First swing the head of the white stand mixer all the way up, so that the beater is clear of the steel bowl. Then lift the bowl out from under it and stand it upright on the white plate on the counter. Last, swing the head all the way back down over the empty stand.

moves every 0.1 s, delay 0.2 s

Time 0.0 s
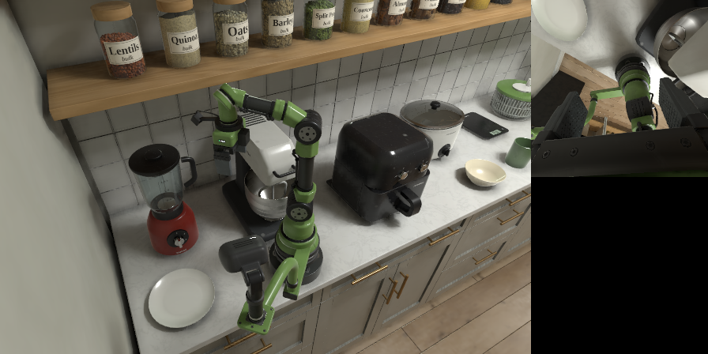C540 R478640436500600500531500595094

hold
R505502502500498500500
R514505506501495500488
R527510511502489499500
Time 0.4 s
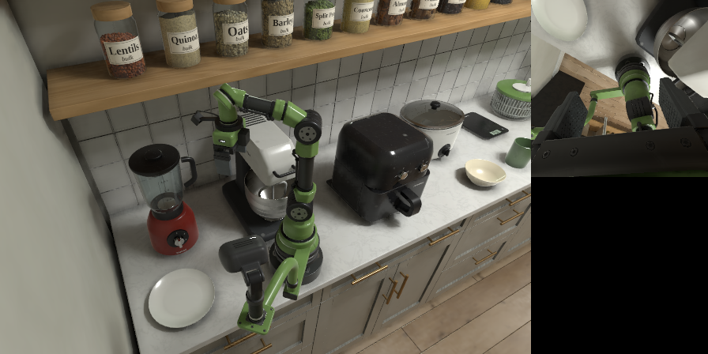C540 R478640436500600500530500595094

R539514516504484499477
R547518519505481498500
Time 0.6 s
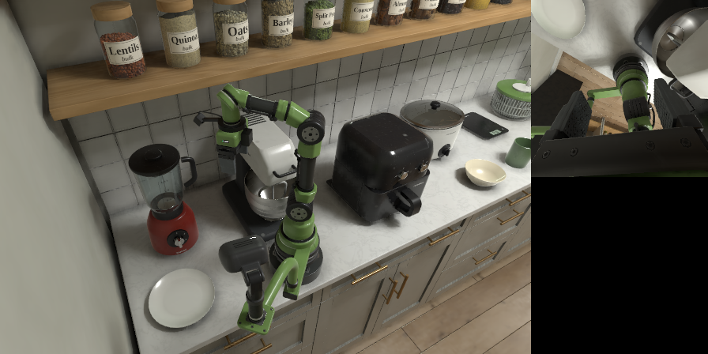C540 R482641438500600501525499597082

R550520520506479498476
R549521520506478498500
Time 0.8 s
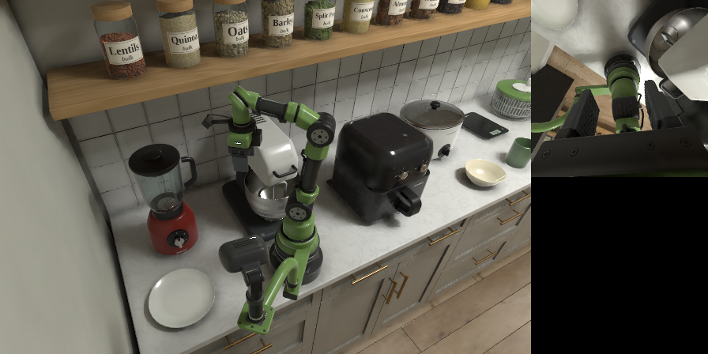C540 R490644441500600504514496599059

R547522521506478498483
R544523522506478498500
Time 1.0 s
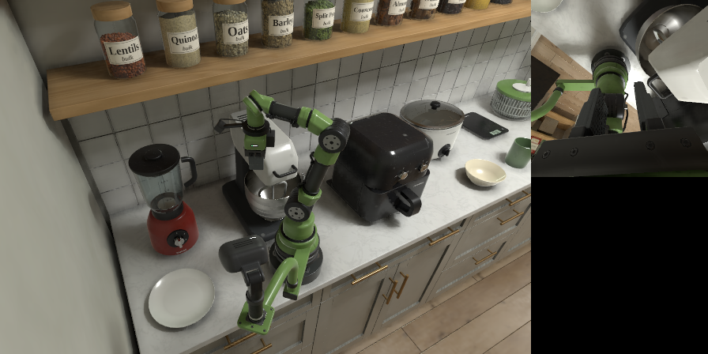C540 R499648445500600507501493600036

R540524522507478498500
R534525523508479497500
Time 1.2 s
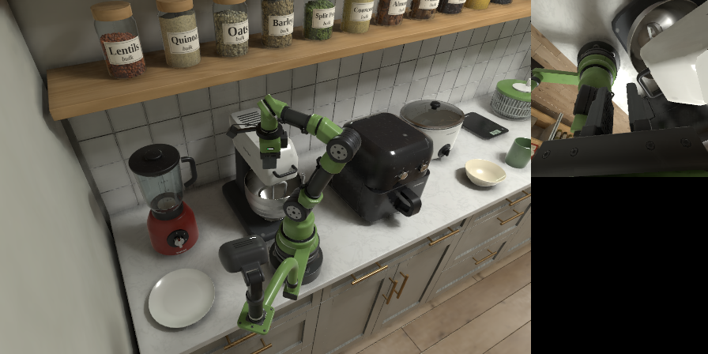C540 R507652449499599510488490599021

R527527524508479497500
R519526522507481498500
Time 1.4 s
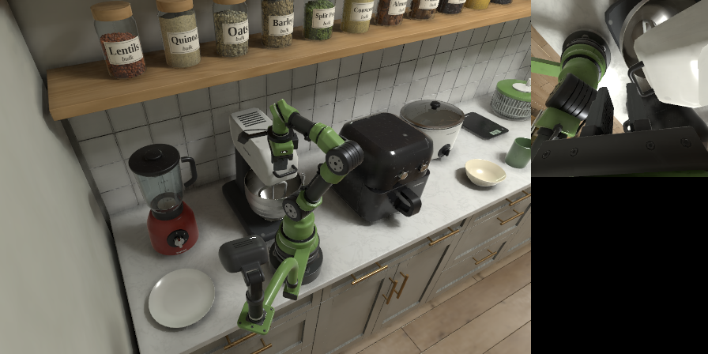C540 R513657452499599514475486596021

R511522518506485499500
R505515512504490499500
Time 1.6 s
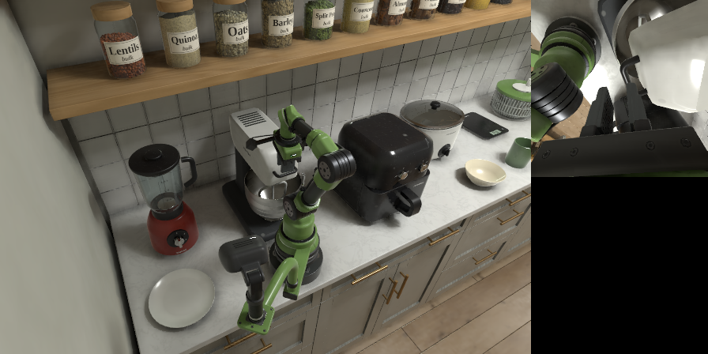C540 R516661457498598518464482591021

R502507507
hold
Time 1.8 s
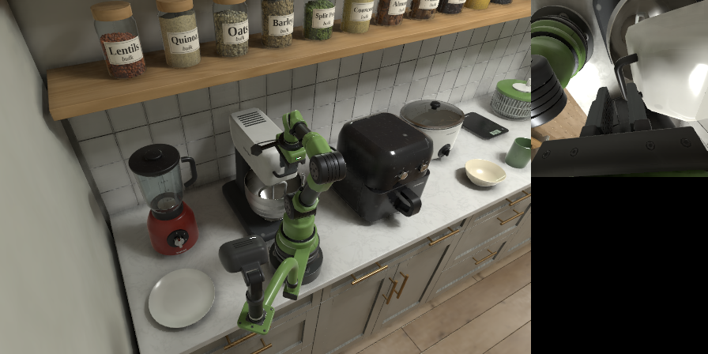C540 R518665459497598521457480588021

hold
hold
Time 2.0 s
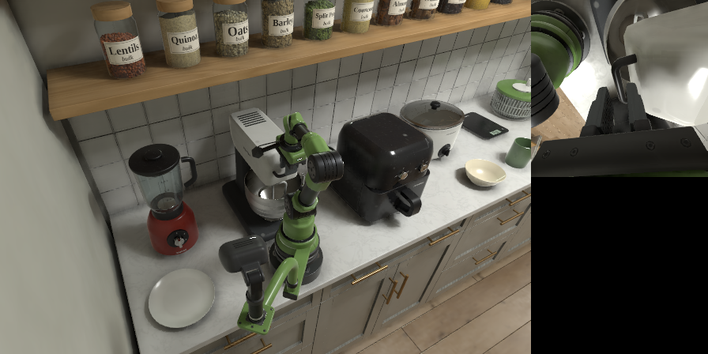C540 R518665460497598521456479587021

R500509502
R499518503
R499524504
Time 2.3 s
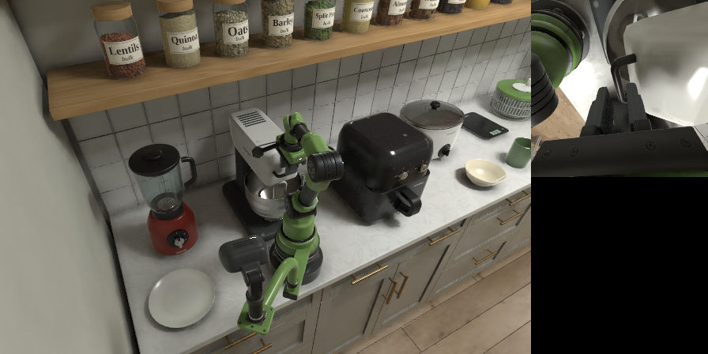C540 R518665460497598522456479587021

R499523504
R500516503
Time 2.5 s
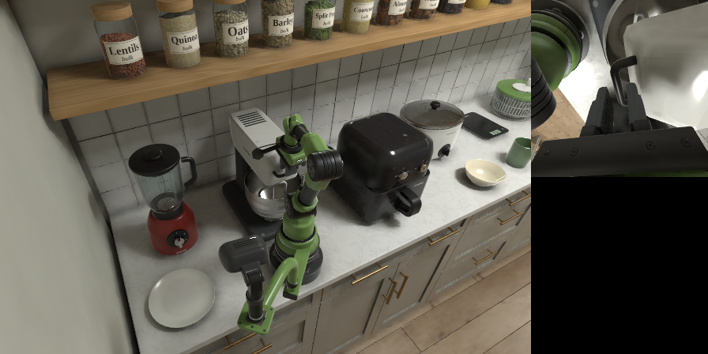C540 R518669460497598521456480587021

hold
hold
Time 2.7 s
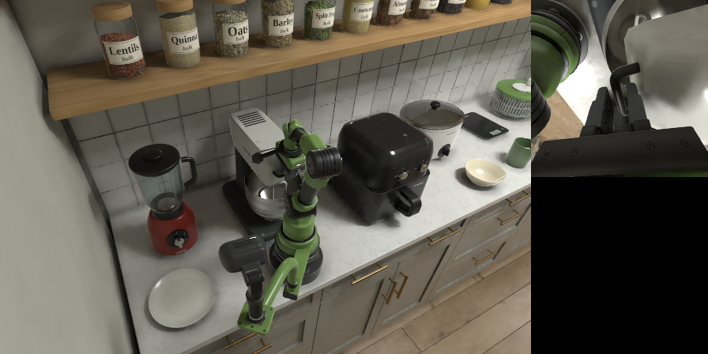C540 R517673461497598521456480587021

R500500500500500500487
hold
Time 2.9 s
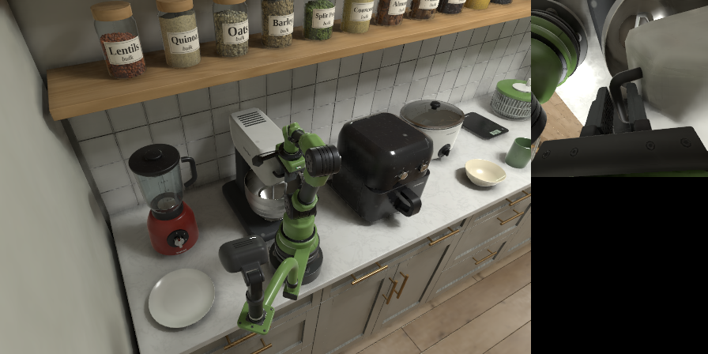C540 R517674461497598521456479587021

hold
hold
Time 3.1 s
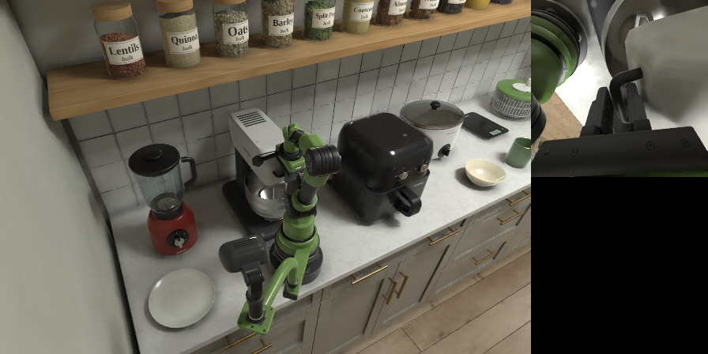C540 R517674462497598522455479587011

R500498499500502501500
R499490501503503502496
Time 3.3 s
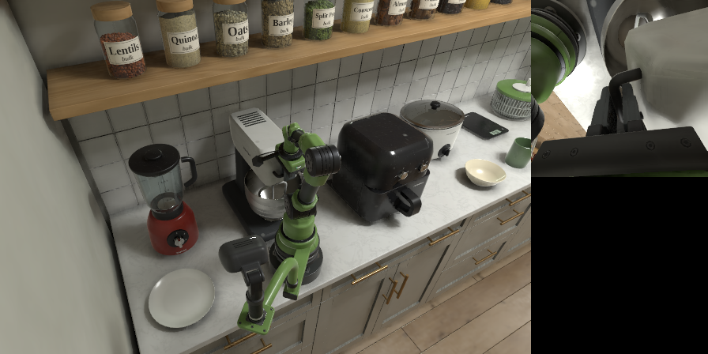C540 R517674462497598522454479586011

R497479504507503504500
R495462510512504507500
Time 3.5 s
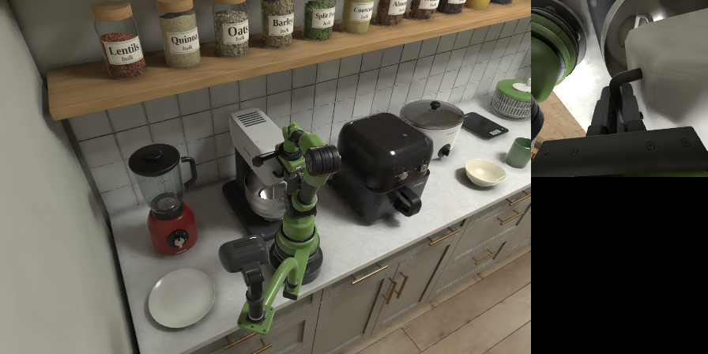C540 R517674462497597522453479586011

R492449516517504510500
R489441522520503511500
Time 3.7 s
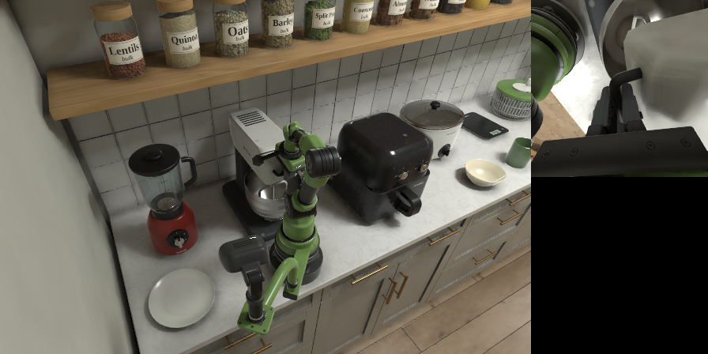C540 R517670462494596526453475585011

R487441526522503512500
R485443530523503512500
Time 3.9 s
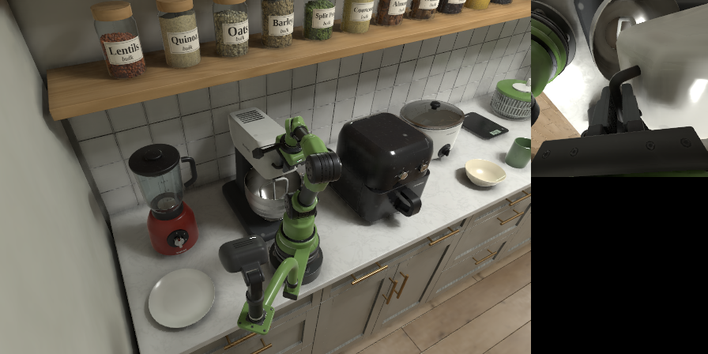C540 R516661465489593535455464582011

R483444534523503512500
R481447538522503512500
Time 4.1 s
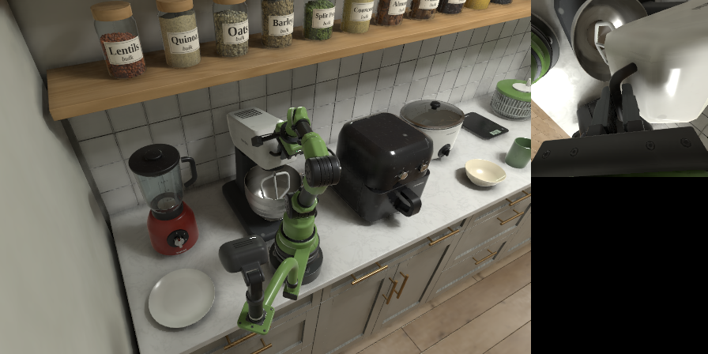C540 R513651469483587546458451577010

R480449541522502512500
R480453542522502512500
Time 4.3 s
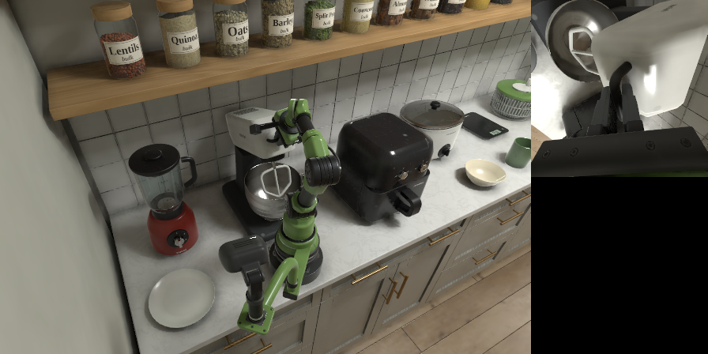C540 R510642475478579557463439570011

R480456541522501512500
R483464535519501510500
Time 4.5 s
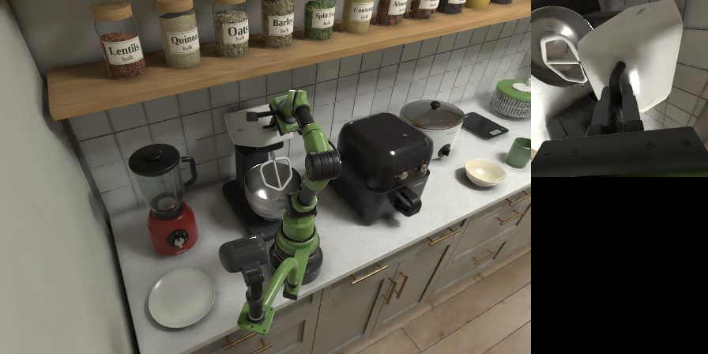C540 R507633481474570566467429562010

R486471529515500507500
R488478524511500505500
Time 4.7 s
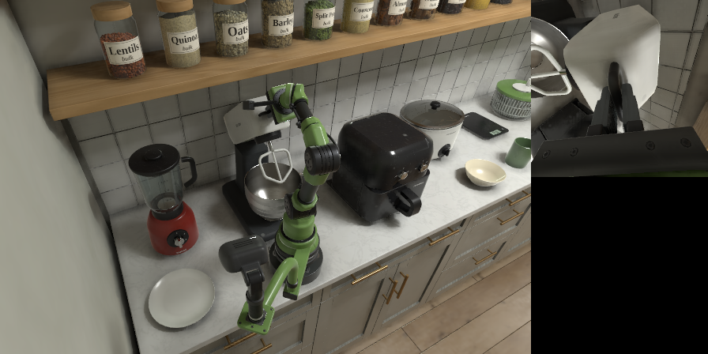C540 R504627488470561574473421554010

R491484519
R494491512
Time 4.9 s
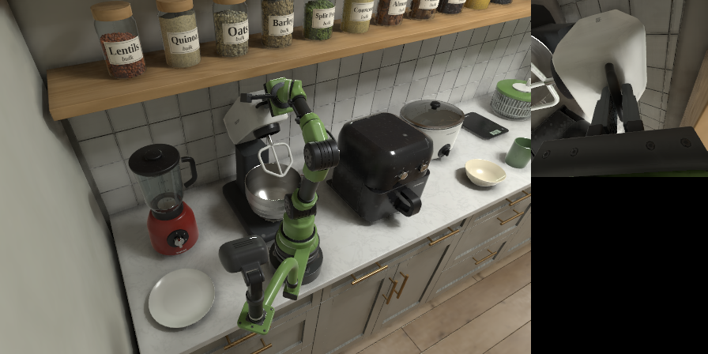C540 R502622492468553578476416548010

R497495507
hold
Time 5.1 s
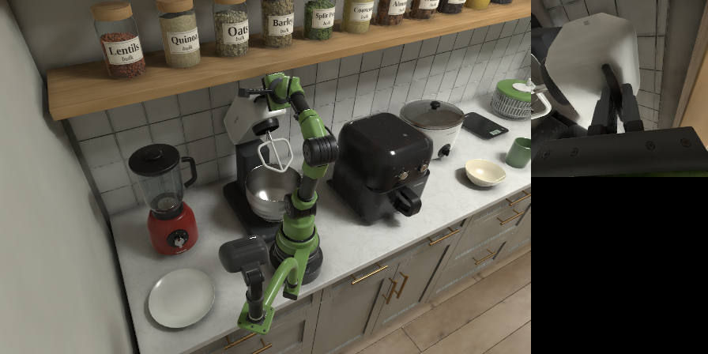C540 R500620495467551580478414546010

hold
hold
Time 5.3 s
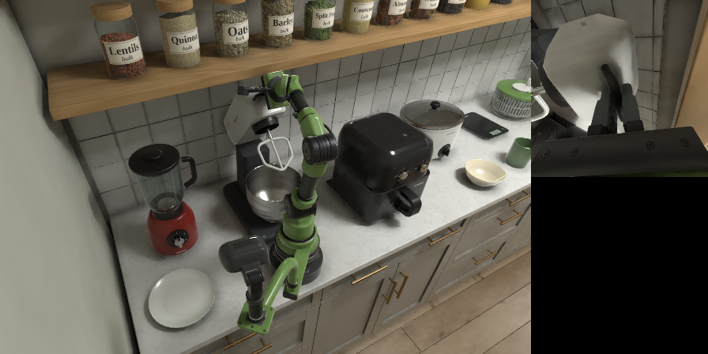C540 R500620495467551580478414546011

R500500500500500500500
hold
hold
hold
R500500500500500500511
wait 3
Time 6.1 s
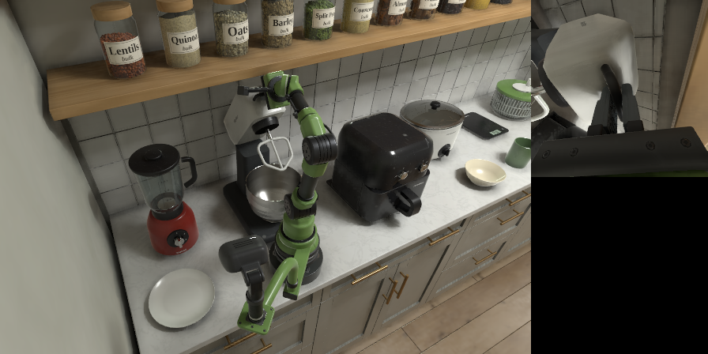C540 R500620495467551580478414546022

R501498497
R504493490501499500500
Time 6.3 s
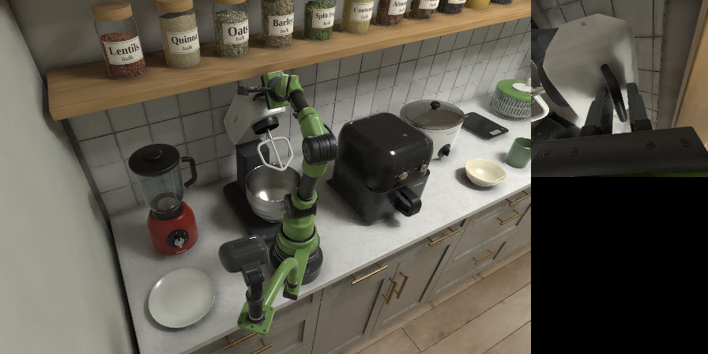C540 R500620495467551580478414546022

R507490482500500499500
R508490476497503498500
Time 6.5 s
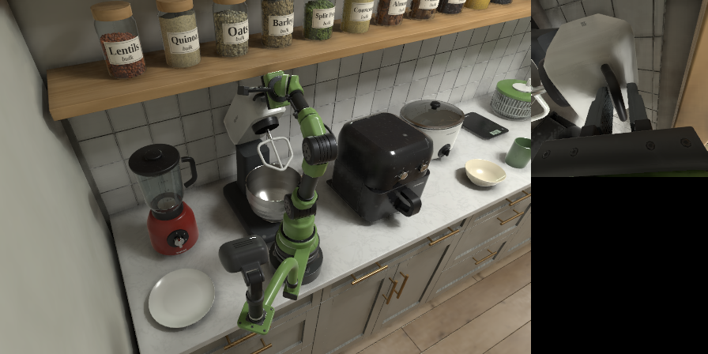C540 R501619494467551580478414546022

R506495473492506497500
R502504473488510495500
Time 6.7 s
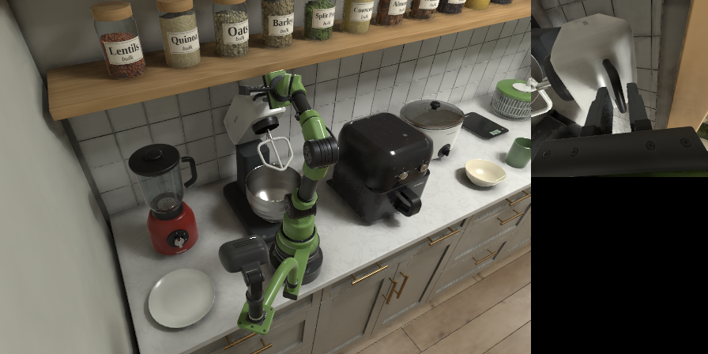C540 R502617490468552579477414546022

R498513473485512494500
R494521475484514493500
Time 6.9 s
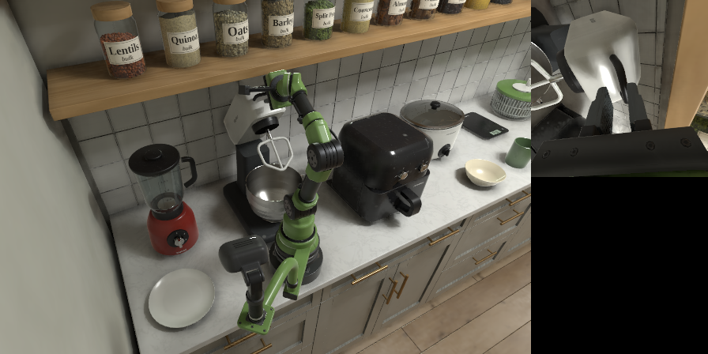C540 R503617485473558577477418553022

R490527476484515493503
R486533477484516493500
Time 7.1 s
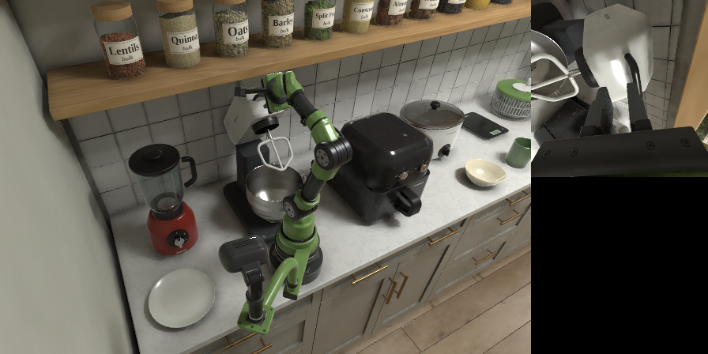C540 R502620480482566573479425562022

R483537478484516493504
R482541479484516492500
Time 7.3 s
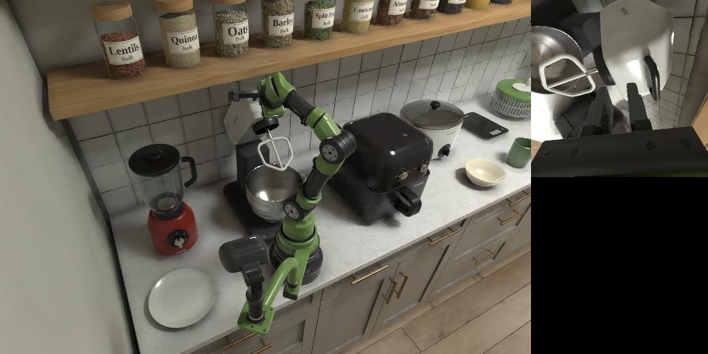C540 R500626476491573568482432571025

R481544481485515492500
R482546482485515492500
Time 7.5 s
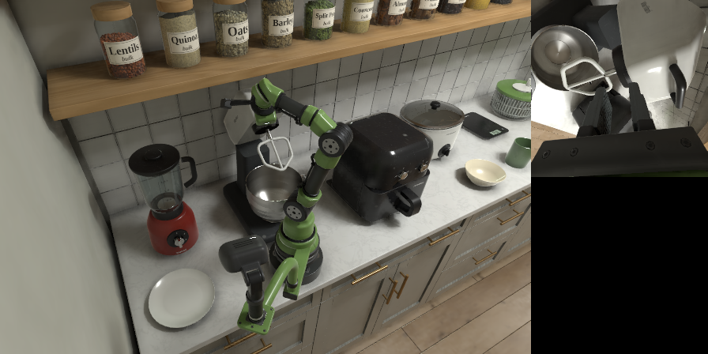C540 R497633472501580561487440579026

R483547484485516492505
R484548486484516492500
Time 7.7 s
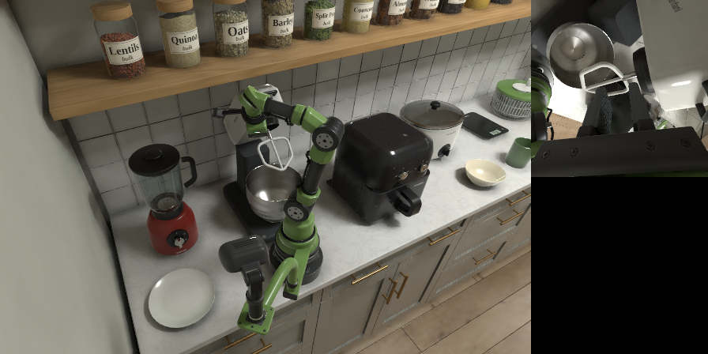C540 R493641469510584553491448585026

R486548487485516492500
R489547489485516493500
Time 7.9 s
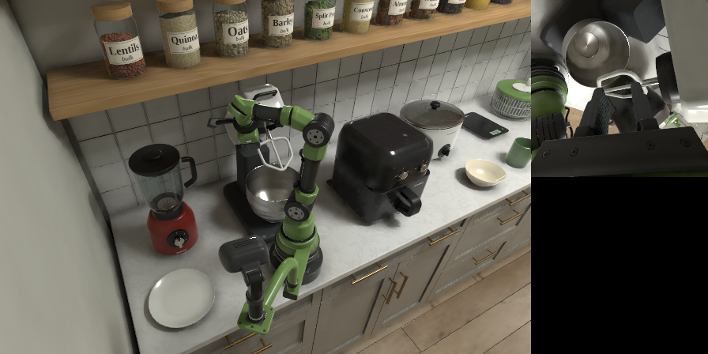C540 R490649467520588543498456590031

R491546490485516493504
R494544492486516493500
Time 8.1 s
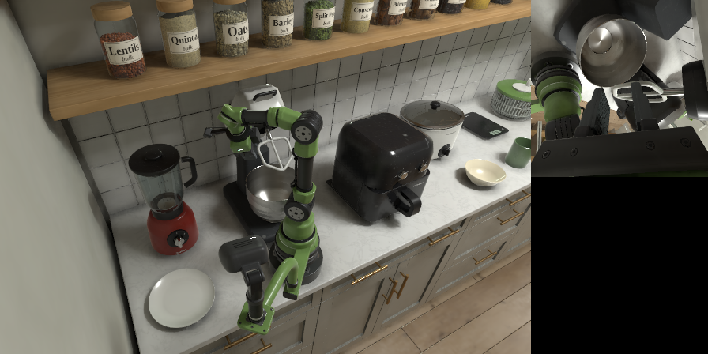C540 R488658465528590533505464593031

R497543492486516493500
R501541494486517493500
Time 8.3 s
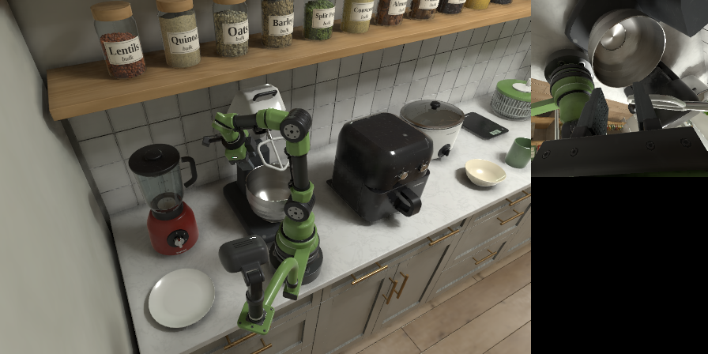C540 R487666463535591522513472595035

R505538495486517493500
R508535496487517493500
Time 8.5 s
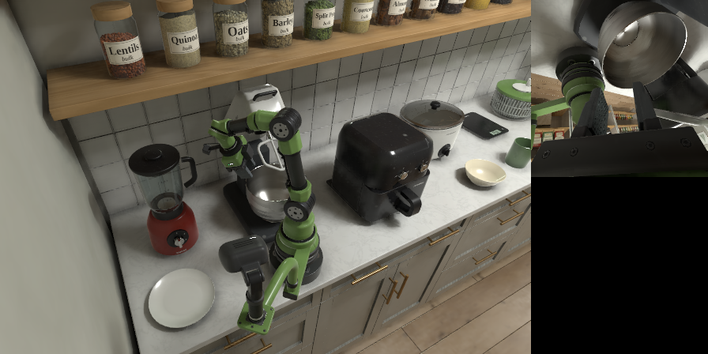C540 R487673462541591511521479596035

R511531496487517494500
R514528496487518494500
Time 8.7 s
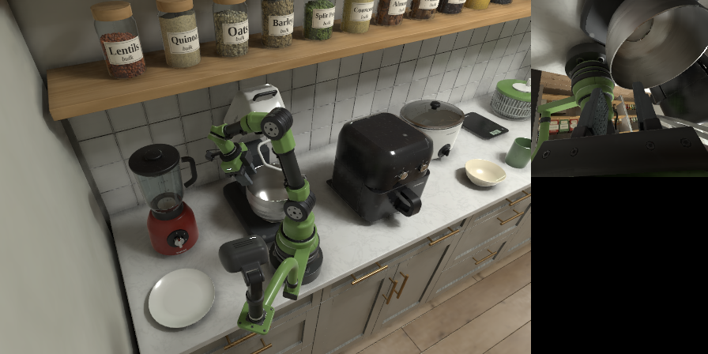C540 R488680461545589499530486594035

R516523497488517495500
R514517497491514496500
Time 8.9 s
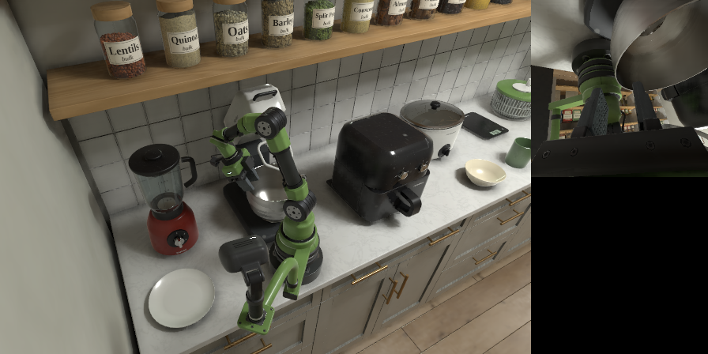C540 R491685461548587486540492591035

R511510498494510497500
R506505499
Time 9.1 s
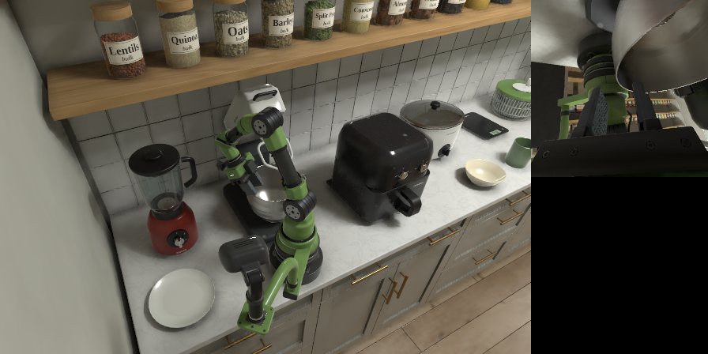C540 R493688460549584476549497587035

hold
hold
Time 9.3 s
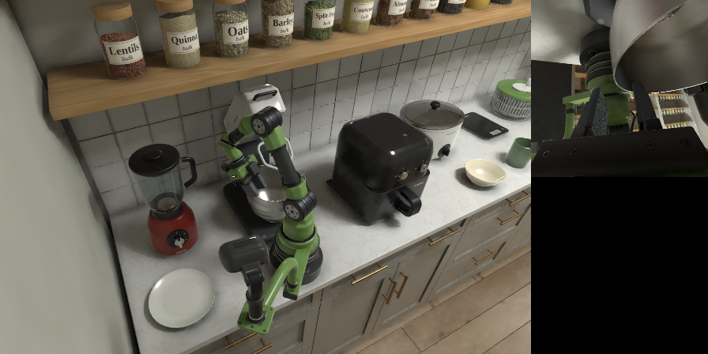C540 R495689460549583472552498585035

hold
R502506499
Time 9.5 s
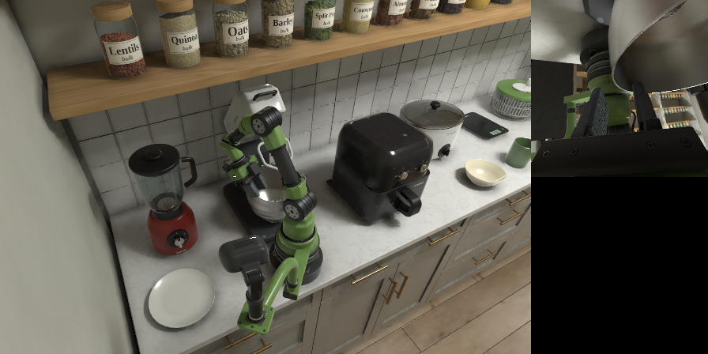C540 R495690460549583472553498585035

R504513497500500500495
R506521496
R506525495
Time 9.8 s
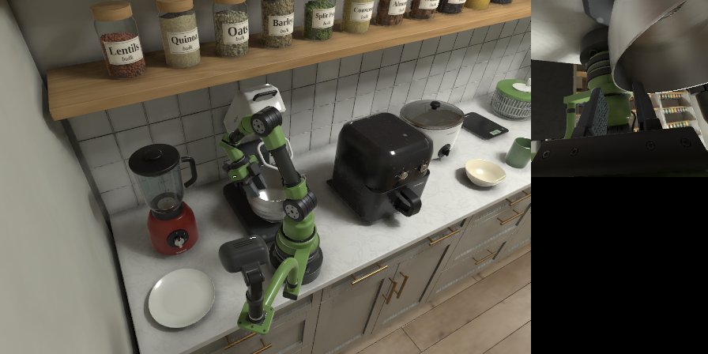C540 R495691460549583472552498585035

R506525496
R505521497
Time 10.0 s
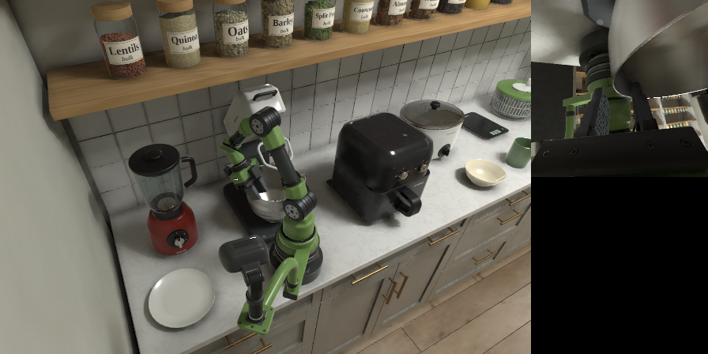C540 R496695459549583472553498585030

R504513498
hold
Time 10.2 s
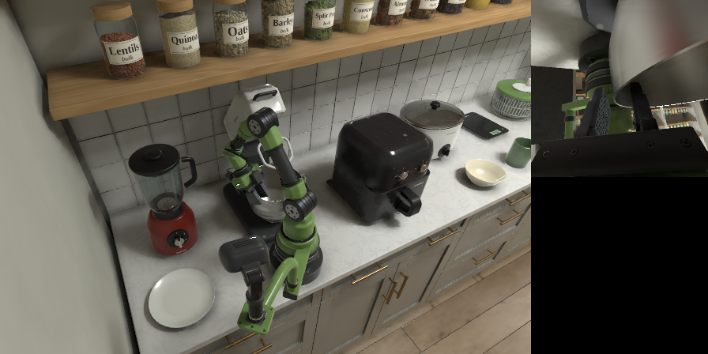C540 R497699458549583472553498585030

hold
R500501500500500500470
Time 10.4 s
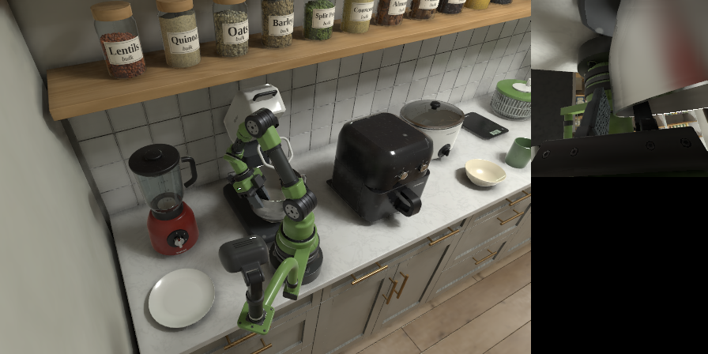C540 R498701458549583472553498585030

hold
R500500500
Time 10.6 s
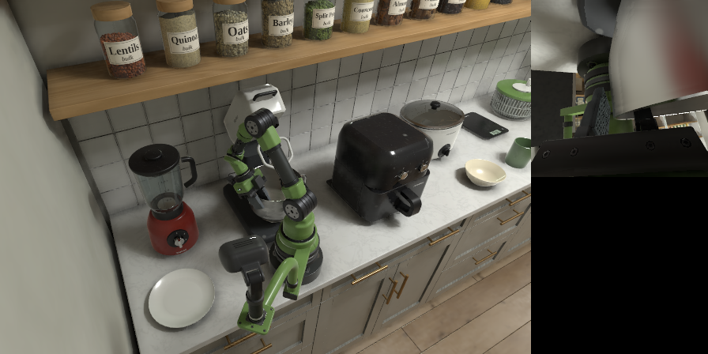C540 R498701458549583472553498585026

hold
R500499500
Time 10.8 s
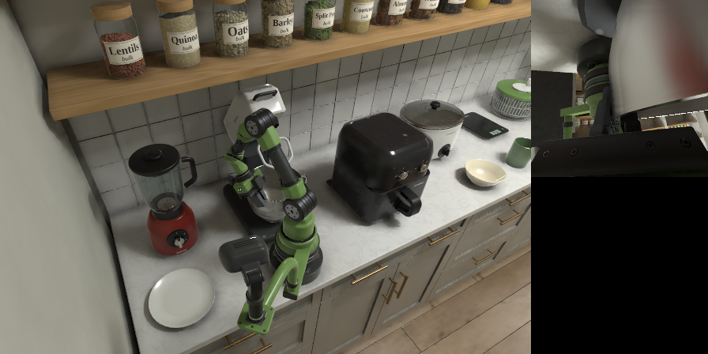C540 R498702458549583472553498585007

R499495499
R499489498501500499500
R499485498
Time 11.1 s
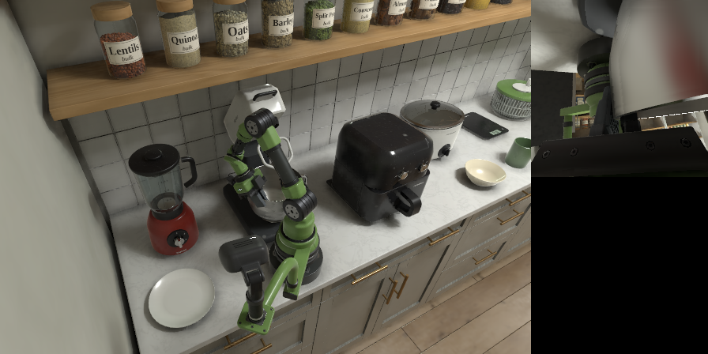C540 R498702458549583471552499585007

R499484499503500498500
R499487500
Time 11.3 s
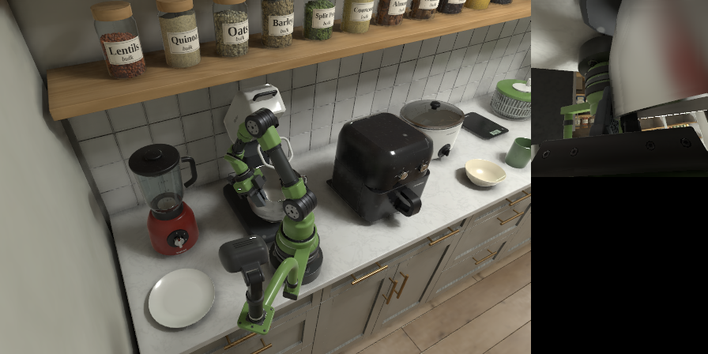C540 R498700457548583471553499585007

R499492500
hold
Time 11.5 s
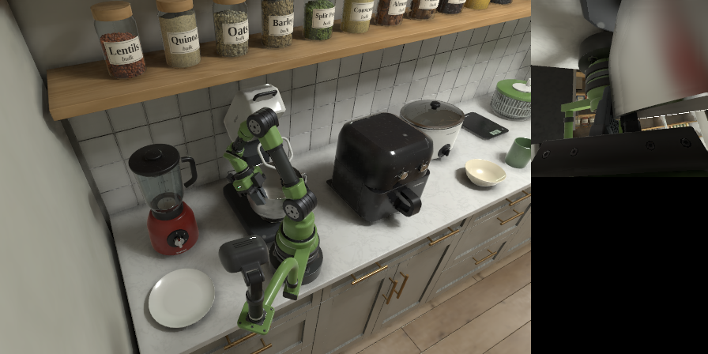C540 R498697457549583472552498585007

hold
hold
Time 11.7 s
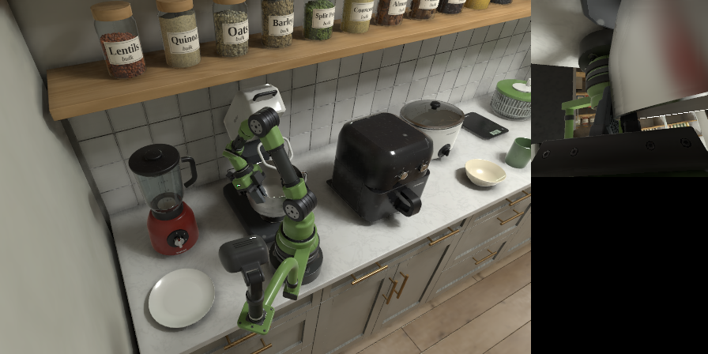C540 R498696457549583472553498585007

R497498495503497498500
R494497488503494498500
R489496478502489498500
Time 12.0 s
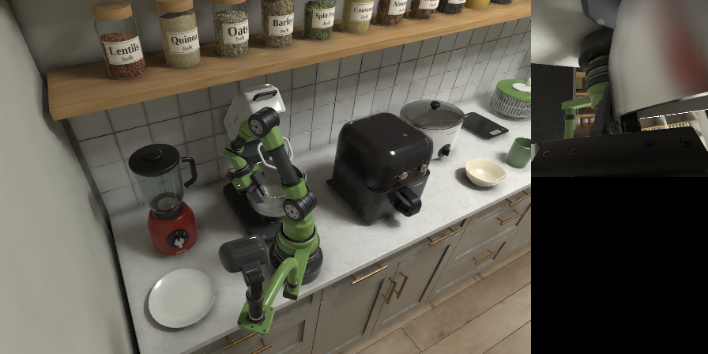C540 R497696457549583472552498585007

R485495469501485499500
R481494461501481499500
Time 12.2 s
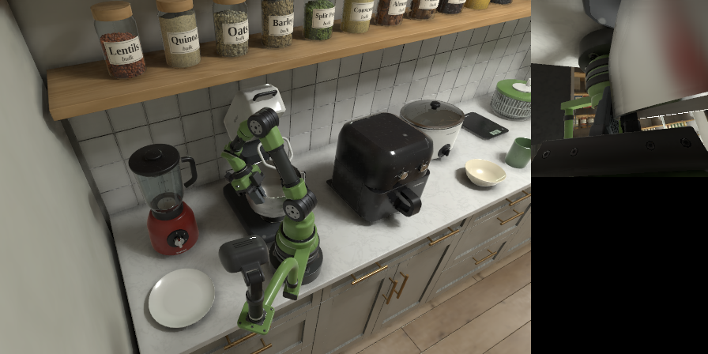C540 R496696454551582475548497587007

R479493456501479499500
R478493454501478499500
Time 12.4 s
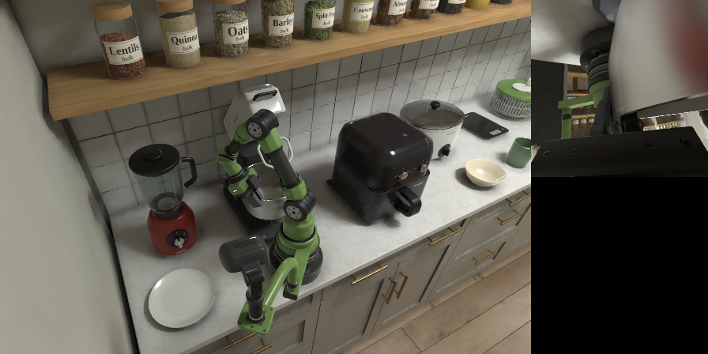C540 R493695449553582480539497592007

R478493453501478500500
R478493453501478500500
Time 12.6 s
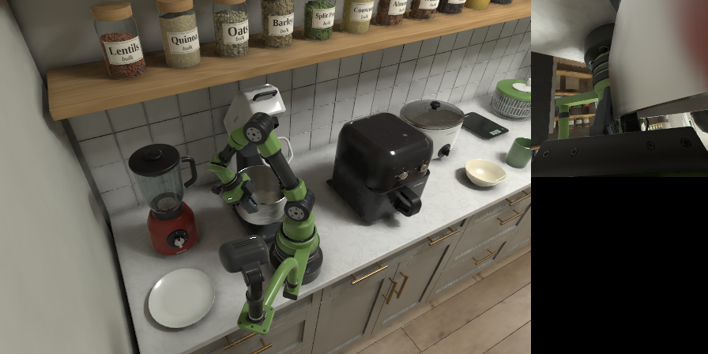C540 R490694441556582488526496596007

R478493453501478500500
R477494454501478499500
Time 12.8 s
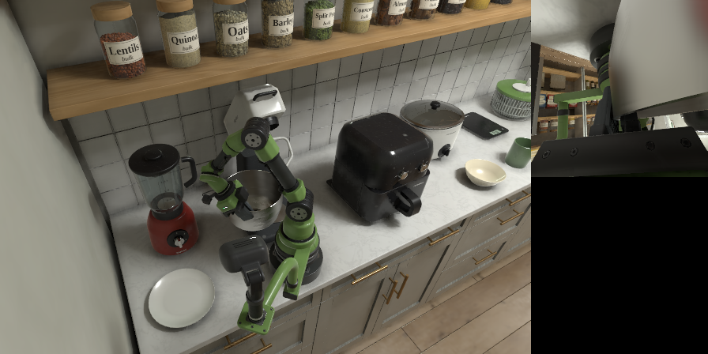C540 R486693433557582496513496599007

R477495454501477499500
R477495455501477500500
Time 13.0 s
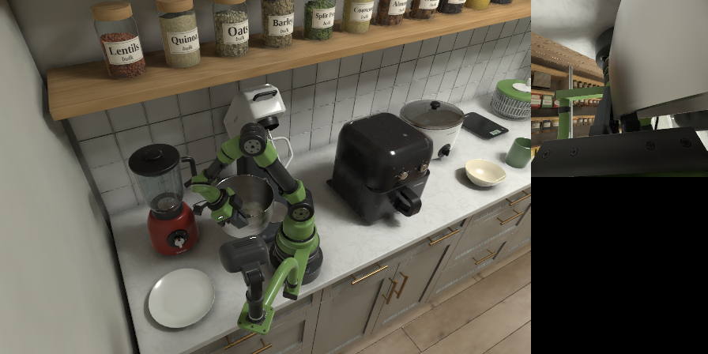C540 R482692424557582504499496600007

R477496456501477500500
R477496457500478500500
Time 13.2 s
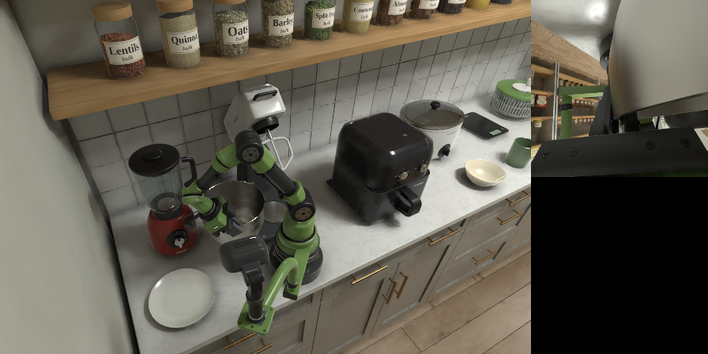C540 R478691416556582512484496599007

R477498457500478500500
R477499459501478501500
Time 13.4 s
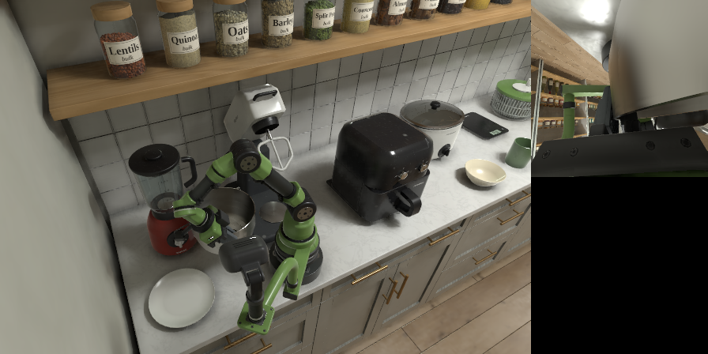C540 R474691409554582520471496595007

R477501460501477501500
R477503463501477501500
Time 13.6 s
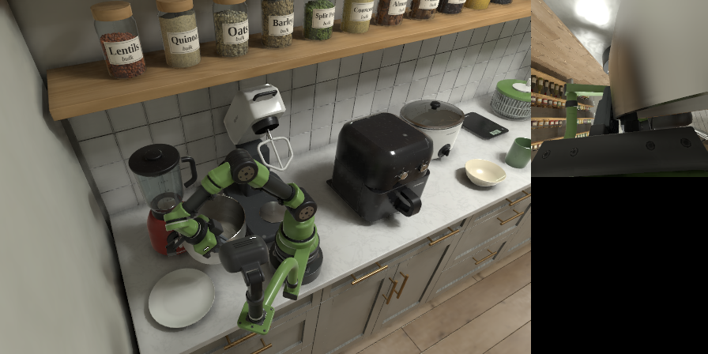C540 R470690401551582527458497591007

R477507465500477501500
R477514470500478501500
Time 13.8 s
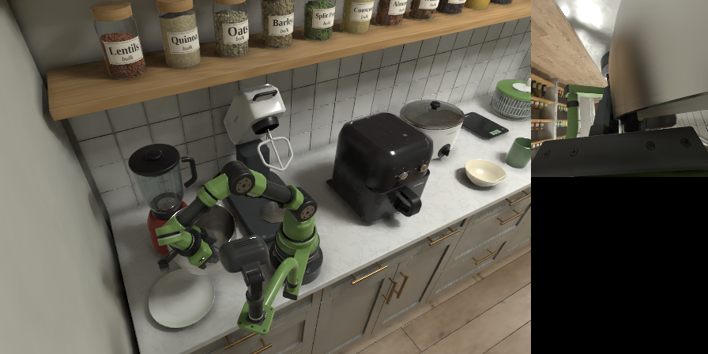C540 R466691394547582534445497584007

R479522476501479501500
R484531487501483501500
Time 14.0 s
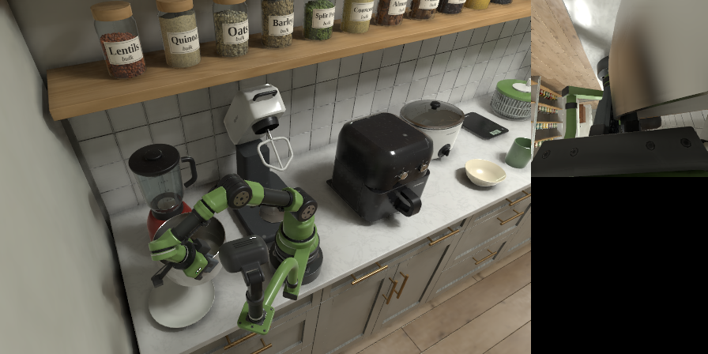C540 R462692388542582540434497575007

R490537496501488501500
R495534501
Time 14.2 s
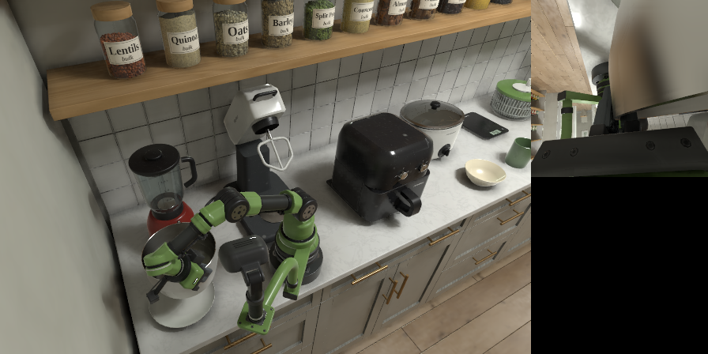C540 R459696384537582544425498566007

R498526502
R499517501
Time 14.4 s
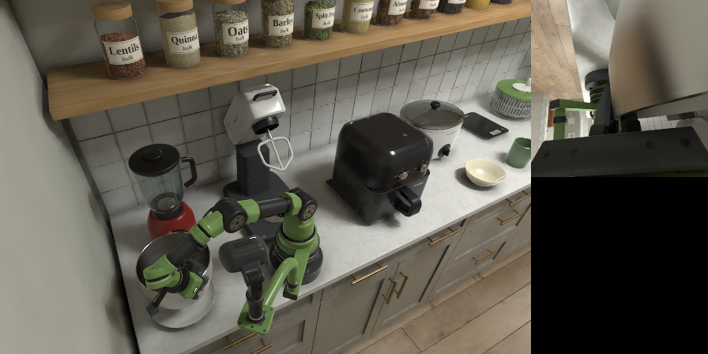C540 R458703384534582547421498561007

R499510501
R499505500
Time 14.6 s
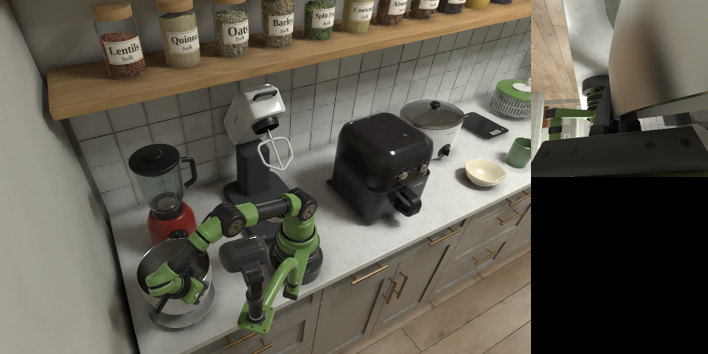C540 R457708384534582547420498560007

R500502500501499501500
hold
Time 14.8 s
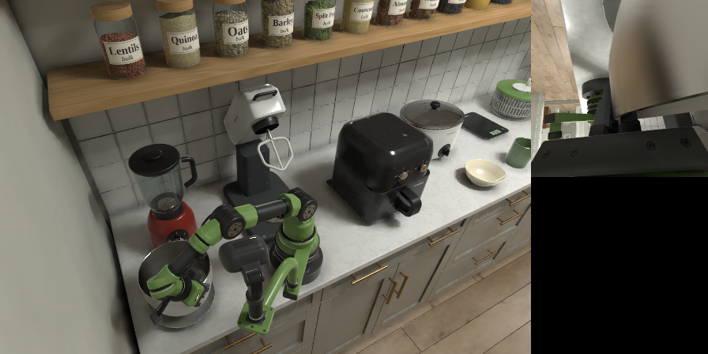C540 R457709384533582547420497560007

hold
hold
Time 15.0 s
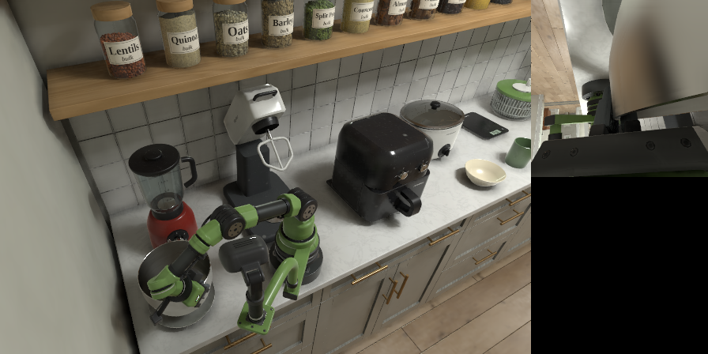C540 R457709384532582547420497560007

R500499500501500499500
hold
hold
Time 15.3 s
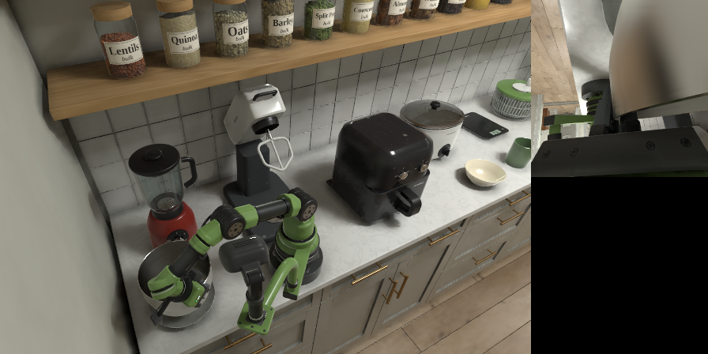C540 R457709384532582547420497560007

R500499500
R500499500501500499500
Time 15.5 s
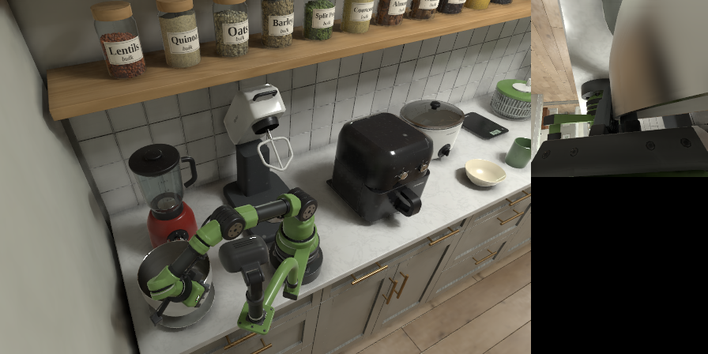C540 R457709384533582547420497560007

hold
R500499500
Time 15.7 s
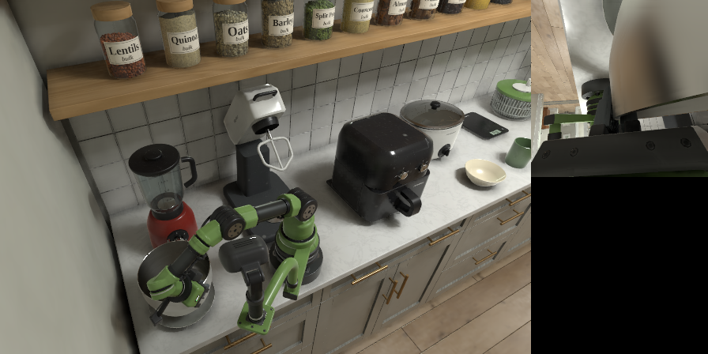C540 R457709384533582547420498560007

hold
hold
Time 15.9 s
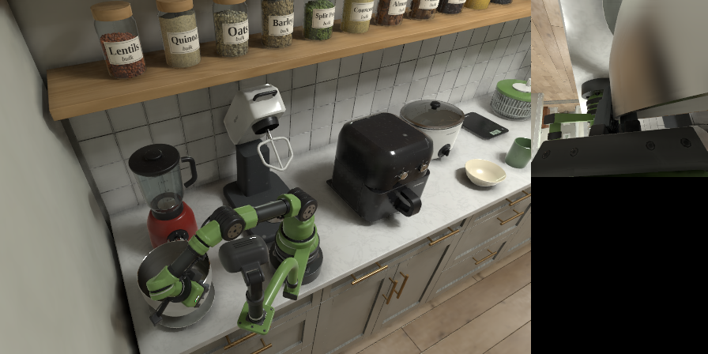C540 R457709384533581548420498560007

R501501500500500501521
hold
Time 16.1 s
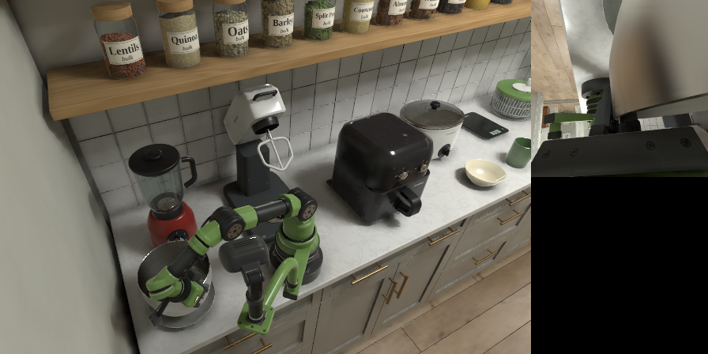C540 R457709384534581548420498560007

hold
hold
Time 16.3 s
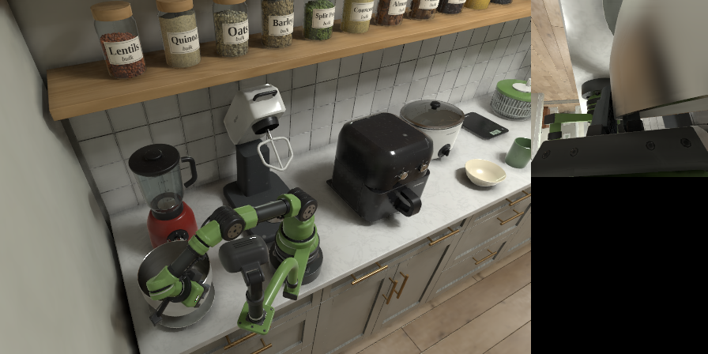C540 R457709384533582547420498560028

R499495499500500501500
R497487498
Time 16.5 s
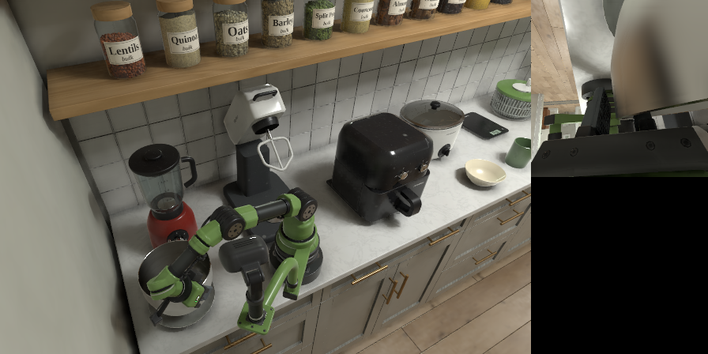C540 R457709384533582547420497560028

R495474497500500503500
R495461497501500504500
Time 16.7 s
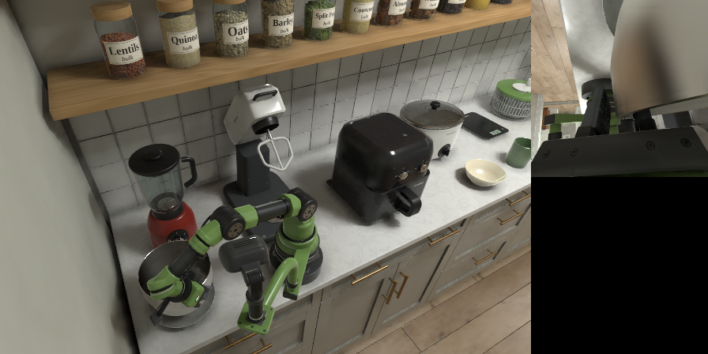C540 R457708384532582547420497560028

R497451505502501507500
R502447518503502511500
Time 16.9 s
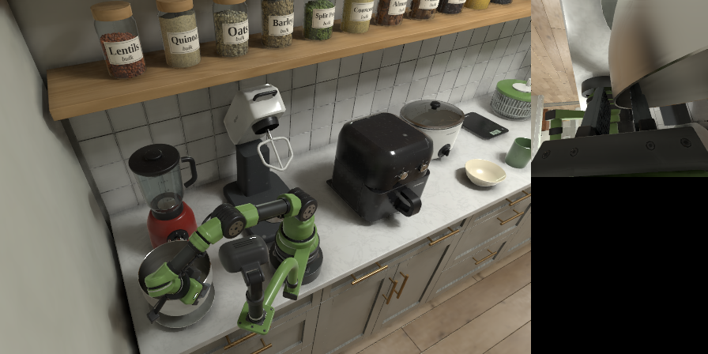C540 R456701383530583548420495560028

R508447531504502513500
R513450540505502513500
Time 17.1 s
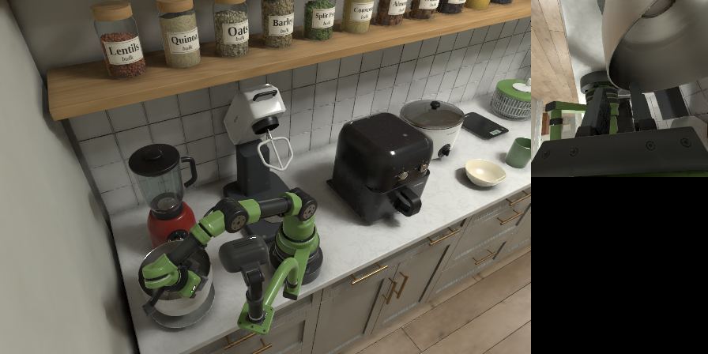C540 R456692385526584548421490561028

R516453544505502512500
R518456547505502512500
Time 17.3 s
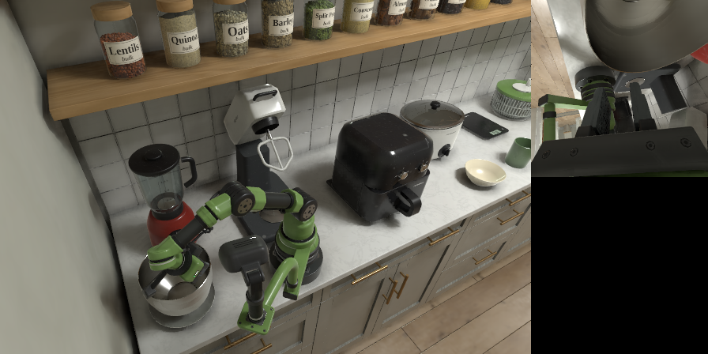C540 R458683392520584550423482561028

R519458549505502511497
R520459550505501510500
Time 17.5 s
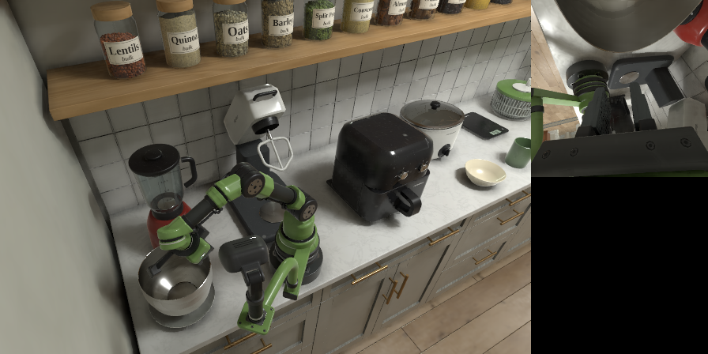C540 R461675400514584552425474562028

R521460550505502510500
R522461550505502510500
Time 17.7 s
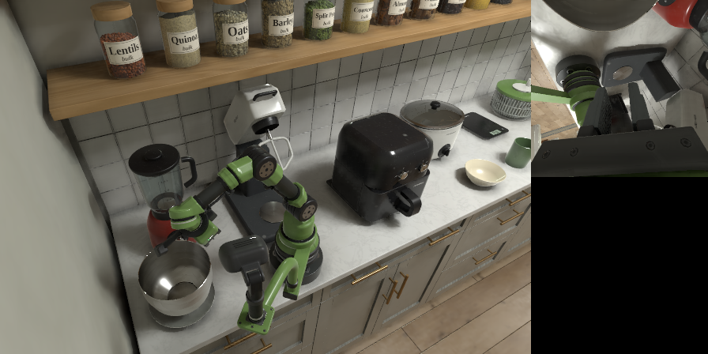C540 R464668408509584554428468561025

R523462550505502510500
R524462551505502509500
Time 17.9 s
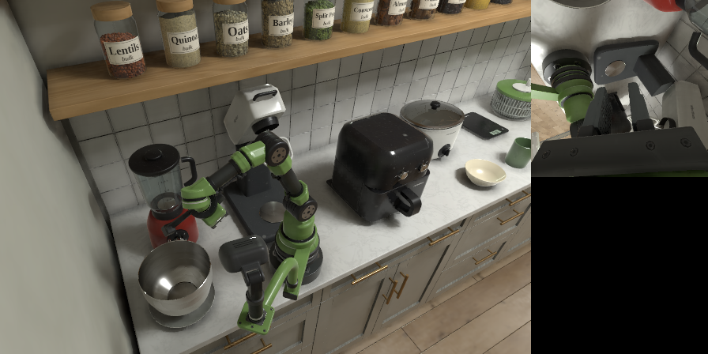C540 R468661417504583556431462561025

R525462551505502509500
R526463551505502509500
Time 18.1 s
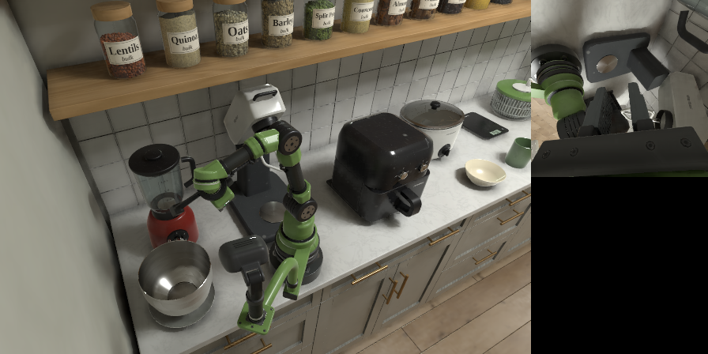C540 R472654426499582558434457561025

R526464551506502510500
R526464551506502510500
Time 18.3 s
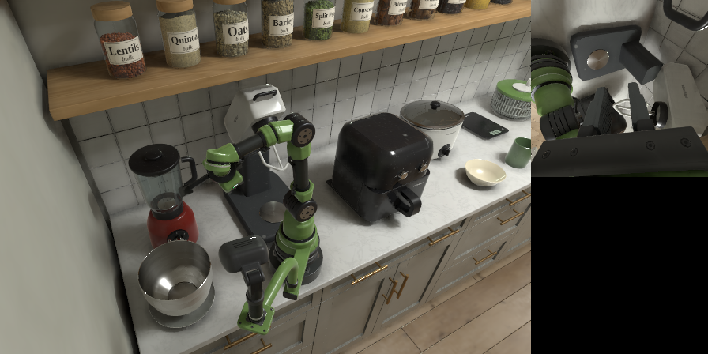C540 R476648435495580560437451560025

R527465551506502510500
R527465551506502511500
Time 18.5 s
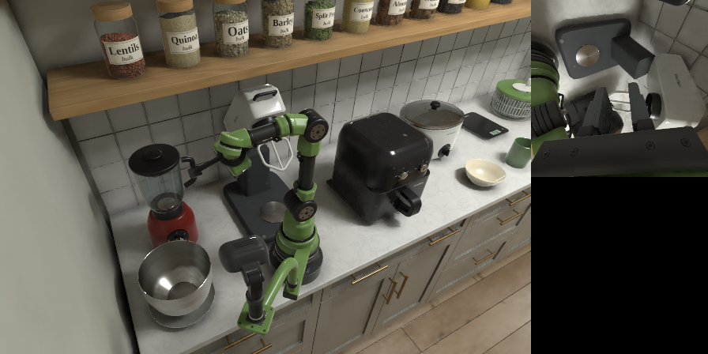C540 R480642443491578562441446560025

R527466550506502511500
R526468549507502511500
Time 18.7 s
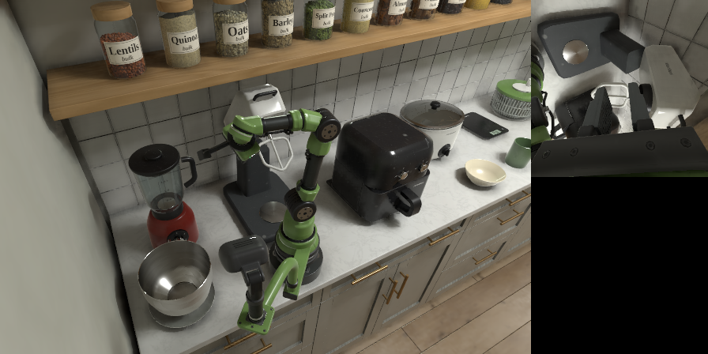C540 R485636452487576564445441559025

R525470546507502510500
R523474540507502510500
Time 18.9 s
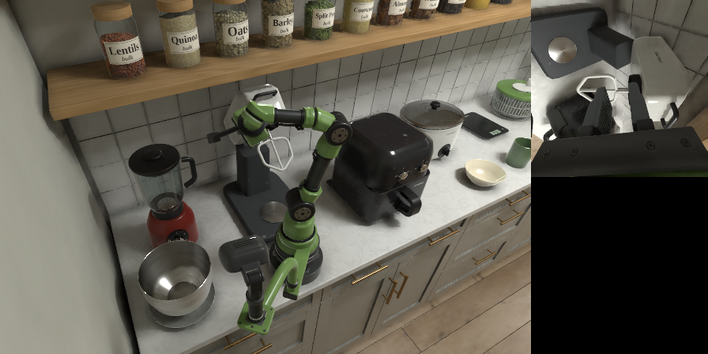C540 R489630461482572567450435557025

R520477536506502510500
R518480534506502510500
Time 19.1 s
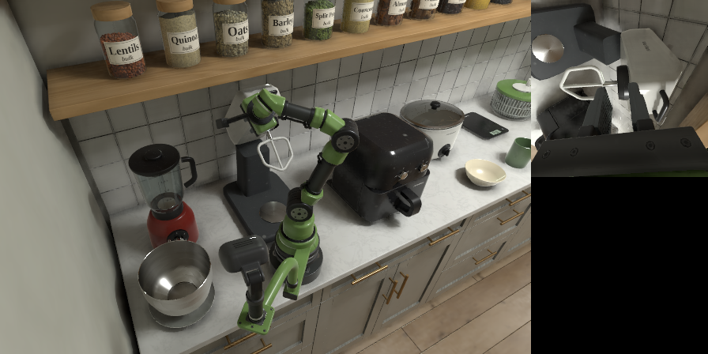C540 R493625468479569569454430556025

R517481534507502511500
R517483534508502512500
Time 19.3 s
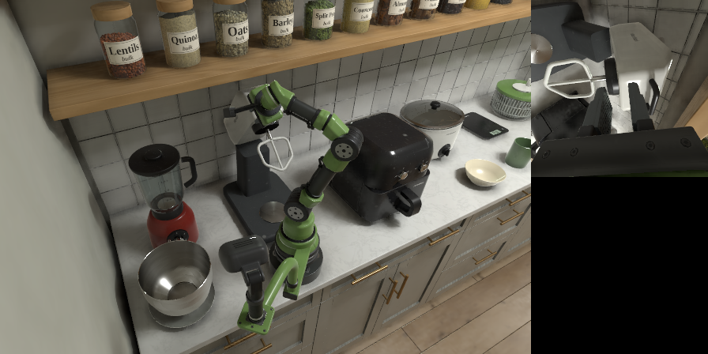C540 R497622474476566571459426554025

R516484534509503512500
R512488530509503512500
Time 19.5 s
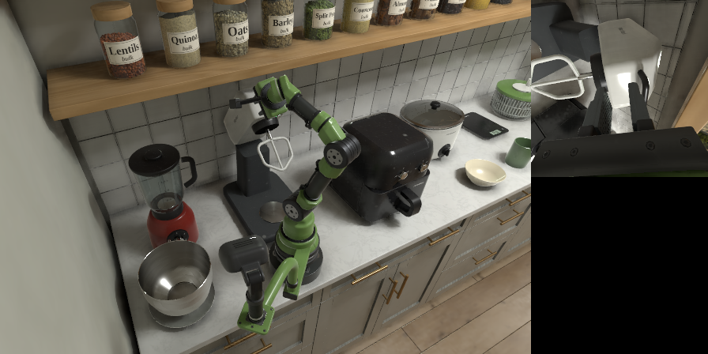C540 R499619480472561574465422552025

R509492524508503510500
R506496515505502507500
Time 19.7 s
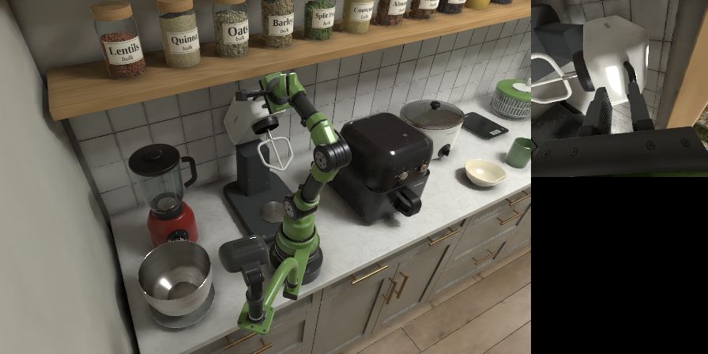C540 R502617485469555577471417548025

hold
R501499502
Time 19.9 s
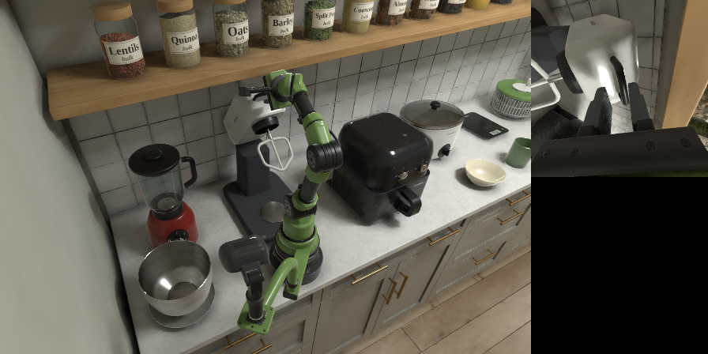C540 R503616488467551580476414545025

hold
hold
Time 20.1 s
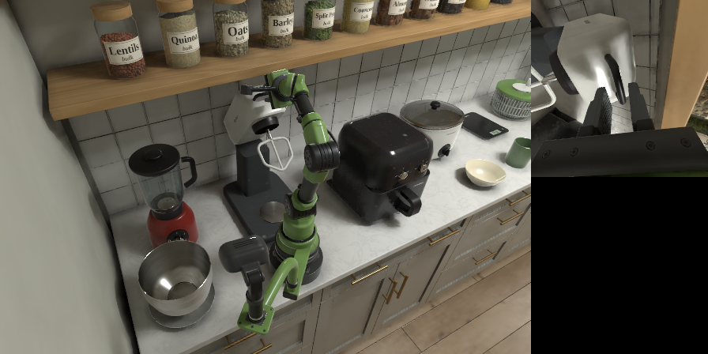C540 R503616489467550580477414545025

R497503506
R495507513
R493510517
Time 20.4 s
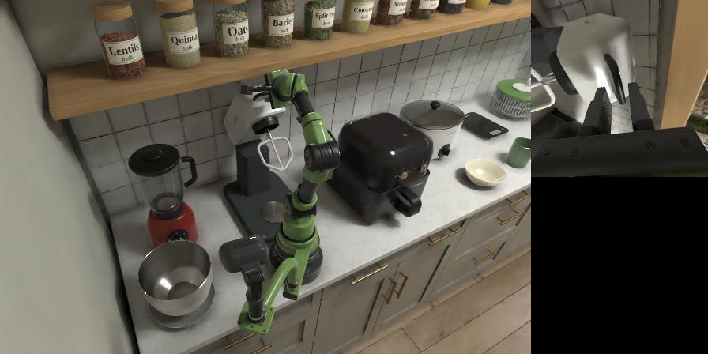C540 R503616489467550580477413545025

R493510517
R495507512
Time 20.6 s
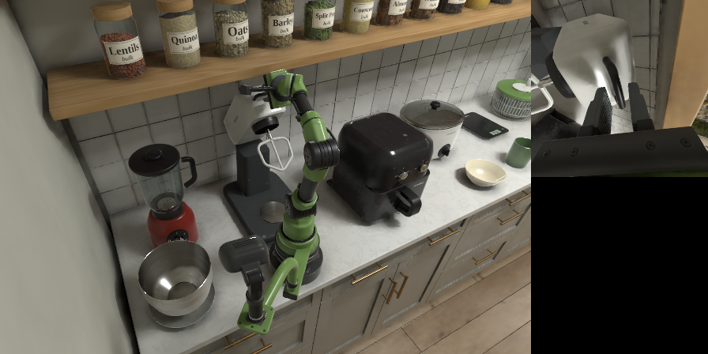C540 R501618492467550580477414545025

hold
hold
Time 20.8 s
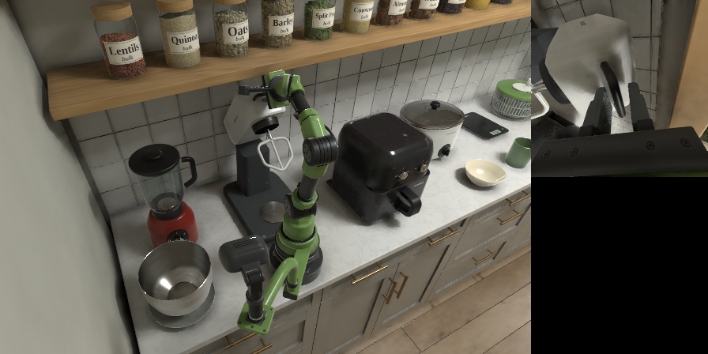C540 R500619495467550580477414545025

R500500500500500500483
hold
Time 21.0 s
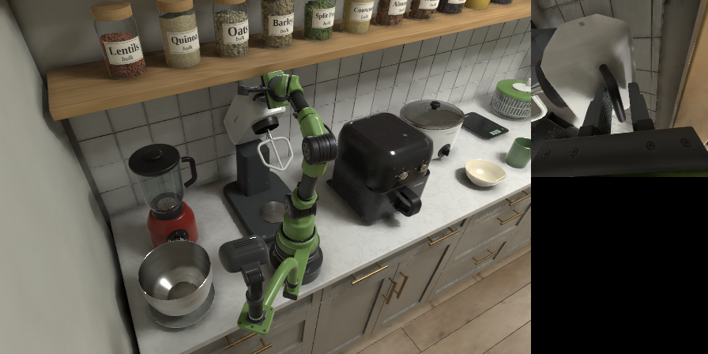C540 R500619495467550580477413545025

hold
hold
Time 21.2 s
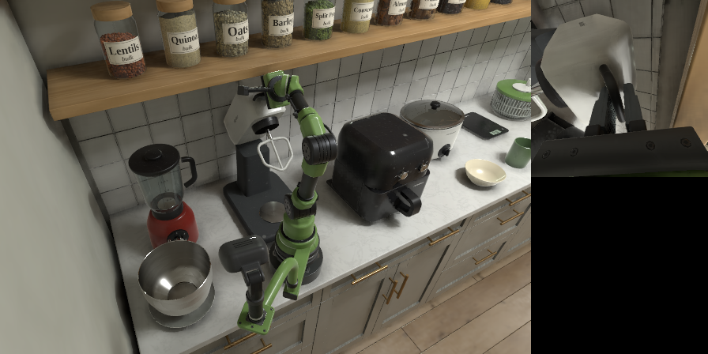C540 R500620495467551580478414545011

R500499499
R504504492500500499496
R509511482497500497500
R516523469491500494500
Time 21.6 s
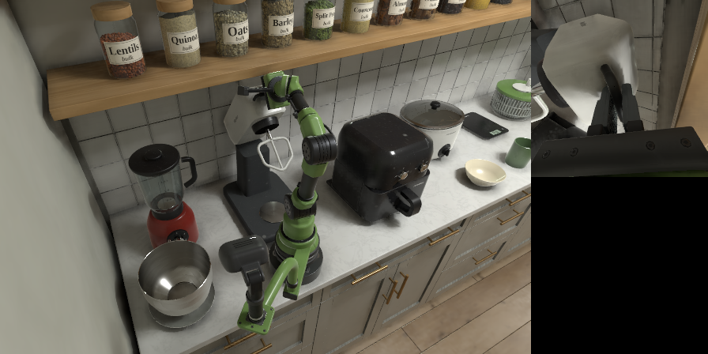C540 R500620495467550580478414545011

R520533460484500491500
R522541456480500489500
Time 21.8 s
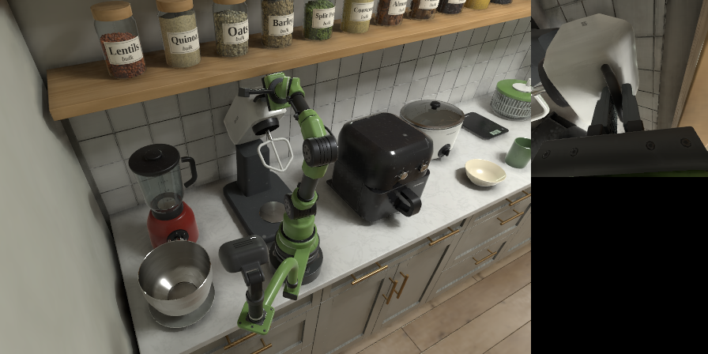C540 R502622492467552579477415547010

R522546457478500489504
R520551460477500489500
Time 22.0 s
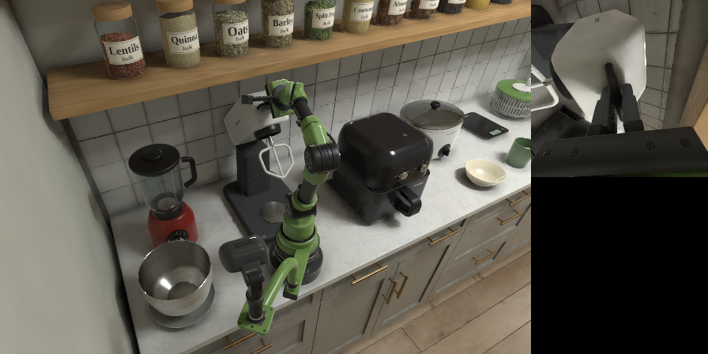C540 R506628485471561574473421554010

R519554462476500489500
R517556465476501490500
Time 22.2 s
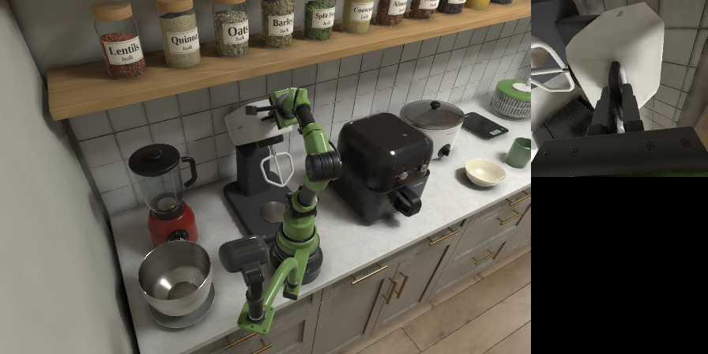C540 R509635477475571566467430563011

R515558469476501490500
R513559472476501491500
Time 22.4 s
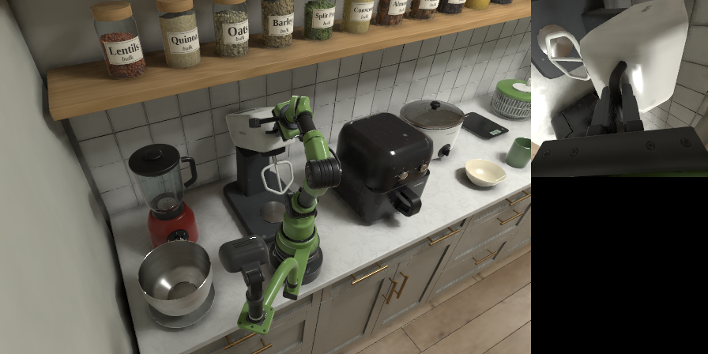C540 R513645471480580556462441571011

R511558476477502491500
R508551481480502493500
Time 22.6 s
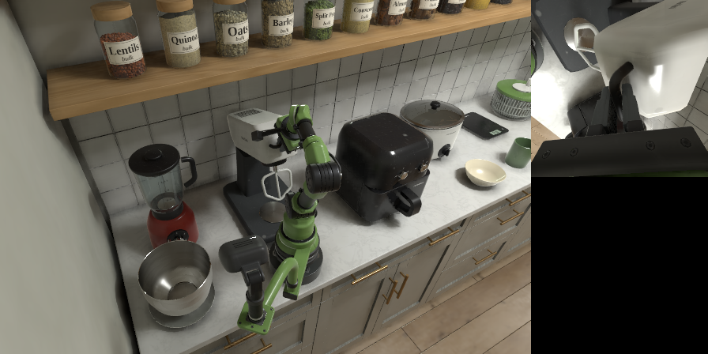C540 R515655466486588545458454578011

R506541486484503495500
R503529491489503497500
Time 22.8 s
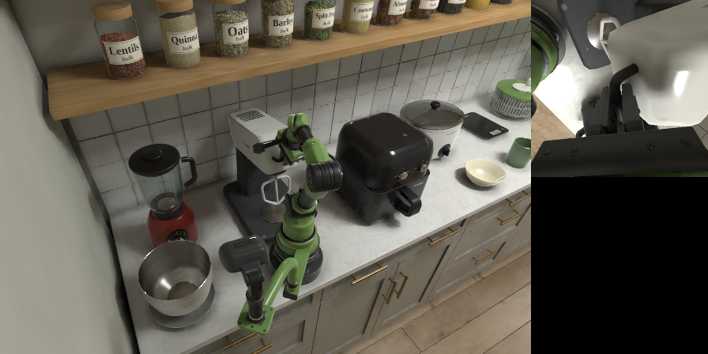C540 R517665462492594534455466583011

R502520494493503499500
R501510496
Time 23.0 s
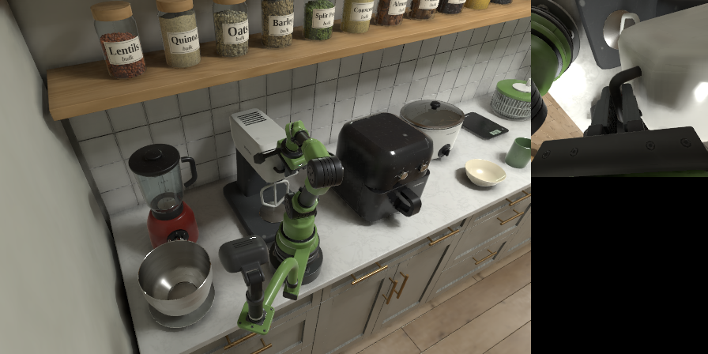C540 R518672460496596526453475585011

hold
hold
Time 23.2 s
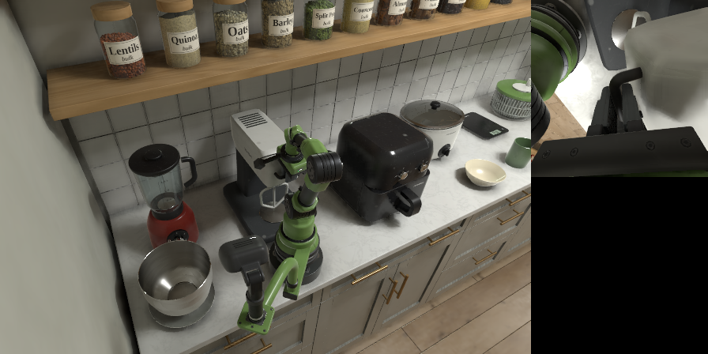C540 R519674460497597524453477585011

hold
R500500500500500500500
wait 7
R500500500500500500510
hold
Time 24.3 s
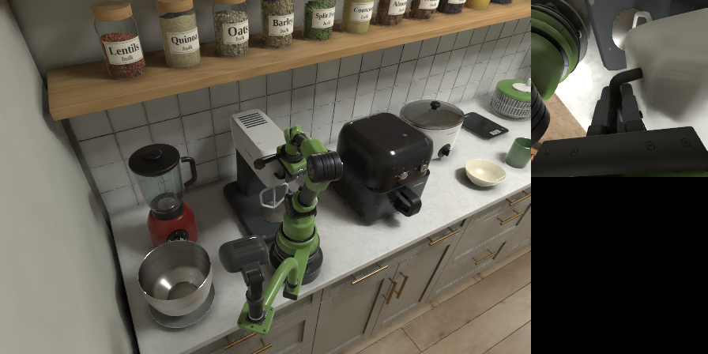C540 R519674460497597524453477585011

hold
hold
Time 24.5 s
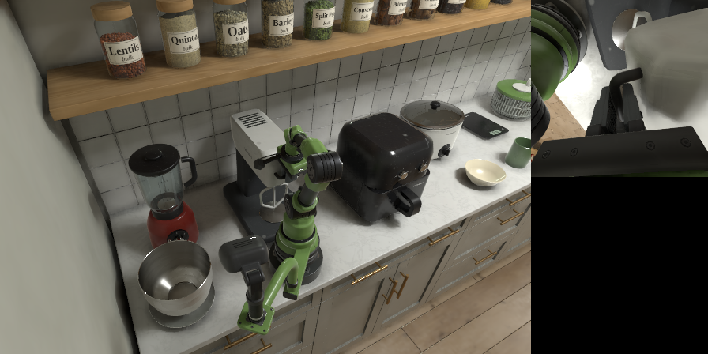C540 R519674460497597524453477585021

R500499499499501500500
R500494496497503501500
R500486493
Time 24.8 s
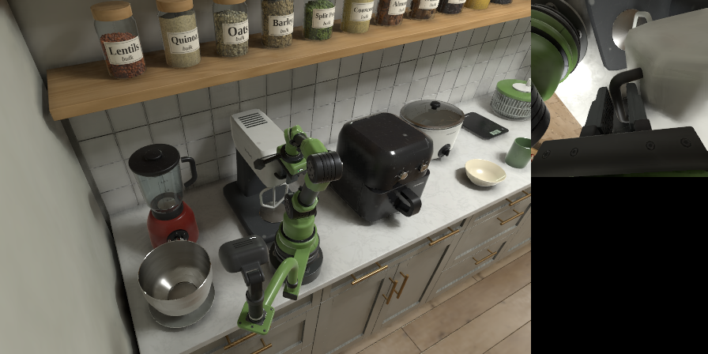C540 R519674460497597524453478585021

R499473491
R497462489
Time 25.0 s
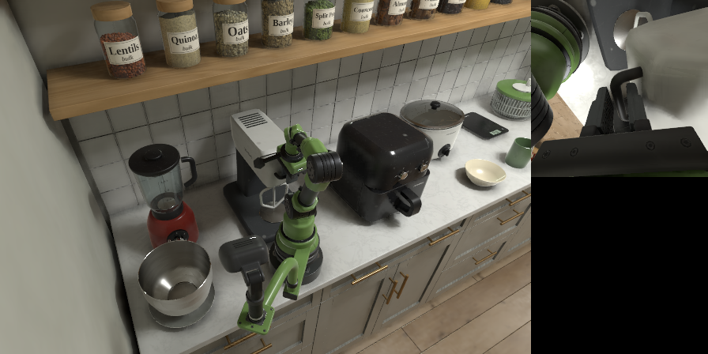C540 R519672458497598522455479587021

R495454488
R493452488500501500539
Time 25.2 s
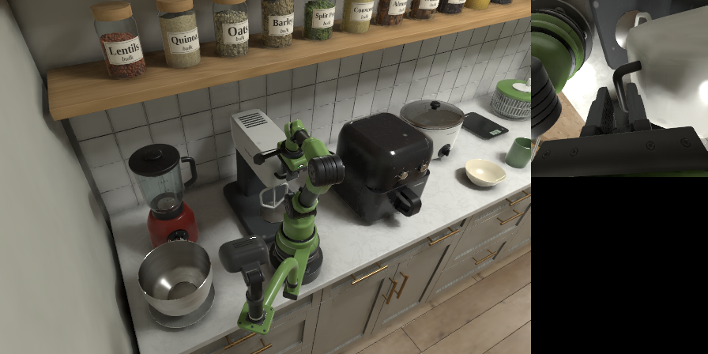C540 R518666457497598522455479587021

R493459490
R494470492
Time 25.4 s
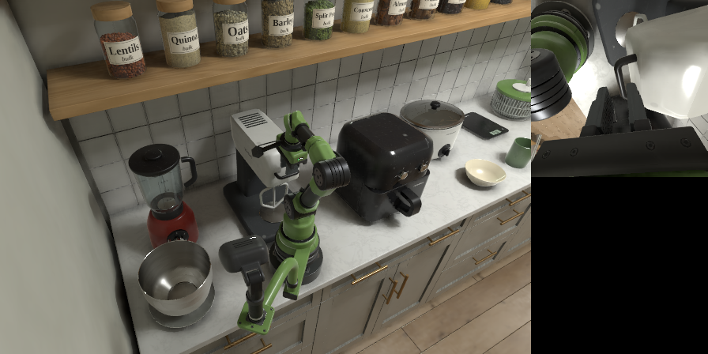C540 R517657455497598522455479587024

R496483495
R498493498
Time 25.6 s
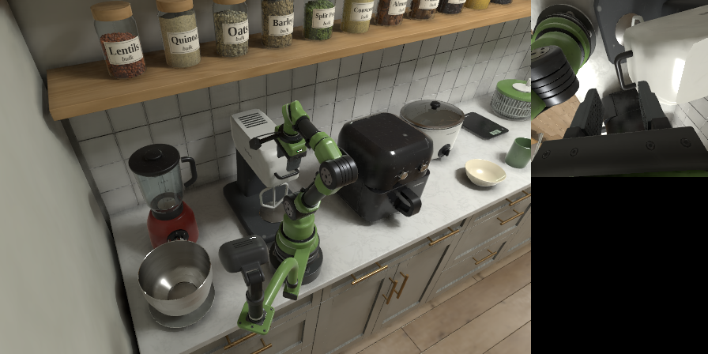C540 R516651453497597522456479587060

hold
hold
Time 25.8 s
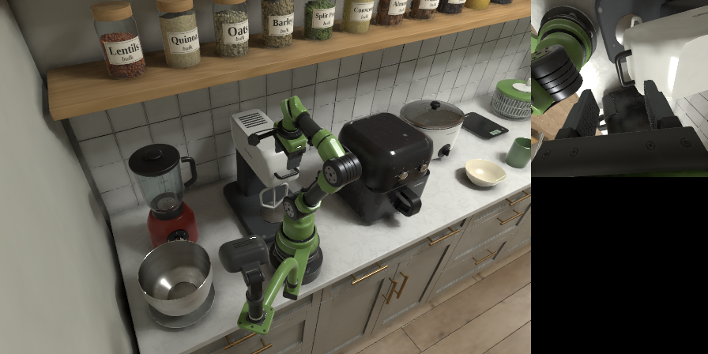C540 R516649452497598522456479587060

hold
hold
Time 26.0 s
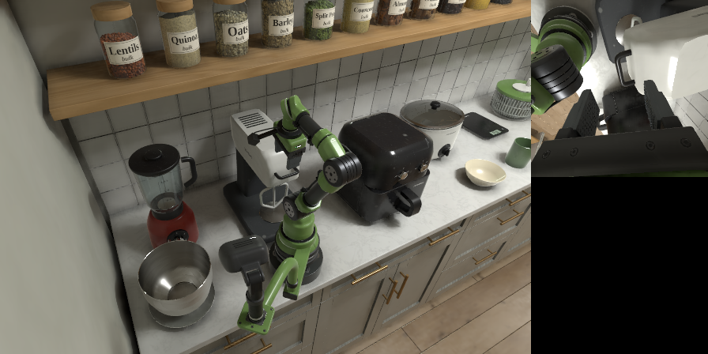C540 R516649452497598522456479587060

hold
hold
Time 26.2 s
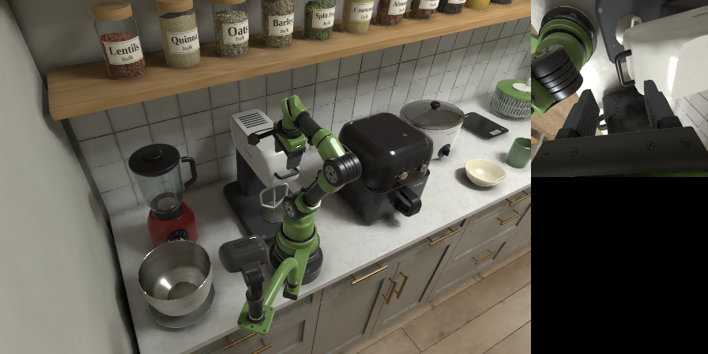C540 R516649453497598522456479587060

hold
hold
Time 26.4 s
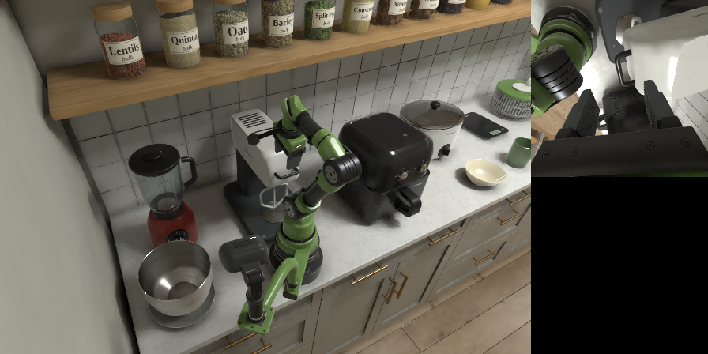C540 R516649453497598522456479587060

hold
hold
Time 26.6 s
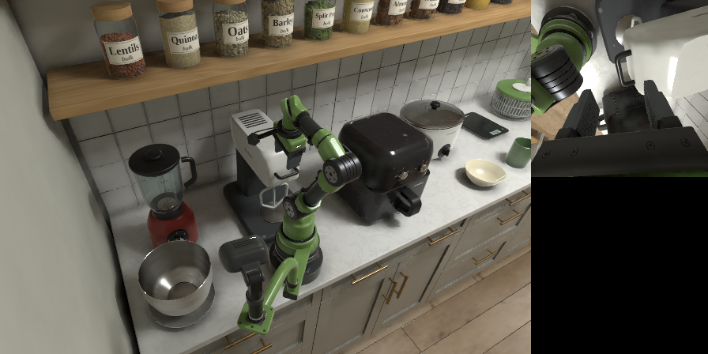C540 R516649453497598522456479587060

done
